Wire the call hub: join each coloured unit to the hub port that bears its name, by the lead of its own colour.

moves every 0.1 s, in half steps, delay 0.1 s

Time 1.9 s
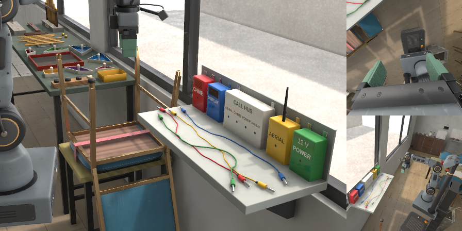C523 R472581562499600500519500402094e399541521

hold
B504500504
B514500515
B529501532
R505502503 B543502548
B553503558
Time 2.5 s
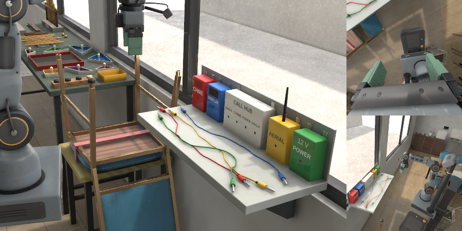C523 R478581571500600500526500404094e409541525

B559503563
B562504566
B562504566
B557503560
B548502549
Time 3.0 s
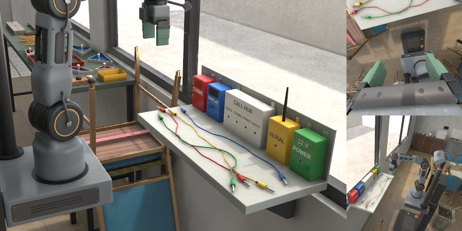C523 R493582602499600500548500412094e435541541

B537502538
B523501525
hold
R497498496
hold
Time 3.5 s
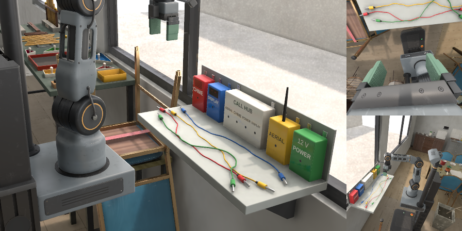C523 R496581613500600500555500416094e444541548

R502500500
hold
hold
hold
hold
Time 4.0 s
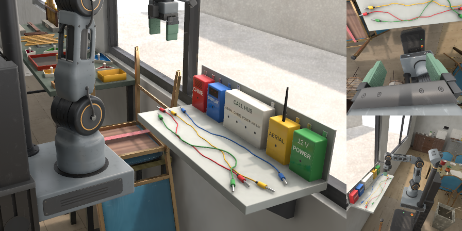C523 R496581613500600500554500416094e443541548

R506504497500502500460
R511508494500504500460
R522514488502508498460
R532518482502512498460
R541524477501518496460
R550532471501524496460
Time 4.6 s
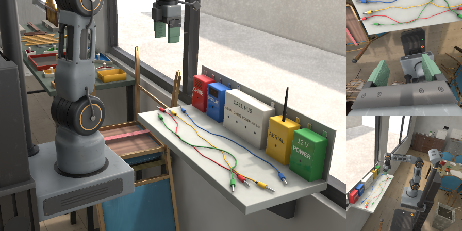C523 R501585610501600501549500413068e444541548

R563540463503530493461
R570546458503536491500
R574550455503538491500
R574552455502538489500
R573552453500540490500
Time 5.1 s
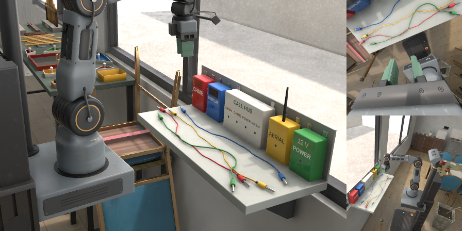C523 R518596600507600502521500402025e448541549

R573552451500540490500
R573554451500540490500
R571554453500540490509
R569554454498540490500
R569556454498540490500
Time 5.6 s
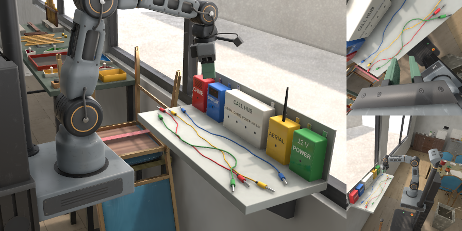C523 R536610588515599498485500401025e457543551

R569556452496540490500
R567556452496540490500
R565556454496540490500
R565558454496540490500
R565558454494540491500
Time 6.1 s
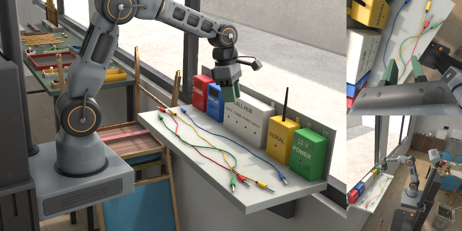C523 R554625576520597489451500413034e471548554

R563560455492540491500
R561560455492538491500
R559562455493538493500
R559564455493540493500
R557566456493540493500
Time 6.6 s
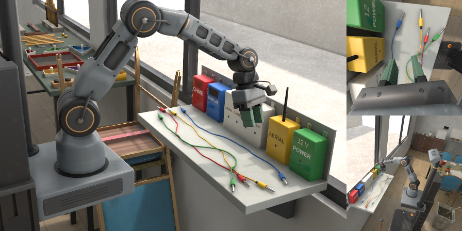C523 R570640564520595476424499435034e488559556

R552568457493540493500
R546568460493538493500
R539566465493534495500
R532560472493528497500
R519544481496518499500
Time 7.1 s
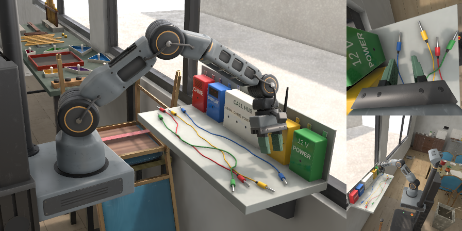C523 R582658553514592464407500464034e502574556

R510526488498508498500
R503510495
hold
hold
hold
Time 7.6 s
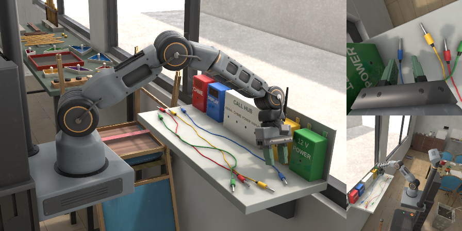C523 R584663551513591462405500469034e504577556

hold
R503504495
R509510490500502500500
R513520484
R515526481
R511528484
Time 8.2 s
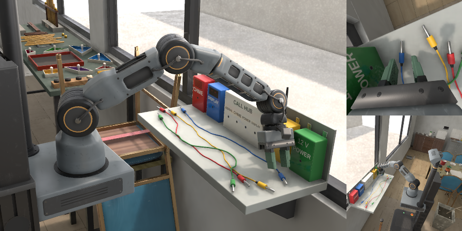C523 R586666548512591461405500470034e507581555

R507528491498500500500
R502520498
R500512500
R500504500
R500502500
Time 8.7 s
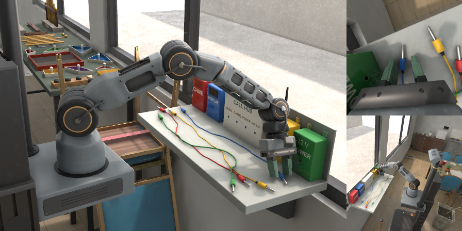C523 R587671547512591461405500470034e508584554

hold
hold
R498504500500500500466
R498506498
hold
hold
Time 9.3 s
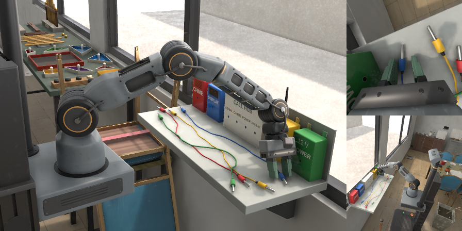C523 R586671547512591461405499470027e508584554

R502504500
hold
hold
hold
R502498502500498498500
R500490502500494498500
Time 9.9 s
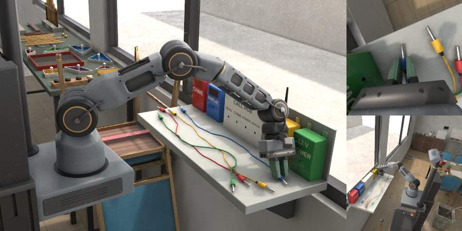C523 R586671547512591461405500470013e508583554

R496476503500486500500
R491462506500480500500
R488458510500472500500
R486458514500466500500
R485460519500464502500
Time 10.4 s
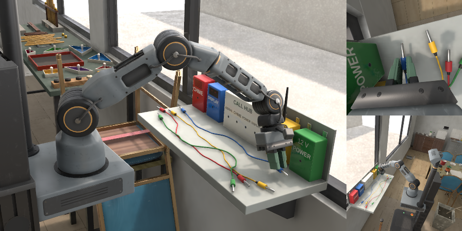C523 R584663549520591464413500451013e502574554

R482464523500462502500
R478468528500462500500
R477472530500462500500
R475476533500462500500
R475480535500460500500
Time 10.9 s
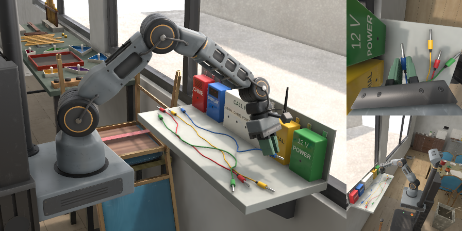C523 R578655556531591473435500424013e493564555

R474484539500460500500
R472486541500460500500
R472490541500462502500
R472492541500462502500
R473496543500462500500
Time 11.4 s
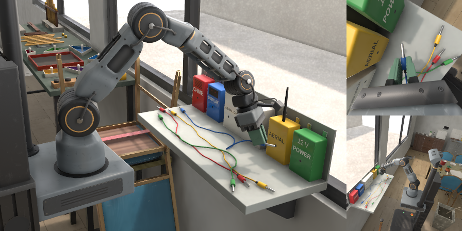C523 R571651567538591486466500406013e486557556

R473498543500460500500
R473500543500460500500
R473502545500462500500
R473504545500462500500
R473508547500460500500
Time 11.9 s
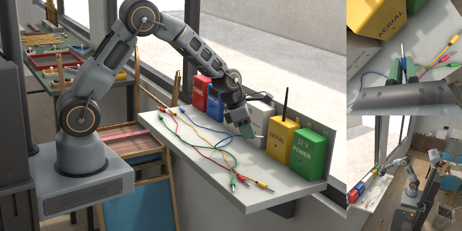C523 R564651578541591500500499400013e481554557

R477510546500460500500
R479514546500460502500
R481518546500460502500
R487522545500462500500
R495526541502466500500
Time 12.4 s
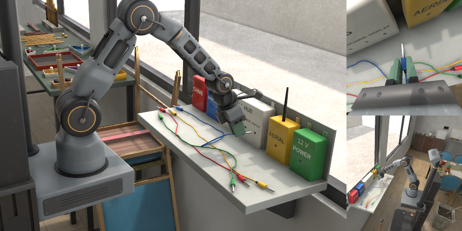C523 R559655590539591514535499406013e481555559

R502528536500470500500
R506524525500478500500
R505516515500486500500
R503508506
hold
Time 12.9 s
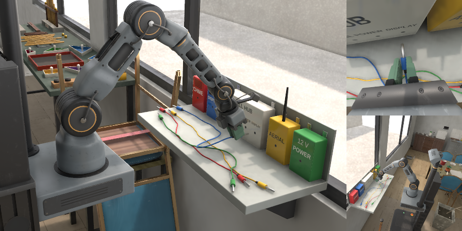C523 R560661596535591520550500414013e485558562

hold
hold
hold
R506498501
R514498500
R520498501
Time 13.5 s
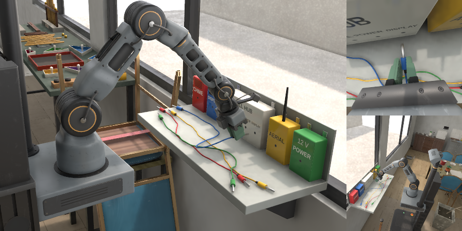C523 R561660596536591520550500414013e485559562

R523498502500500502500
R521498507
R517498507
R512500508
R507500507
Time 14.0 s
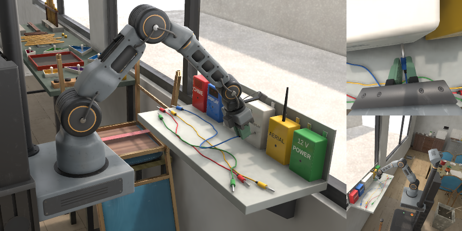C523 R566660597535592521550500414013e488561563

R505500503
hold
hold
R504500501
R509500505
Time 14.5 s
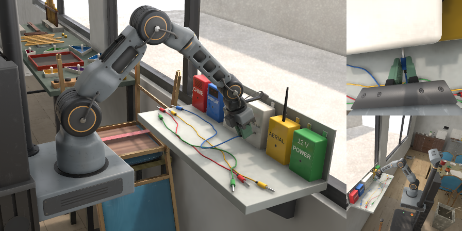C523 R567660598535591521550500414013e489562563

R515500508
R518500511
R518500511
R515500508
R511500506
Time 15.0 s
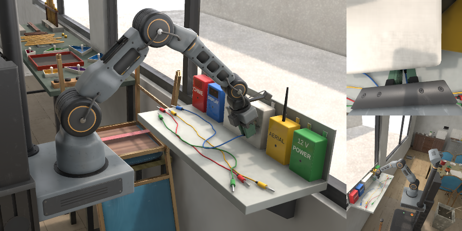C523 R570660600534592520550500413013e491564564

hold
hold
R502500502500500498500
R500500500500500498510
R500500500500500498506
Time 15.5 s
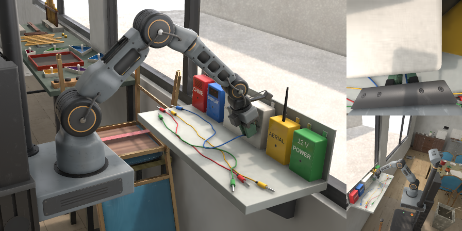C523 R571660600535592520550500413013e491564564

hold
hold
hold
hold
hold
R498502498500502500500
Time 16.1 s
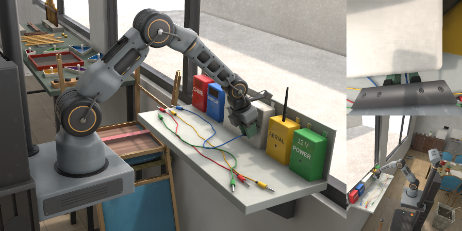C523 R571660600535591520550500413019e491564564

R495506497500504500500
R493508495500504500500
R493508495500504500500
hold
R498502500
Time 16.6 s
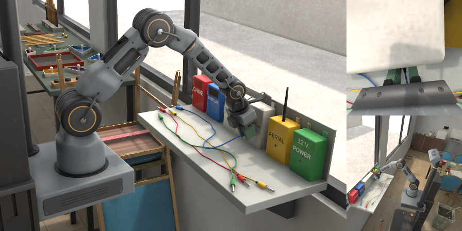C523 R569662599536591519547500412019e490563564

hold
R500500500500500500481
hold
hold
hold
hold
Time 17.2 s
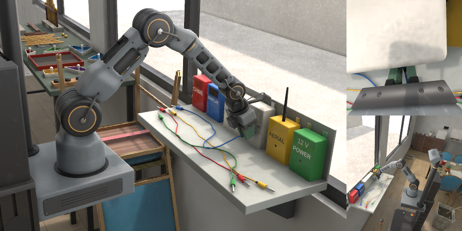C523 R569662599536591519547500412013e490563564

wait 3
R504500501
R507500503
R513500508
R520500511
R522500510
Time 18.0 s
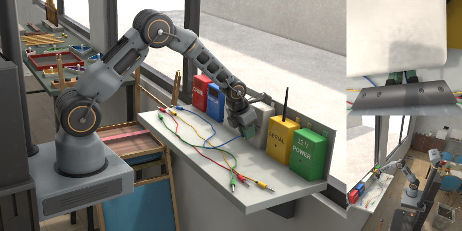C523 R570662600535592519547500412013e491565565

R518500509
hold
hold
R507500503
R498500500
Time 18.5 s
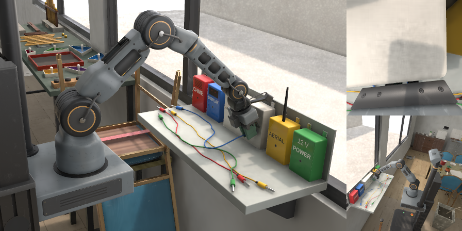C523 R571662600535592518547500412013e492565565

R498500498
hold
hold
R498498500500500500510
R498498500500500500505
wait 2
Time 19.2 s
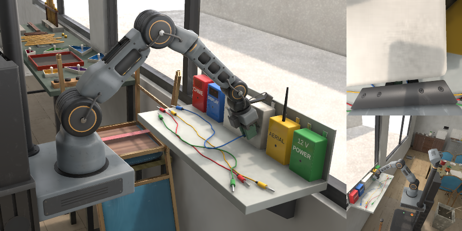C523 R571662600536591519547500412014e491564565

hold
R498500500
hold
hold
R500498498500502500507
R499492494500506500500
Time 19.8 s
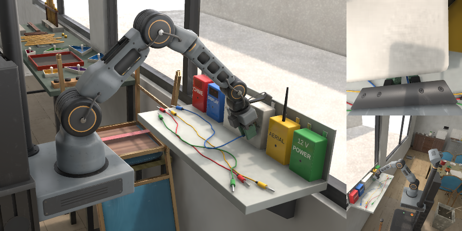C523 R570662600536591519547500412018e491564564

R494486489500514500500
R489478484500522500500
R486476478500528500500
R485476474500534500500
R485480470500538500500
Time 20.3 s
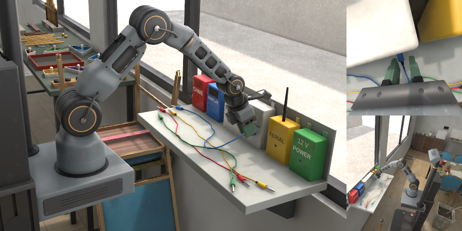C523 R568657596539591512531500405025e486560563

R486482468500540500500
R486486466500540500500
R488486464500540500500
R486490464500540500500
R488490464500540500500
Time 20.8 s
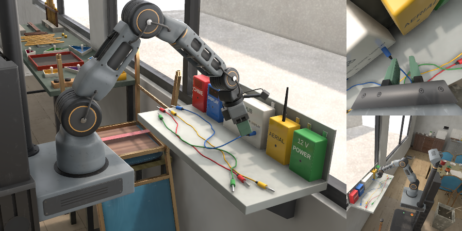C523 R564653587541591498496500400025e482556561

R485494462500540500500
R487494460500540500500
R487496460500540500500
R487498462500540500500
R485500462500538500500
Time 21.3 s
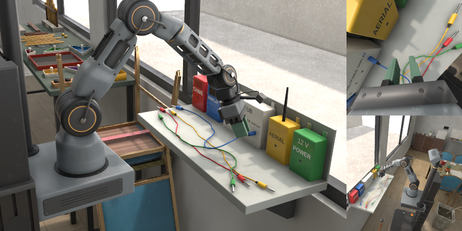C523 R561651577537591484461500408025e480554559

R485500462500538500500
R487500460500540500500
R487502462500540500500
R487504462500540500500
R485506462500538500500
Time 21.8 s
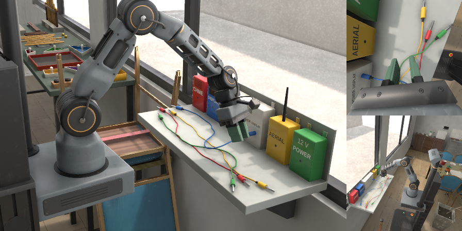C523 R557651567530591472432500427025e480554558

R487506462500538500500
R487508462500538500500
R488510464500540500500
R486512466500540500500
R488512466500538500500
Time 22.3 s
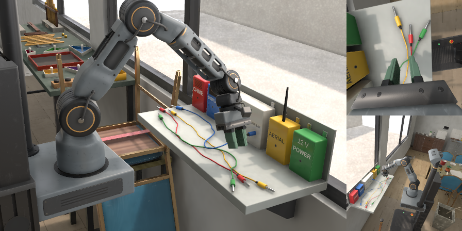C523 R554654557518591464410500455025e482555556

R488514466500538502500
R488516467500540500500
R489520469500540500500
R489522471500536500500
R491526473500532500500
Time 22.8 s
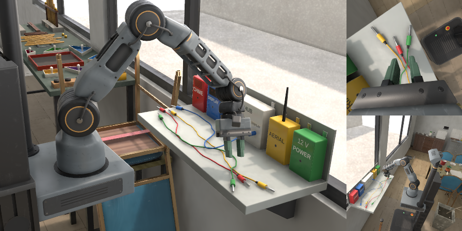C523 R551658549504591460401500489025e487558554

R492526479500526500500
R496520487500518500500
R497512492500510500500
hold
hold
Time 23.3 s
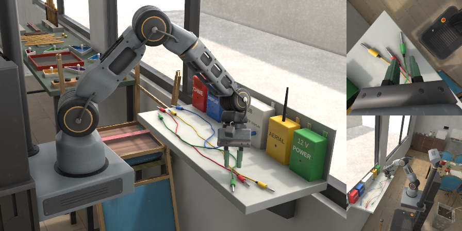C523 R549663545497591459400500507025e490560553

hold
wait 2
R499508492
R497516482500502500500
R495528472500504500500
R495534470500504500500
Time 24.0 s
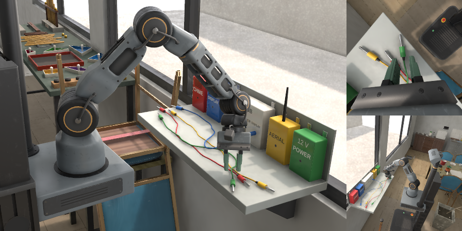C523 R549666542497591460400500508025e491561552

R496532476
R498522486500502500500
R499514494
R500508498
hold
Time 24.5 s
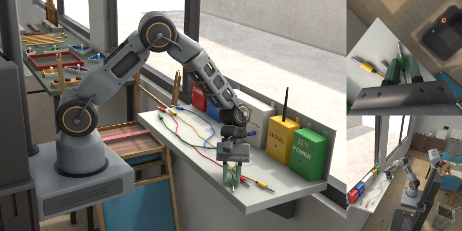C523 R548671538496591460400500510025e494563550

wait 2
R502502500
R504502499
hold
R506502499500502500500
hold
R504502499
hold
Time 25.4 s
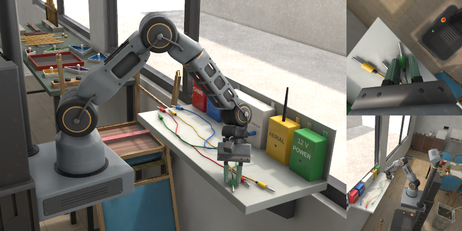C523 R549671538495591460401499511025e494564550

hold
hold
R502500498500500500475
R504500497
R504500497
hold
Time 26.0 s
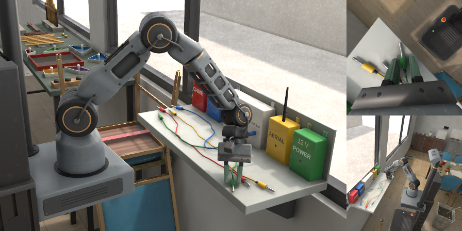C523 R549671538495591460401499511021e494564550

hold
hold
hold
hold
R504496501500494500500
R509492505500488500500
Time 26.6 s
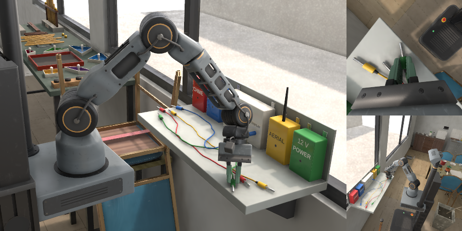C523 R549671538495591460401499510013e494564550

R515488508500478500500
R522484508500470500500
R524482510500464498500
R524484508498462498500
R522486508498462500500
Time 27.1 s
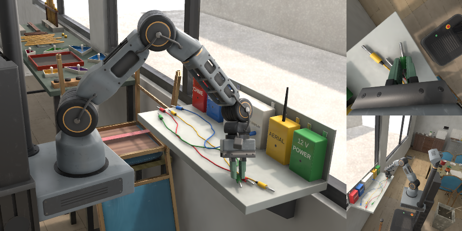C523 R554667540506591460401500486013e492562551

R521488507500462500500
R521488507500460500500
R521488505500460500500
R521490507500462500500
R521490507500462500500
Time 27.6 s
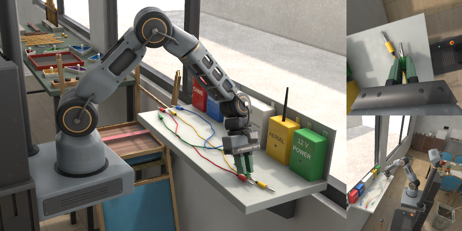C523 R560664541519591464412500452013e490560550

R521488507500462500500
R521488507500462498500
R521490505500462498500
R521492505500460500500
R521492507500460500500
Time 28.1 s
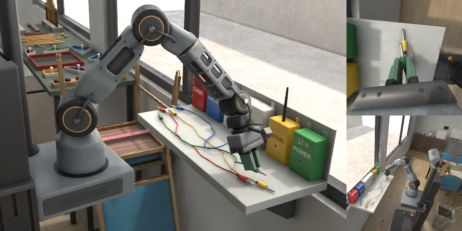C523 R565662543531591472434500425013e489559549

R521492507500462498500
R521492505500462498500
R523492504500460500500
R523494504500460500500
R521496505498462500500
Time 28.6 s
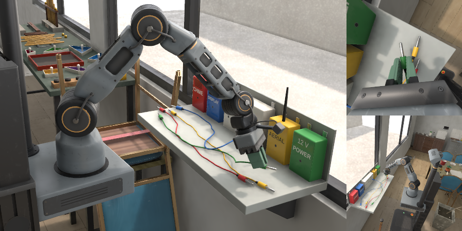C523 R571660545539591485464500407013e489558546

R519496503498462500500
R519496505500460500500
R519496503500460498500
R521498503500460498500
R521500503500460500500
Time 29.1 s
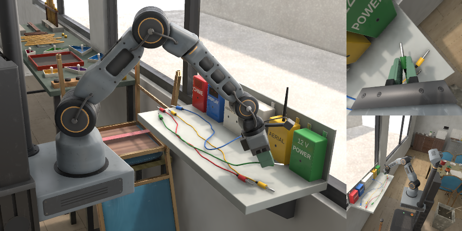C523 R576659545543590499498500400013e491560544

R519500503500460500500
R517502503500460500500
R517502503500460500500
R519506503500462500500
R521508503500468498500
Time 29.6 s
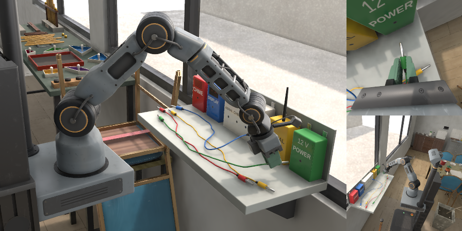C523 R581659546540591514532500405013e495563541

R517508503500476498500
R512506502500486500500
R506504501500494500500
hold
R500500500
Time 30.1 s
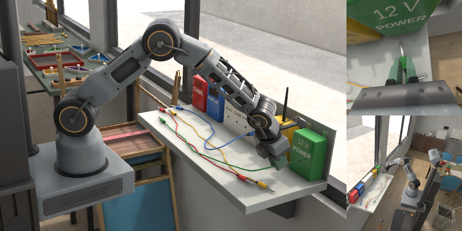C523 R585661547538590520546500411013e497566540

hold
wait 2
R506498499
R514496498
R522494498498498502500
R526494500
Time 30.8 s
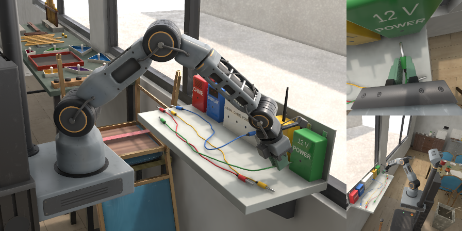C523 R587660547538590520546500411013e499568540

R523498504
R519498507
R513498508
R509500507
hold
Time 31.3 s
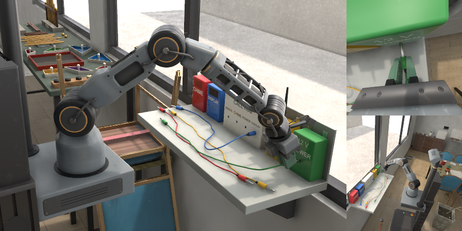C523 R592660548537591520547500412013e501571541

R502500502
hold
hold
R505500503
R511500504
R518500509
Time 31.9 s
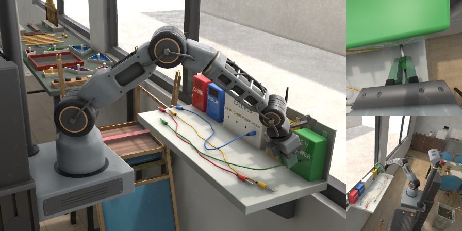C523 R593660548537591519547500412013e502572541

R520498511
R525498514
R529498515
R527498516502500498500
R525498514
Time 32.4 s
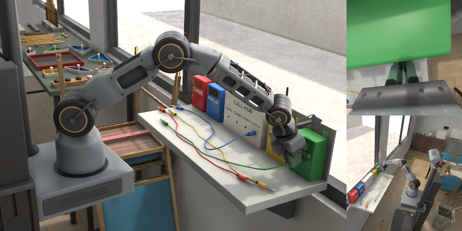C523 R597660550536591519547500412013e505576542

hold
hold
R505498503
R498498500
hold
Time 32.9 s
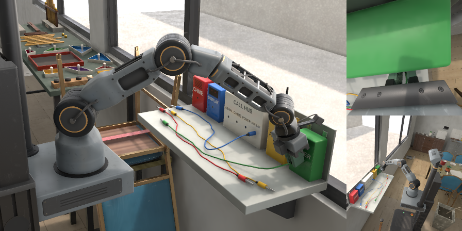C523 R598660551536591520547500412013e505576542

R498498500
R498498500
hold
R498498498500500500510
R498498498500500500505
hold
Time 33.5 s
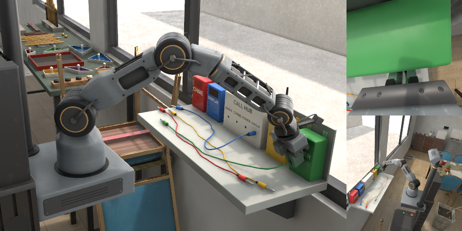C523 R598660551537591519547500412014e505575542

hold
hold
hold
R498500500500500500507
R496498499500502500500
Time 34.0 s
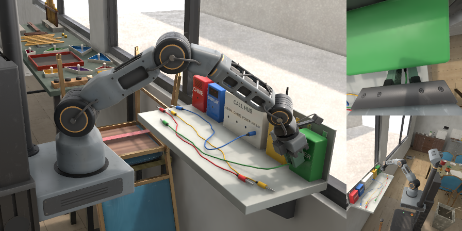C523 R598660551537591520547500412018e504575542

R491492497500506500500
R487486492500516500500
R480482491500524500500
R474484490500532500500
R472486491500536500500
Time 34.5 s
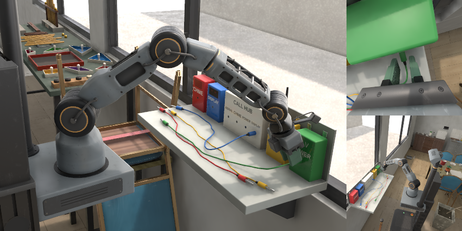C523 R593657549540591513532500405025e500570542

R470488491500538502500
R470490491500538502500
R468492491500538500500
R466494492498538500500
R466496494500538500500
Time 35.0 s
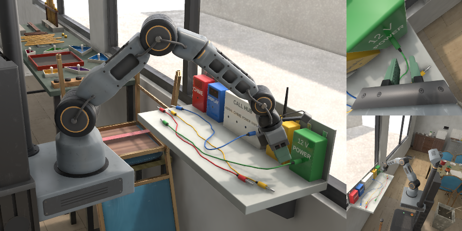C523 R585655546542591499498500400025e494563545

R467498495500538502500
R466502494500538502500
R466502494500538500500
R464504494500538500500
R465506496500540500500
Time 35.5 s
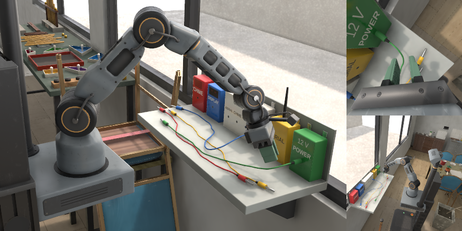C523 R576655545539591485465500406025e489559547

R464510494500540502500
R466512494500538500500
R466514494500538500500
R470518493502538500500
R476524492502534502500
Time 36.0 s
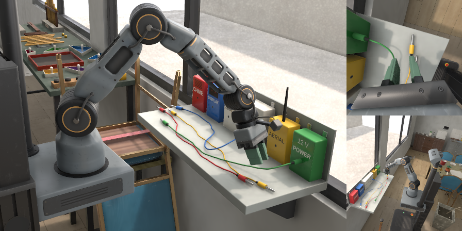C523 R567658543531591473435500424025e488558549

R484526491500528502500
R490522491500518500500
R497516494500510500500
hold
hold
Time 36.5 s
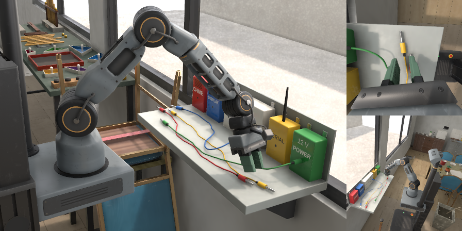C523 R565663541526592469425500434025e490560549

hold
hold
R500500500
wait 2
R507506491
R513514484
R522526474
R523532470
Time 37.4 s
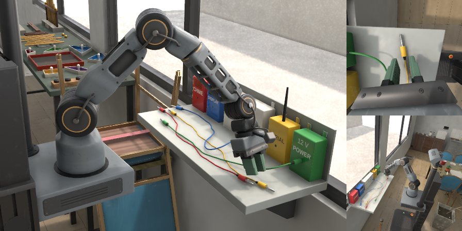C523 R568666538526592469425499434025e493562548

R520532476
R512526486
R505516495
R500508498
R500504500
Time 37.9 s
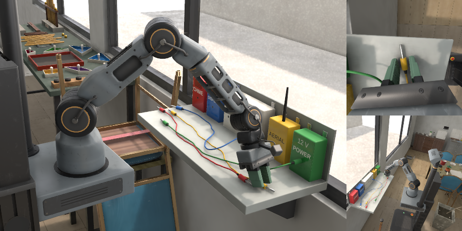C523 R571671535526592469425500434025e497566546

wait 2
R497502505
R493502507500502500500
R491502510
R493502509
hold
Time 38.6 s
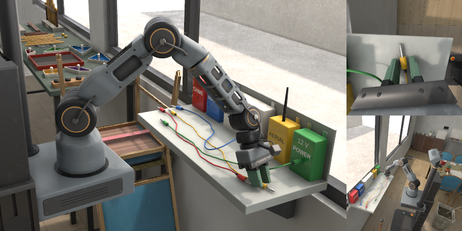C523 R570671536526591469424500435025e497566547

hold
hold
R497502505500500500475
hold
R497502505
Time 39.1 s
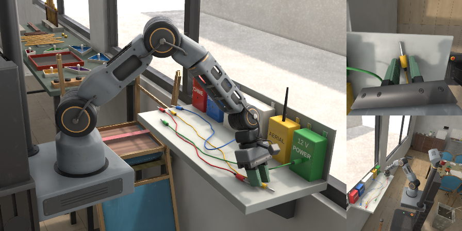C523 R569671536526591469424500435025e497566547

hold
hold
R498502498
hold
hold
R500496500500498500500
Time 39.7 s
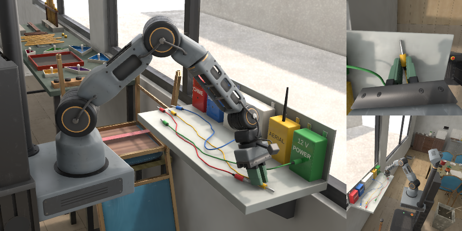C523 R569671537526591469424500435013e497566547

R503488504500492500500
R507474507500484500500
R510466510500476500500
R513462514500470500500
R511462518500466500500
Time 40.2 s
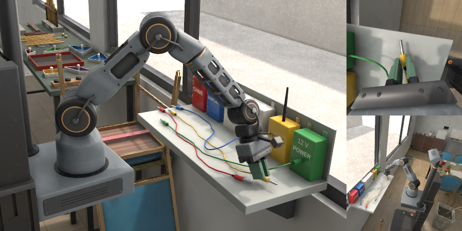C523 R571665539531591474436500423013e493562547

R510462523500464500500
R508462525500462500500
R507466527500462500500
R505468532500462500500
R504472536500460500500
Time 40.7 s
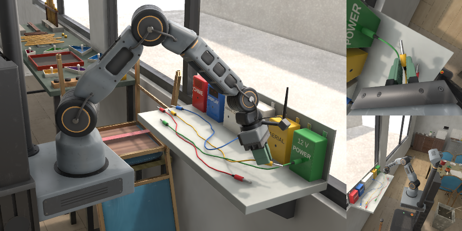C523 R573656546538591485465500406013e488558547

R502474538500460500500
R497482541500460500500
R496486545500460502500
R494494546500462502500
R494500546500462500500
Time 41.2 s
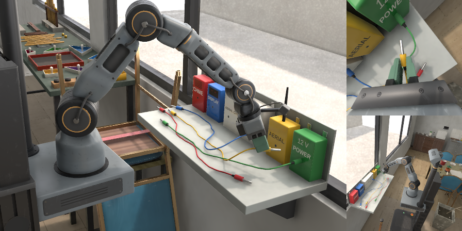C523 R572651557540592500500500400013e485555548

R494506546500460500500
R493510544500460500500
R493518542500460500500
R494526537500462500500
R497530531500466500500
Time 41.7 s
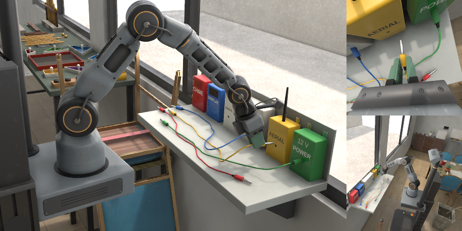C523 R571655568538592513534500406013e486557550

R500530524500470500500
R501526516500478500500
R502518510500488500500
R503510504
hold
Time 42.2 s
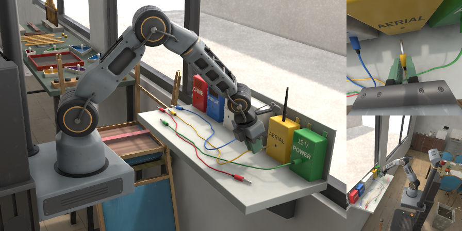C523 R571661572535592519549500413013e490560551

R500500500
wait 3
R508498499
R516498499
R522498500500500502500
R523498502
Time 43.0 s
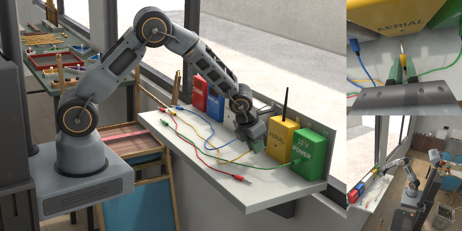C523 R573660572535592519549500413013e492561551

R523498504
R519500507
R513500508
R509498507
hold
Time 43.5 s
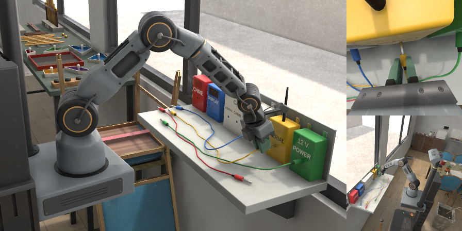C523 R578660573534592519549500413013e494564552

hold
R500500500
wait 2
R505500503
R509500505
R516500509
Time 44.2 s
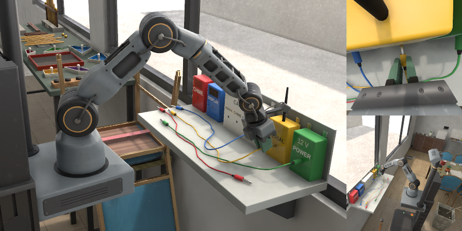C523 R579660574534592519549500413013e495564552

R522500512
R527500516
R527500516
R529498517
R527498516
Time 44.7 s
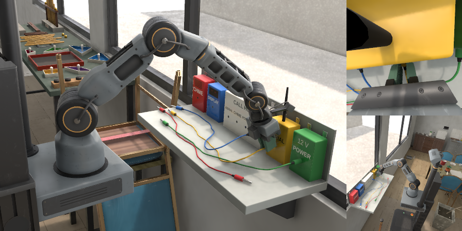C523 R583660576533592519549500413013e498568553

hold
hold
R507498505
R498500500
hold
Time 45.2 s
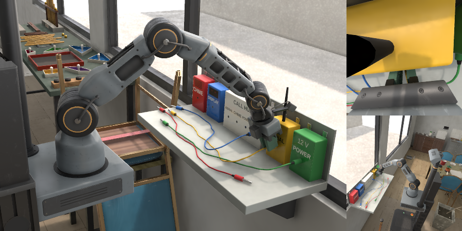C523 R583660576534592519548500413013e497567553

R498500500
R498500500
hold
R498500500500500500510
R498500498500500500505
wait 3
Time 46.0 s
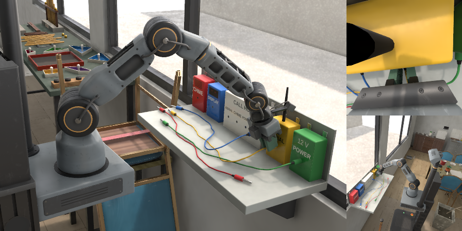C523 R583660576535592519548500412015e497567553

R500498500
R500498502500498500507
R496494503
R490488504500496500500
R480476514500488500500
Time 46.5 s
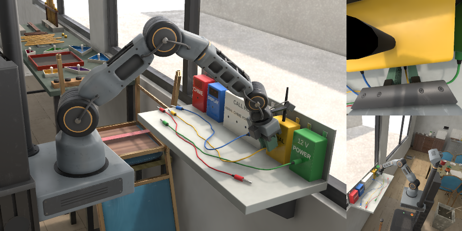C523 R583659576535592520549500413018e496566553

R470468525500480500500
R459466543500472500500
R449470557500464500500
R447474568500460500500
R448478574500460500500
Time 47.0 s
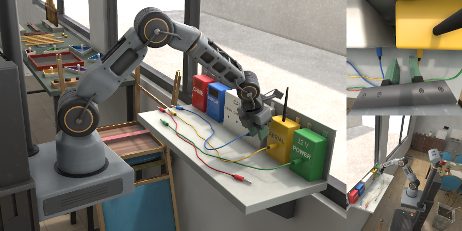C523 R573652586529592527568500427025e489559556

R448486576500460502500
R448490576500460502518
R450492577500460500500
R450494577502458500500
R450496577502458500500
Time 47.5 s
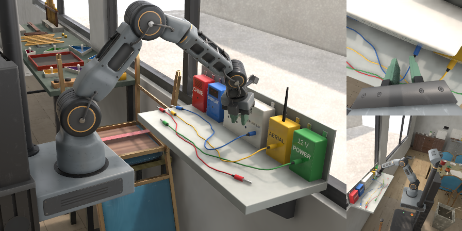C523 R559648606518592535590500456026e484557562

R452498577500460502500
R450500577500460500500
R450502577500460500500
R452502577500460500500
R452504577500460502500
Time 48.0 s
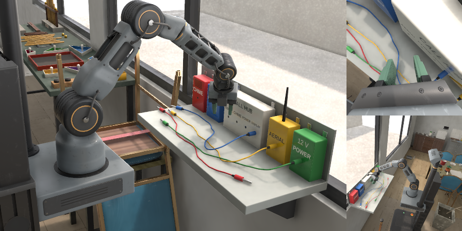C523 R546648626504592540600500491043e482559570

R452506575500460502500
R452506575502460500500
R452508575502460500500
R453510573500460500500
R453512573500458500500
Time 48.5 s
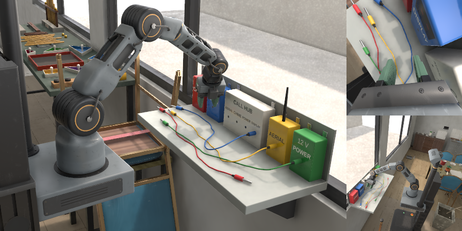C523 R534650645489592538596500528043e482565580

R453514573500458500500
R453516573500460502500
R453520571500460502500
R454524567502460500500
R456528564502462500500
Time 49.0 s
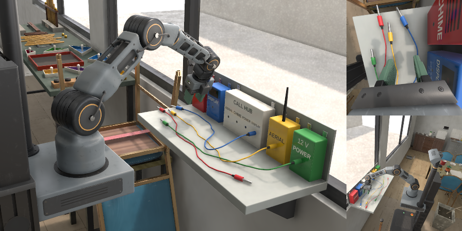C523 R522654664475592531579501561043e482576592

R463532557502466500500
R469536546500472500500
R479530530500482500500
R487520516500490500500
hold
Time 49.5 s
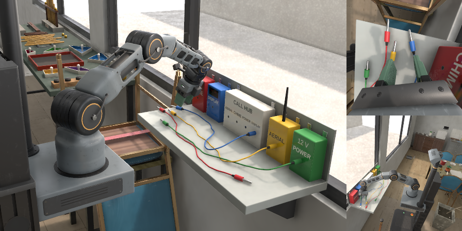C523 R514662676468592524562501579043e482588600

R500502500
hold
hold
hold
R498504512
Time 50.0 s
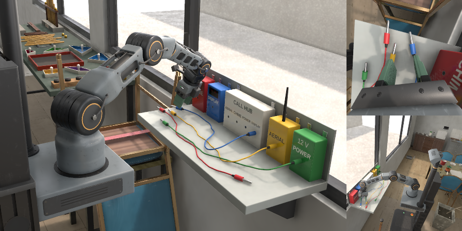C523 R513663676468592524561501579043e482588600

R496512523
R493524530
R493530530
R493532519
R495528509
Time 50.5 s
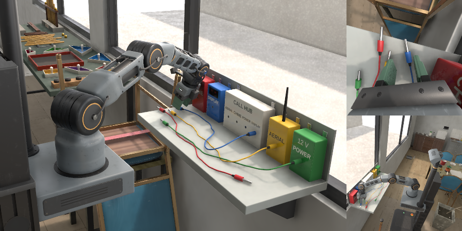C523 R512669683468592524561501579043e482597604

R498518502
R500510500
hold
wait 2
R500502498500500500460
R501500496500500500460
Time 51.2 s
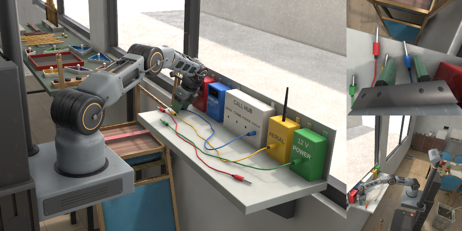C523 R511671683468592524561500579043e482598605

R501500496500500500460
hold
R500500500500500500463
hold
hold
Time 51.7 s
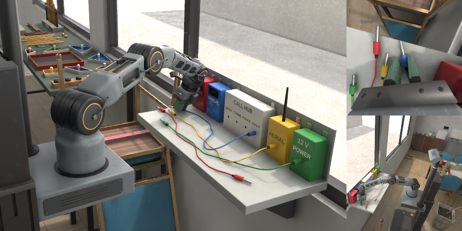C523 R512671682468591524561500579014e482597605

hold
hold
R500494500500506500500
R500486500500512500500
R500474500500522500500
R500468500500528500500
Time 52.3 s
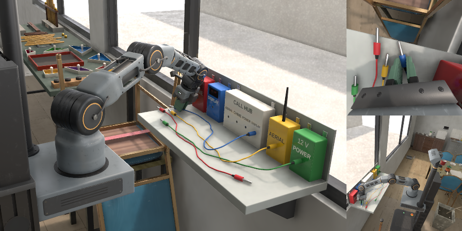C523 R512669682469592526566500575013e482593604

R502466500500534500500
R502468498500538500500
R503470493500540500500
R502470489500538500500
R502472488500538500500
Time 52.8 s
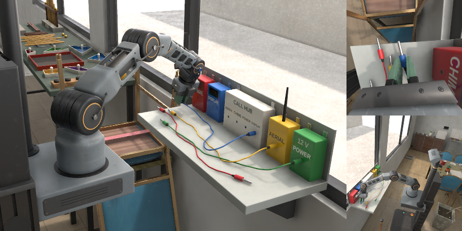C523 R512661681479592535587500550013e478581599

R502474488500538500500
R504476485500538500500
R505478483500538500500
R505480479500538500500
R504482477500538500500
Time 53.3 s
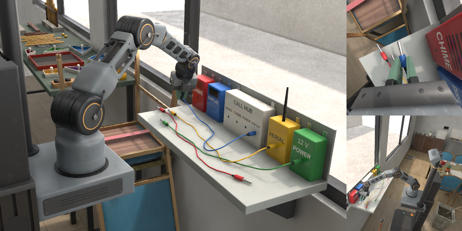C523 R513655678492592540598500518013e474571594

R506484477500538500500
R508486474500538500500
R507488472500538500500
R509490470500538500500
R509494470500540500500
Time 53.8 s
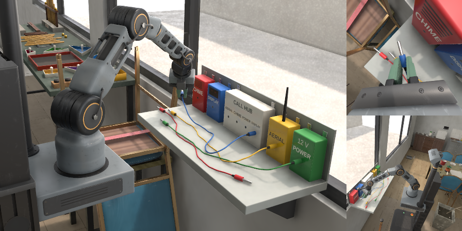C523 R515651671506591540599500483013e470564589

R511498470498540500500
R511500470498538500500
R513504469500538500500
R515506469500538500500
R515510471500540500500
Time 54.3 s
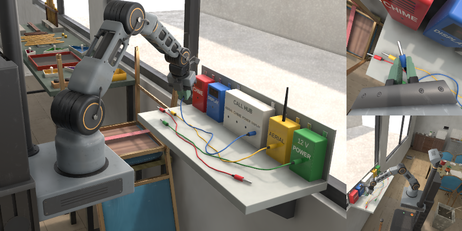C523 R518651663520592535587500450013e468560586

R516514475500540498500
R516516477500540498500
R519518481500538500500
R521520482500538500500
R522524488500536500500
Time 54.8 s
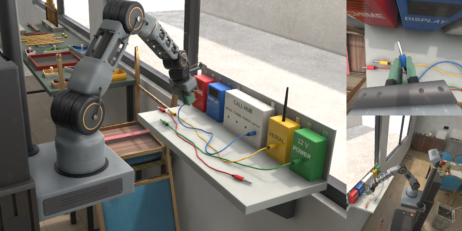C523 R522655657531591526565500424013e469561587

R521524494500532500500
R518520499500524500500
R512514500500514500500
R506508499500506500500
hold
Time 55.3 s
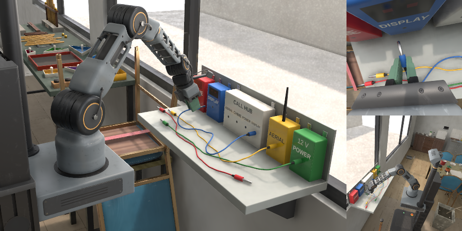C523 R526660656536592519547500412013e471565590

hold
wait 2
R508498499500502500500
R518498497500504500500
R526498496500504502500
R528498497500504502500
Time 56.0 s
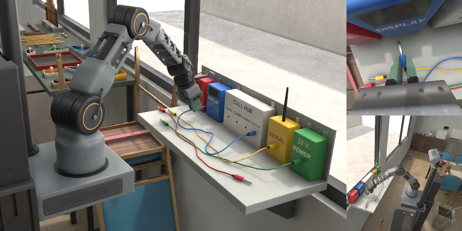C523 R529660655536592518545500411013e472566590

R525498502
R519500505
R513500506
R511500506
hold
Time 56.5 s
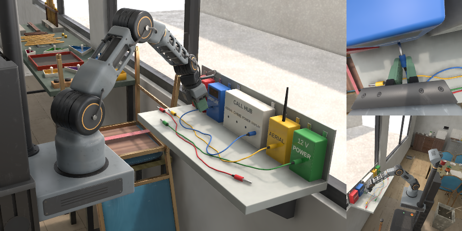C523 R534660656535592517544500410013e475568591

hold
hold
R504500501
R511500504
R518500509
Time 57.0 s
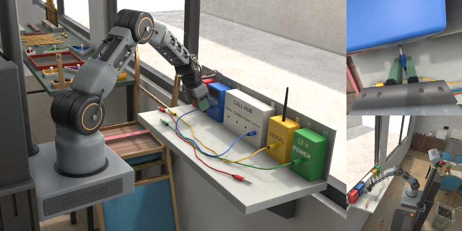C523 R535660657536592517544500410013e475569591

R522500510
R527500514500500500500
R527498514
R529498513
R524498510
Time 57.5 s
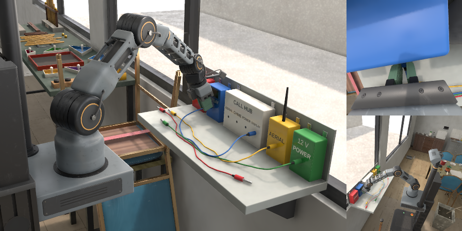C523 R539660659534593516544500410013e478573593

R517498507
hold
R517498507
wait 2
R509498503
R500498498
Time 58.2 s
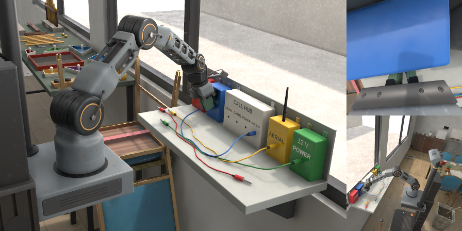C523 R540660659534593516544500410013e478573593

R498498498
hold
R500498498
R498498498
hold
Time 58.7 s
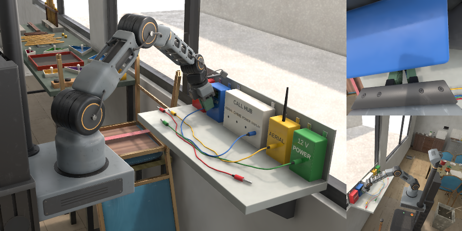C523 R540660659535592517544500410013e478572592

R500500498500500500500 B500500500
hold
hold
hold
R500500500
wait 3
R500500500500500500510
R500500500500500500505
hold
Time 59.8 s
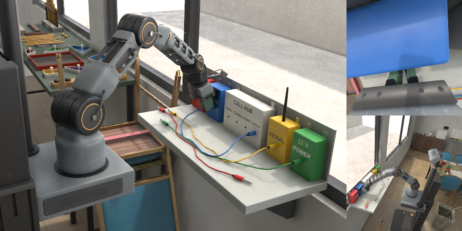C523 R540660659535592517544500410013e478572593

hold
R500500500500500500508
R498496498500498500500
R491492497500494500500
R485488496500484500500
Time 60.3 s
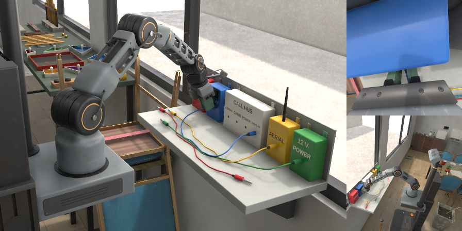C523 R539660659535592518545500411020e477571592

R481484497500474500500
R479484497500466500500
R477486498500462500500
R476488500500460500500
R476490500500460500500
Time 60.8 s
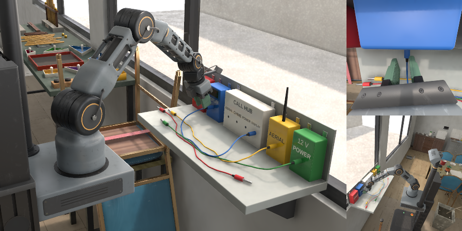C523 R534656659529592526567500426025e475566588

R474492502500460500500
R474494502500460500500
R472494503500460500500
R472496503500460500500
R472500503500458500500
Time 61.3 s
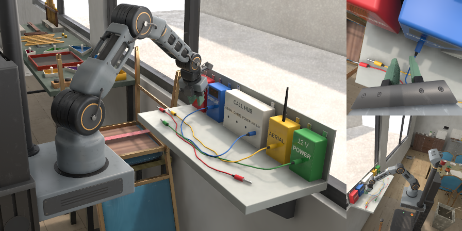C523 R527654659518592535589500454025e473563586

R472502503500458500500
R472504505500460500500
R473504507500460500500
R473508507500458500500
R473510507502458502500
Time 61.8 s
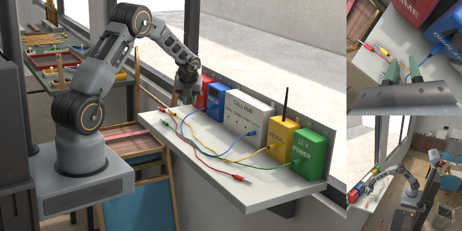C523 R520655660504592539599500489025e474563586

R475510506502460502500
R477512506500460500500
R479514508500460500500
R479516508500460500500
R481518507500462500500
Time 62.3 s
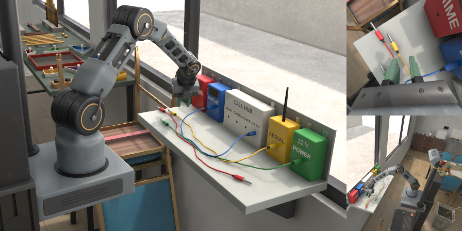C523 R513658662489591539597501525025e475566588

R483520507500466500500
R487518508500474500500
R491516506500484500500
R495510505
R498504502500498500500
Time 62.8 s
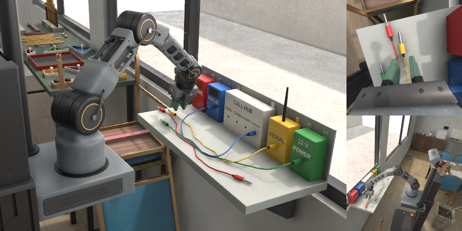C523 R510663664480591535588501547025e477570591

R500500500
hold
hold
R500500502
R497506507
R492516515500502500500
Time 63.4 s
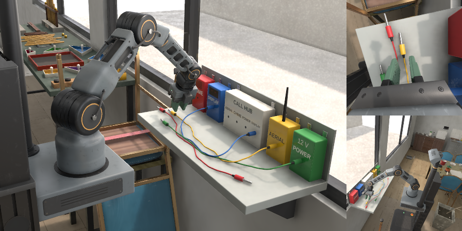C523 R510663665480591535588501548025e477570591

R490526524
R488532526500504500500
R491530520
R494524511
R499514506
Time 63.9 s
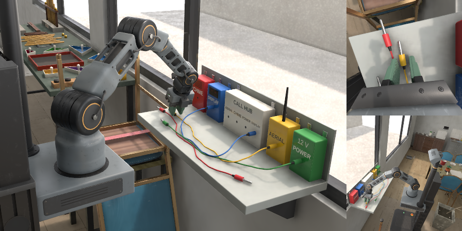C523 R507670670481592536589501546025e477575596

R500508502
R500508502
hold
hold
R499502496
R499502494
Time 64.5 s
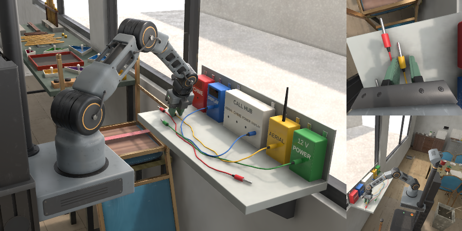C523 R507671670481592536589500546025e477576596

R499502492
R498502490
R499502492500500500500
hold
hold
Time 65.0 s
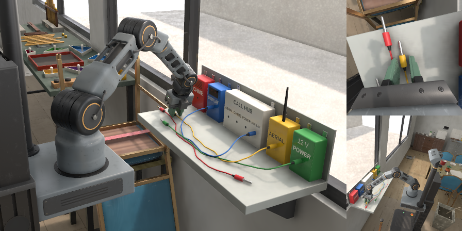C523 R507671669481591536589500546024e477575596

R497502496500500500475
R497500494
hold
hold
R502500500
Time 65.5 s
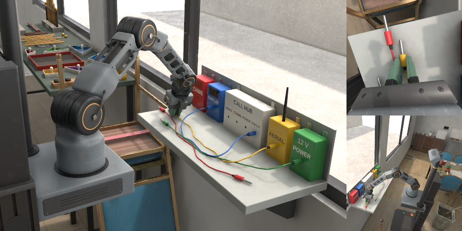C523 R506671668481591536589500545013e477574595

hold
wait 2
R502494502500504500500
R504486501500508500500
R508472499500514500500
R511462496500522500500
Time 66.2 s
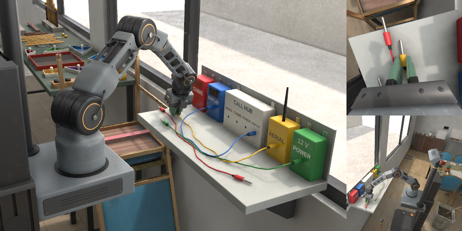C523 R507668668483591537591500540013e476573594

R515456491500530500500
R516456487500534500500
R519458481500538500500
R522462476500540500500
R525466469500540500500
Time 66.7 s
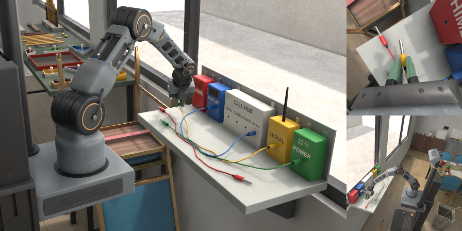C523 R512657665496591541599500510013e473564588

R526472463500538500500
R528476459500540500500
R527480457500540500500
R527486455498540500500
R528492453498540500500
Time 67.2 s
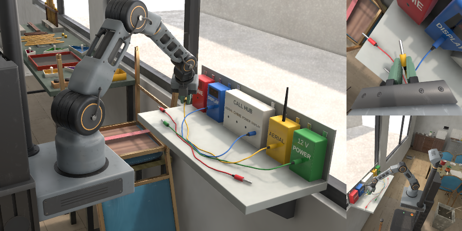C523 R519652654510591540597500475013e470558580

R528494453500540500500
R528498453500540500500
R530502452500540500500
R530506452500540500500
R531510454500540500500
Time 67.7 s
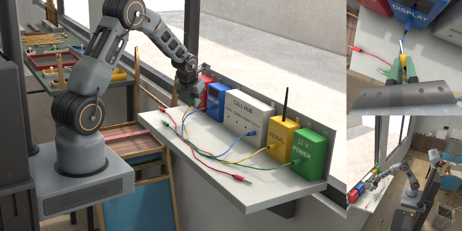C523 R527651642524591534582500442013e469554575

R533514456500540500500
R536518461500540500500
R535524466498540500500
R534528474500536500500
R533528482500530500500
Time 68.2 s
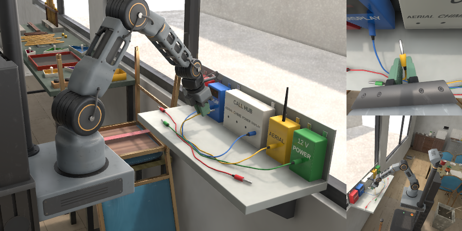C523 R535657632533591523557500418013e473556576

R527524491500522500500
R518516497500512500500
R506508499500506500500
R502502500
hold
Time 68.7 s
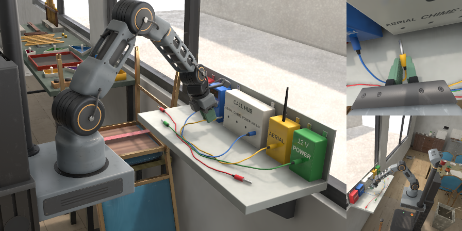C523 R539660631536591519547500412013e476559577

hold
hold
R508500499
R516498499
R522498498500498500500
R524498500
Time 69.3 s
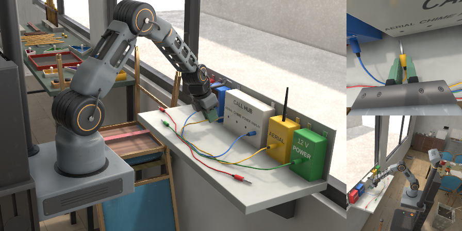C523 R542660631536591519548500412013e477560578

R523498504
R519500507
R513500506
R511498504
hold
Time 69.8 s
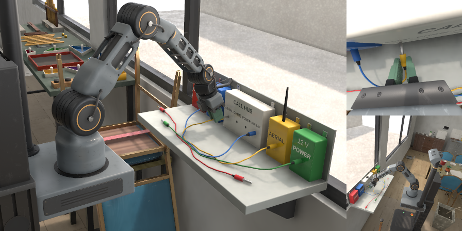C523 R547660632535591519548500412013e479562578

R502500502
hold
hold
R505500503
R509500505
R516500509
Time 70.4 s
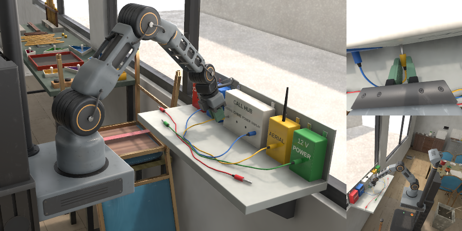C523 R548660633535591519548500412013e480563579

R522498512
R527498514
R527498514
R527500514
R522500512
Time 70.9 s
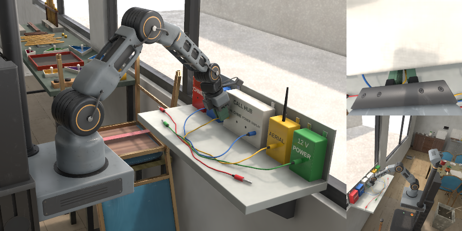C523 R552660635534592519548500412013e483566580

hold
hold
R507498505
R498498500
hold
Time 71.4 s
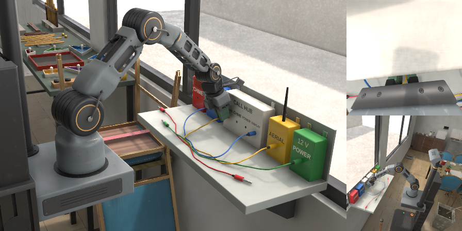C523 R552660635535592519548500412013e483565580

R498500498
hold
hold
R498498498498500500510
R498498498498500500505
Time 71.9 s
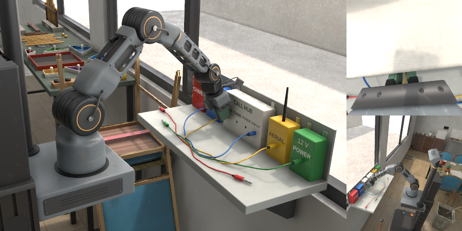C523 R552660635536591519548500412013e482565580

R498498498500500500500
hold
hold
R500500500
R500500500500500500507
R496496501500498500500
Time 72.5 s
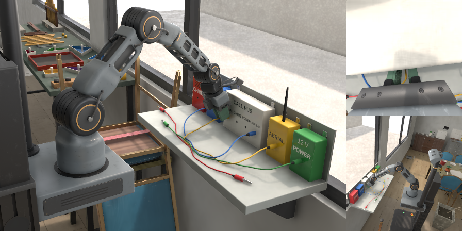C523 R552660635536591519548500412018e482565580

R492488501500494500500
R482478503500486500500
R473470507502478500500
R462468513502468500500
R455470520500464500500
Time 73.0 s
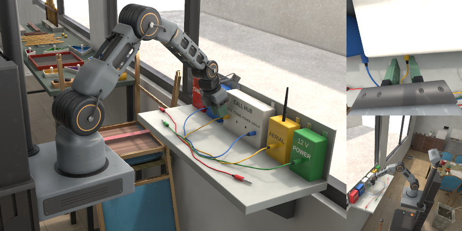C523 R547655636533591524558500419025e478560577

R450474527498462500500
R448480531500460500500
R447486533500460500500
R449490535500460500500
R447494537500460502500
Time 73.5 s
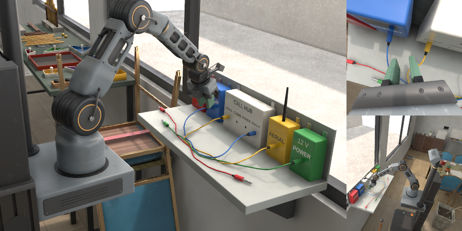C523 R534649643523591534583500444025e473557577

R448496539500460502500
R450498539500460500500
R450502539500460500500
R450506539500462500500
R450510539500462500500
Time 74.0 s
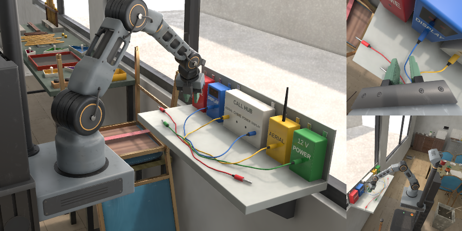C523 R521649653509591540597500477025e470557580

R452512539500460500500
R454514538500460500500
R454516538500460500500
R454522538500460500500
R458526538500462500500
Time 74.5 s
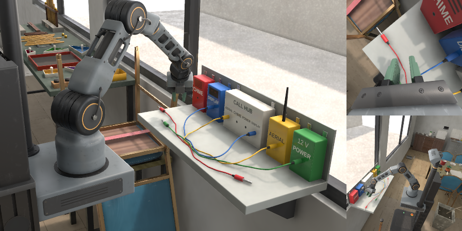C523 R508653663495591540599500512025e470561586

R461530533500462500500
R466534528500466502500
R474534525500472502500
R483528517500480500500
R490520510500488500500
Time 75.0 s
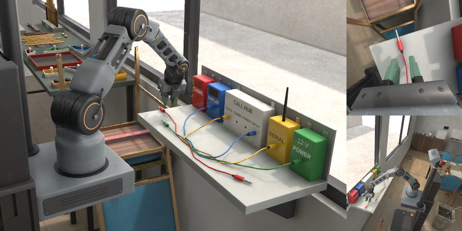C523 R499661671483591537591501541025e471568594

R496510503
hold
hold
R500500500
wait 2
R497506507
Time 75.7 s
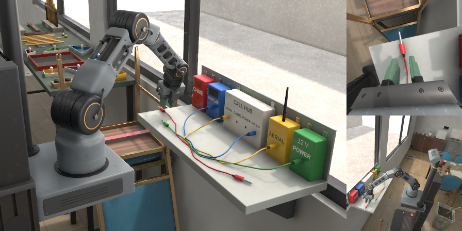C523 R498663672482591536590501544025e471570595

R492514515
R486526527500498498500
R485532529
R488532522
R494524513
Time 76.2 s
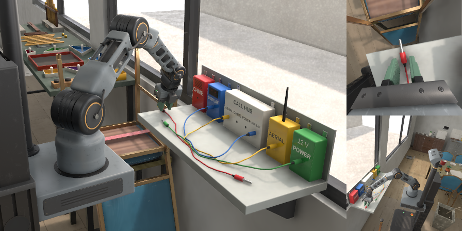C523 R496669678482592536589500545025e471575599

R499514506
R498508502
hold
hold
R500502500
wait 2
R498502498500500500475
R497500496
hold
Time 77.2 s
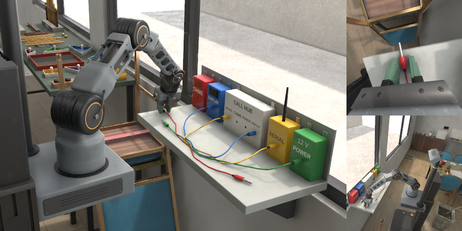C523 R495671678482592536589500545024e471576600

hold
hold
hold
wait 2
R504496501500506500500
R507490505500514500500
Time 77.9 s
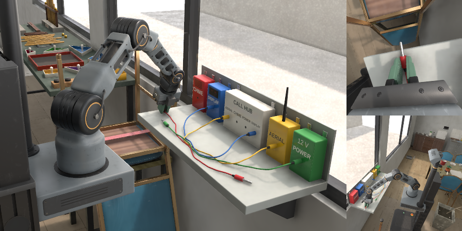C523 R495671678482592536590500544013e471576600

R512482508500524500500
R513480508500532500500
R515482508500538500500
R515484506500540500500
R513484504500542500500
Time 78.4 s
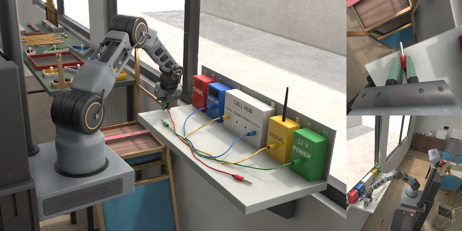C523 R498667680492592539598500520013e469573599

R513486504500542498500
R515486504500542498500
R515486504500540500500
R514488502500540500500
R514488502500542500500
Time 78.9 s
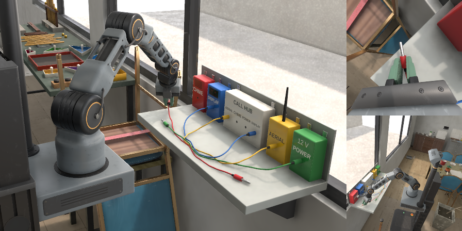C523 R502663681507592539599499483013e467571598

R514486502502542500500
R514486500502542500500
R516488499500542500500
R516488499500542500500
R516490499500542500500
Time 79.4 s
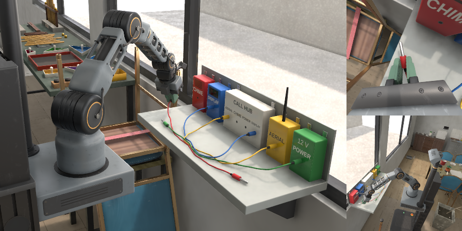C523 R506660681521592534586499448013e465570599

R516490499500542500500
R518496497500542500500
R518498497500542500500
R520504499500540500500
R520506501500534500500
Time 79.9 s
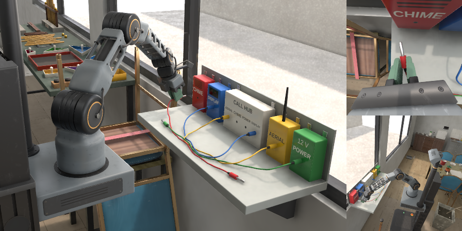C523 R510659680532592524561499421013e465573601

R516508501500524500500
R512506502502514500500
R506504501
R502502502500502500500
R500500500
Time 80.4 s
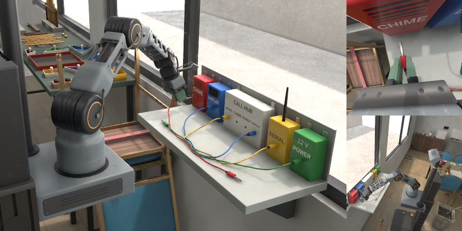C523 R514660681536591519548499412013e466576603

hold
hold
hold
R508500499
R516498499500500502500
R522498500500498502500
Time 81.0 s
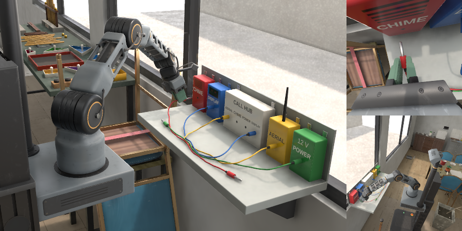C523 R515660681536592518548499412013e466576603

R526498500
R525498504
R519500507
R513500506
R509500505
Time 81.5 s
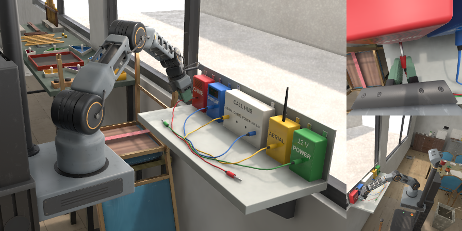C523 R520660682535592519548499412013e469579603

R507498503
hold
hold
hold
R505500503
R509500507
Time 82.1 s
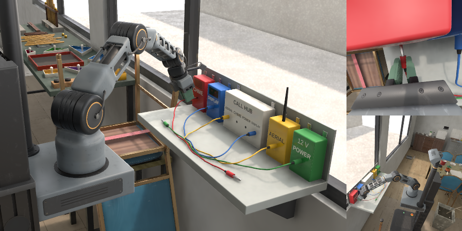C523 R521660682535592519548499412013e470580604

R516500509
R520500511
R525500514
R527500514
R524500512
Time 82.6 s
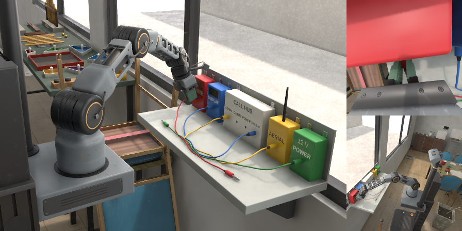C523 R525660684534592518548499412013e472585605

R520500511
R513500508
R515500506
hold
hold
R507500503
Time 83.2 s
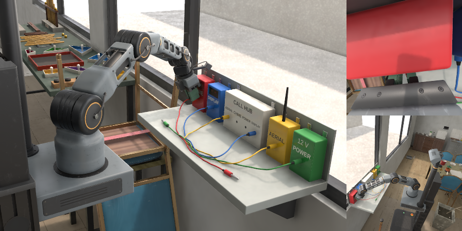C523 R527660685534592518548499412013e473587606

R500498500
R498498498
hold
R498498498
hold
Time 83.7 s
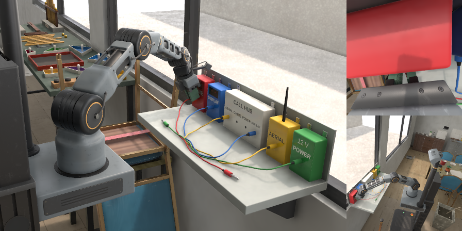C523 R527660685535592519548500412013e472585605

R500498498500500500510
R500498498500500500505
hold
hold
R498498500500500500504
R496496499500498500500
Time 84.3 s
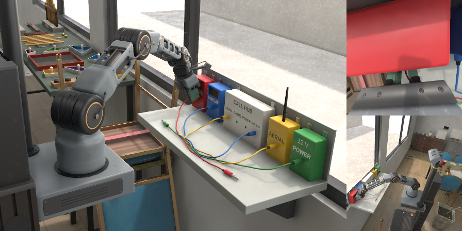C523 R527660685535592519548500412018e472585605

R493488495500494500500
R487478486500484500500
R482472475500476500500
R476468466500468500500
R473470460500464500500
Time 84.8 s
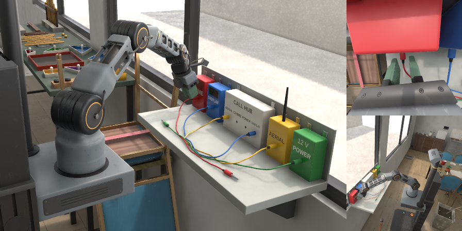C523 R523654680531592525562500422024e470575600

R474476456500460500500
R476482451500460500500
R477488447498460500500
R477492445498460500500
R477494445500458500500
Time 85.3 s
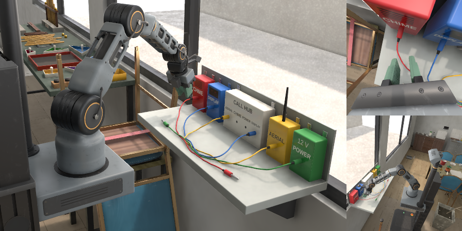C523 R516650667521592534586500448024e467562588

R478496445500458500500
R478500445500458500500
R478504445498460500500
R478508443500458500500
R480510443500458500500
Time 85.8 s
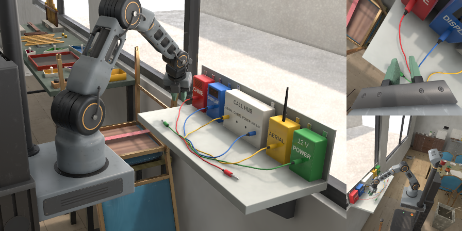C523 R510650653507592540598500483024e466554578

R480514443500458500500
R478518445498458500500
R479524447500458500500
R479530451500460500500
R483536460500464500500
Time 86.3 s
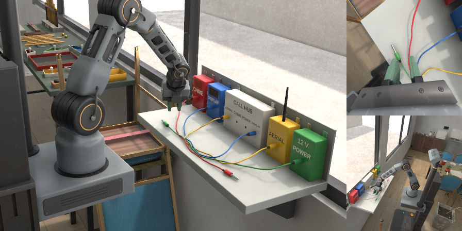C523 R505655639492591540598500519024e467552573

R485540472500468500500
R489534486500478500500
R493524493498488500500
R498512498
hold
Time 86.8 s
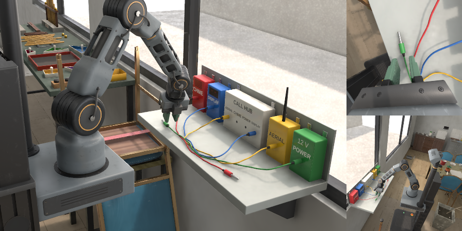C523 R502663635485592538594500535024e470555575

hold
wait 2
R497506507500498500500
R492516515
R488526526500498500500
R489532530502496500500
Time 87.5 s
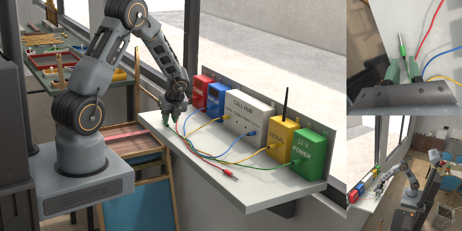C523 R501666638485592537593500536024e471556578

R490530524
R494524513
R499514506500500500500
R500510502
hold
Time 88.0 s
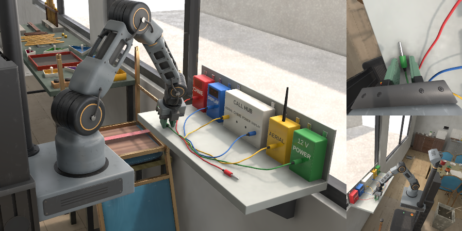C523 R500671641484591537593500538025e473560582

hold
hold
R498502498500500500475
R497500496
hold
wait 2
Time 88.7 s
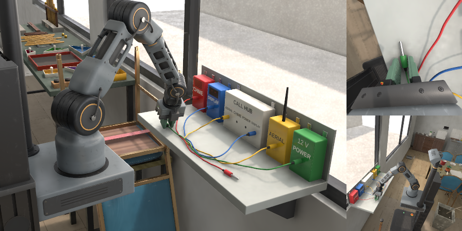C523 R499671641484591537593500538014e473560582

hold
hold
hold
R504496501500502500500
R509488503500506500500
R515478504500512500500
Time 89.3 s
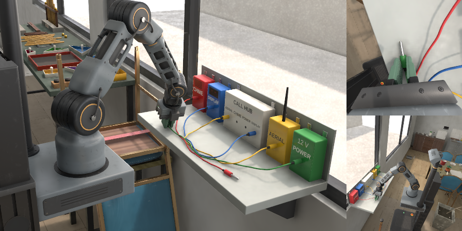C523 R500670641485591538593500536013e473559581

R521468505500518500500
R531462503500524500500
R538458500500530500500
R544458495500534500500
R547460488500538500500
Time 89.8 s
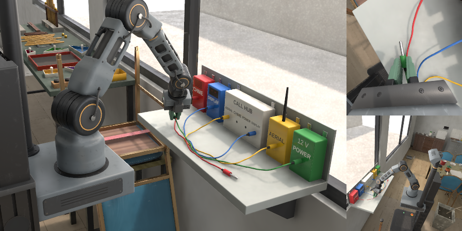C523 R509660641494591540599500514013e471556577

R549464479500538500500
R551468475500538500500
R552474469500538500500
R553478467500540500500
R552484461500540500500
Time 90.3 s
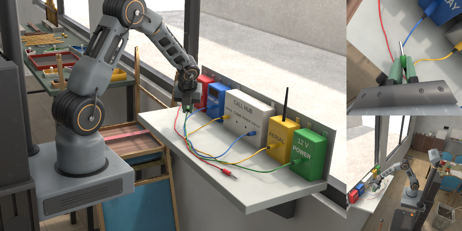C523 R522653635508591540598501479013e470553571

R552488459498538498500
R550492457498538498500
R550496457500538500500
R549500455500538500500
R549504453500540500500
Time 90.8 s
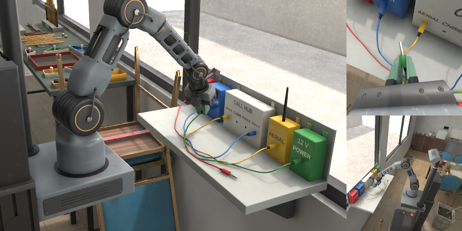C523 R535651624521592534585500447013e472552567

R547508454500540500500
R545512454500538500500
R545516454498538500500
R543522456498538500500
R538528463500534498500
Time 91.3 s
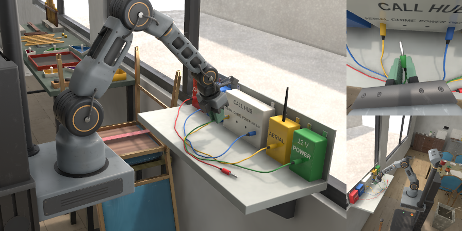C523 R547655612531592524561500421013e476554566

R534530472500530498500
R521528482500520500500
R513520492500510500500
hold
hold
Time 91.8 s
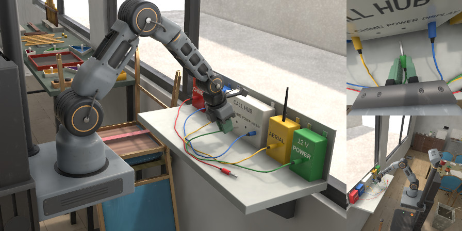C523 R552660608535592519548500413013e481557567

R500500500
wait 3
R508498499500502500500
R516498499
R522498500
R524500500
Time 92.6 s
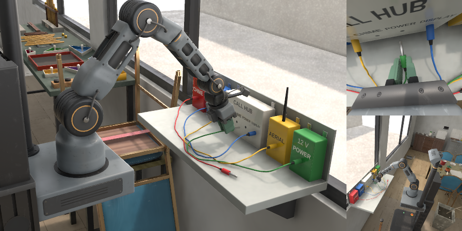C523 R554660608535592519548500412013e482558567

R523498504
R519500507
R513500508
R511498504500500500500
R505498503
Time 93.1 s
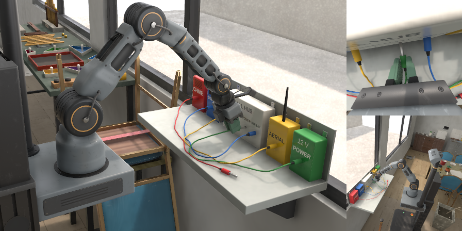C523 R559660609535592519548500412013e485560568

hold
hold
R505500503
R509500507
R516500509
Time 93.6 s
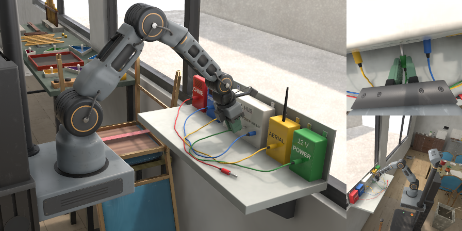C523 R560660609535592519548500412013e486561568

R522500510
R527498514
R527500514
R527500516
R525500514
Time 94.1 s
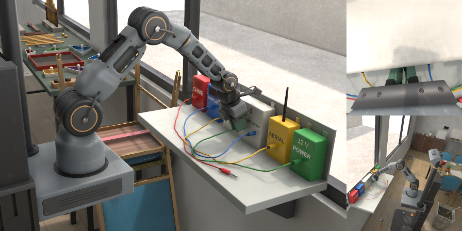C523 R564660611534592518548500412013e488564570

R518500509
hold
hold
R507498503
R500498500
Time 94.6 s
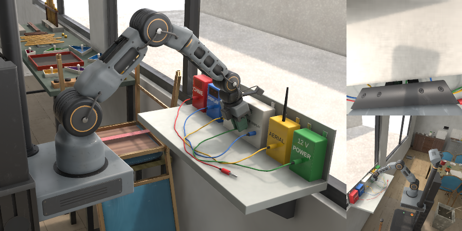C523 R565660612534592518548500412013e489564570

R498498498
hold
hold
R498500498500500500510
R498500498500500500505
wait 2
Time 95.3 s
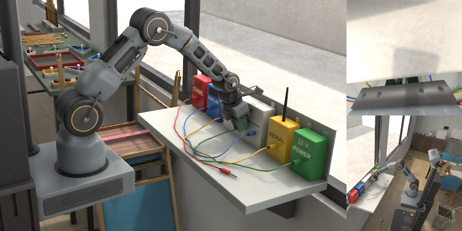C523 R565660612535592519548500412014e488564570

hold
hold
R500498500500500500507
R498494498500502500500
R493488493500506500500
R485478484500516500500
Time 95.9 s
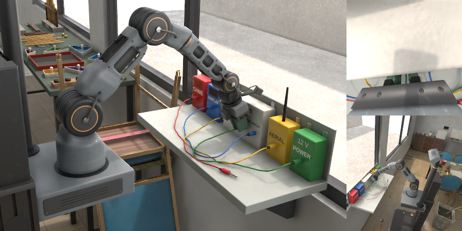C523 R564659611535592518547500412024e487563569

R479470473500524500500
R471470462500532500500
R470472452500538500500
R469478446500540500500
R468482445500542500500
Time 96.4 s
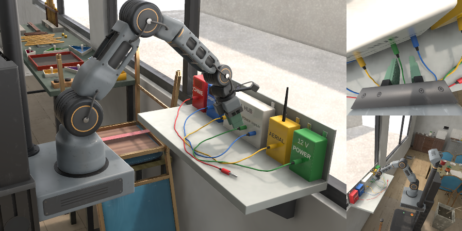C523 R558652602539592509522500403025e479555564

R468488443500542500500
R468494441500542500500
R469498438498540500500
R471502438498542500500
R471506438500542500500
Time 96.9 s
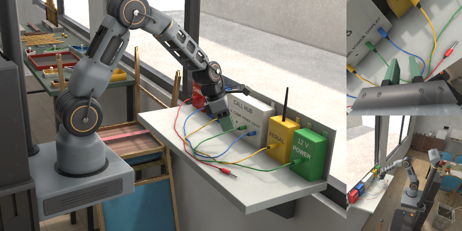C523 R550650587540592494486499401025e472550560

R471510438500542500500
R474514440500540500500
R476518439500540500500
R478524441500540500500
R480528444500540500500
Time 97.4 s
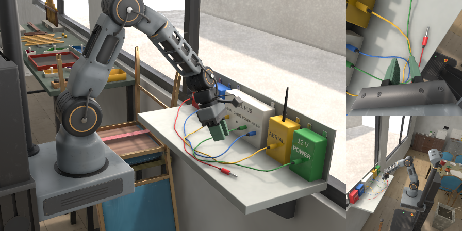C523 R543654571535592480451500413025e471548556

R486534452500538500500
R491538459498532500500
R495532472498520500500
R499522484500512500500
hold
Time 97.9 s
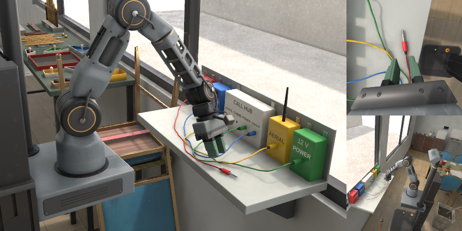C523 R540662561528591471430499429025e476551556

hold
hold
hold
hold
R507508493
R514516486500498500500
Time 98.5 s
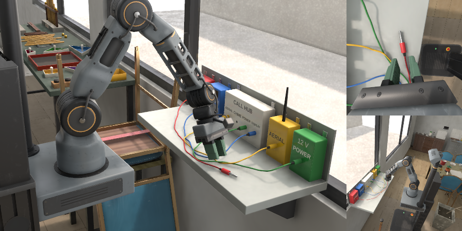C523 R540663560528591471429500430025e477551556

R521528478
R522532476500496500500
R517532481
R510524490
R504516497
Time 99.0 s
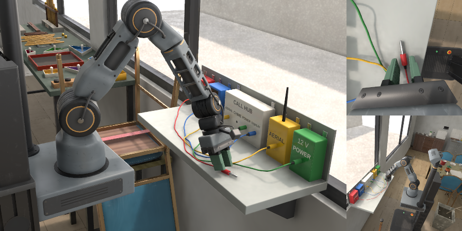C523 R545670555529592472430500428025e484556556

R502508500
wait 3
R500502498500500500475
R500500498
hold
hold
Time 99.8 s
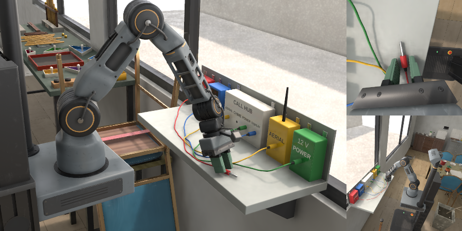C523 R545671555529592472430500429024e484556556

R502500500
hold
hold
hold
R503496504500498500500
R505488505500496500500
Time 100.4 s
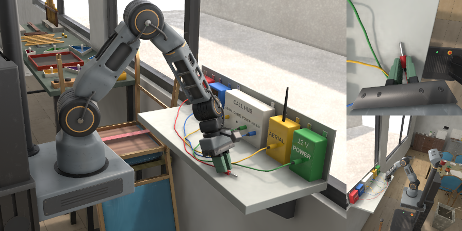C523 R545671555529592472430500428013e484556556

R510478512500490500500
R515468518500484500500
R521460527500478500500
R522454537500472500500
R518454548500466500500
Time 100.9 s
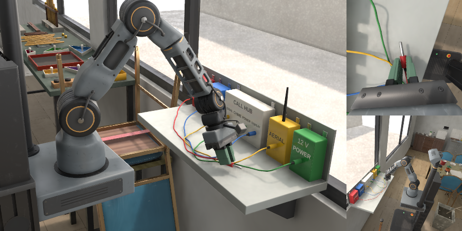C523 R549664560532592476440500420013e480553556

R516456556500464500500
R511462563500462500500
R507468568500462500500
R502474573500462500500
R498480573500462500500
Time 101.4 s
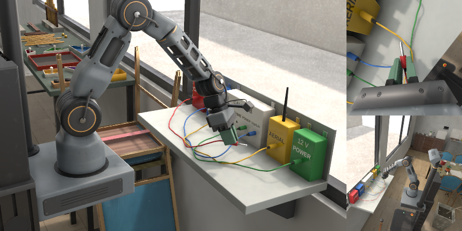C523 R552654575538591487470499405013e475551558

R495486576502462500500
R493492576502462500500
R489496577500462500500
R488502575500462500500
R486506575500462500500
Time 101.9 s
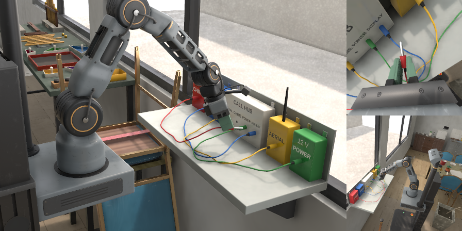C523 R550651595541591501504499400013e473551563

R486510575500462500500
R486518573500462500500
R487524569502462500500
R490530559502466500500
R494532548500472500500
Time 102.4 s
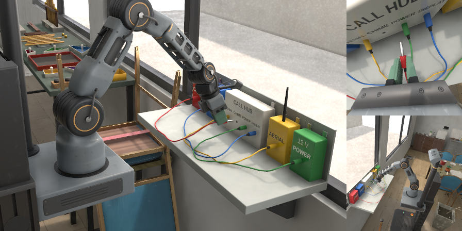C523 R547655614538591515537500407013e476555569

R497528531500482500500
R501520518
R501510506500498500500
R500504502500498500500
hold
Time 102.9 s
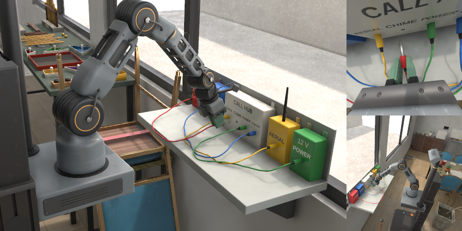C523 R546661620536591519547499412013e479558573

R500498498
hold
hold
hold
R508498499
R516498497
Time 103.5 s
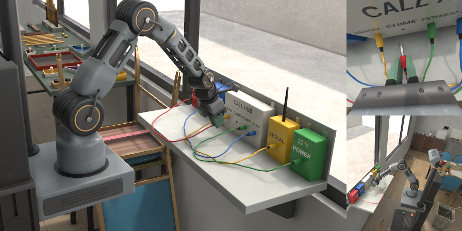C523 R547660619536591519548500412013e479558572

R524496498500500502500
R526496500
R523498504
R517500507
R515500508
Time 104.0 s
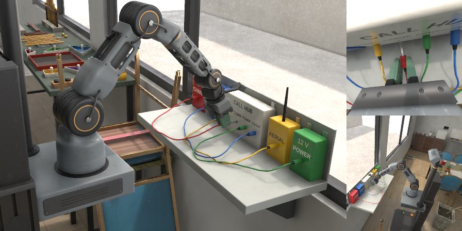C523 R552660620535592519548500412013e482560573

R511500504
hold
hold
hold
R505500503
R511500506
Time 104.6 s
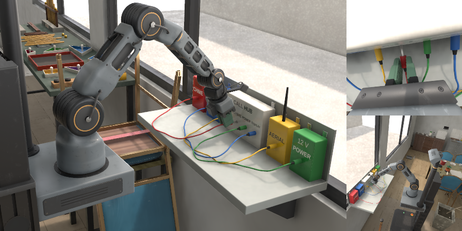C523 R554660621535592519548500412013e483561573

R518500509
R522498510
R524500512
R527500514
R529500513
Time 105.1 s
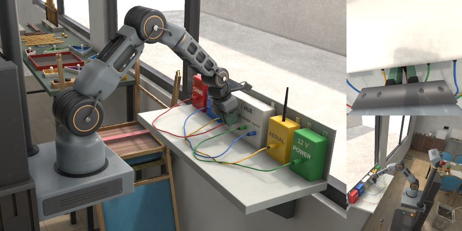C523 R558660623534592519548500412013e485564575

R524500512
hold
hold
R507498503
R500498500
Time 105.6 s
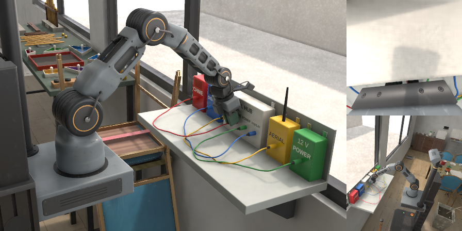C523 R559660624534592518548500412013e486565575

R498498498
hold
hold
R498498498500500500510
R498498498500500500505
hold
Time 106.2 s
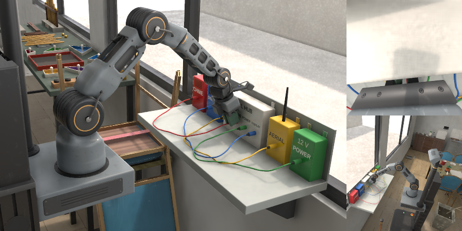C523 R559660624535592519548500412015e486564575

hold
hold
R498494498500500500507
R491486495500500500540
R478468490500500500540
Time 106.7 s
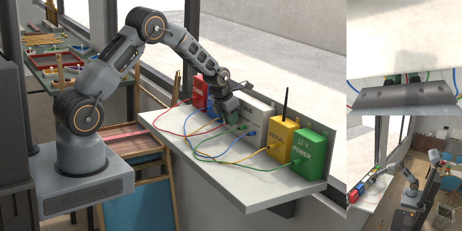C523 R558658623535592519548500412018e484563574

R467454483500500500540
R453438475500500500540
R444432471500500500533
R442428469
R444432471
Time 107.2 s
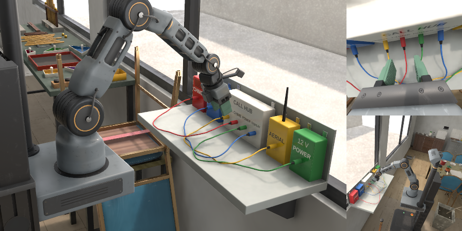C523 R546643617536591520548500412054e471551566

R456448477
R471466485
R487484494
hold
R500500500
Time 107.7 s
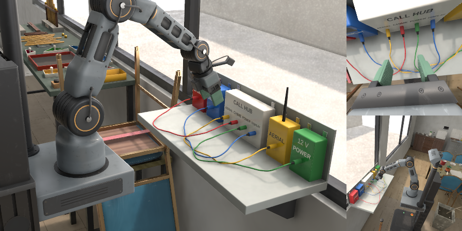C523 R539635613535592519548500412060e463546560

hold
hold
hold
hold
hold
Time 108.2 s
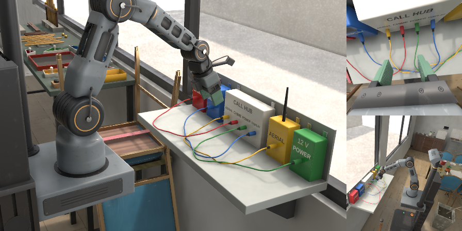C523 R539635613535592519548500412060e463546560

hold
hold
hold
hold
hold
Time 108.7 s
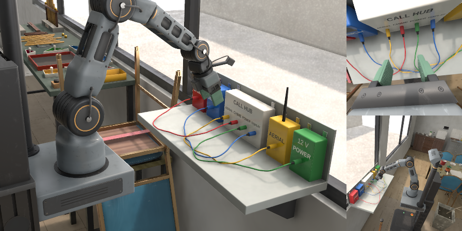C523 R539635613535592519548500412060e463546560

done
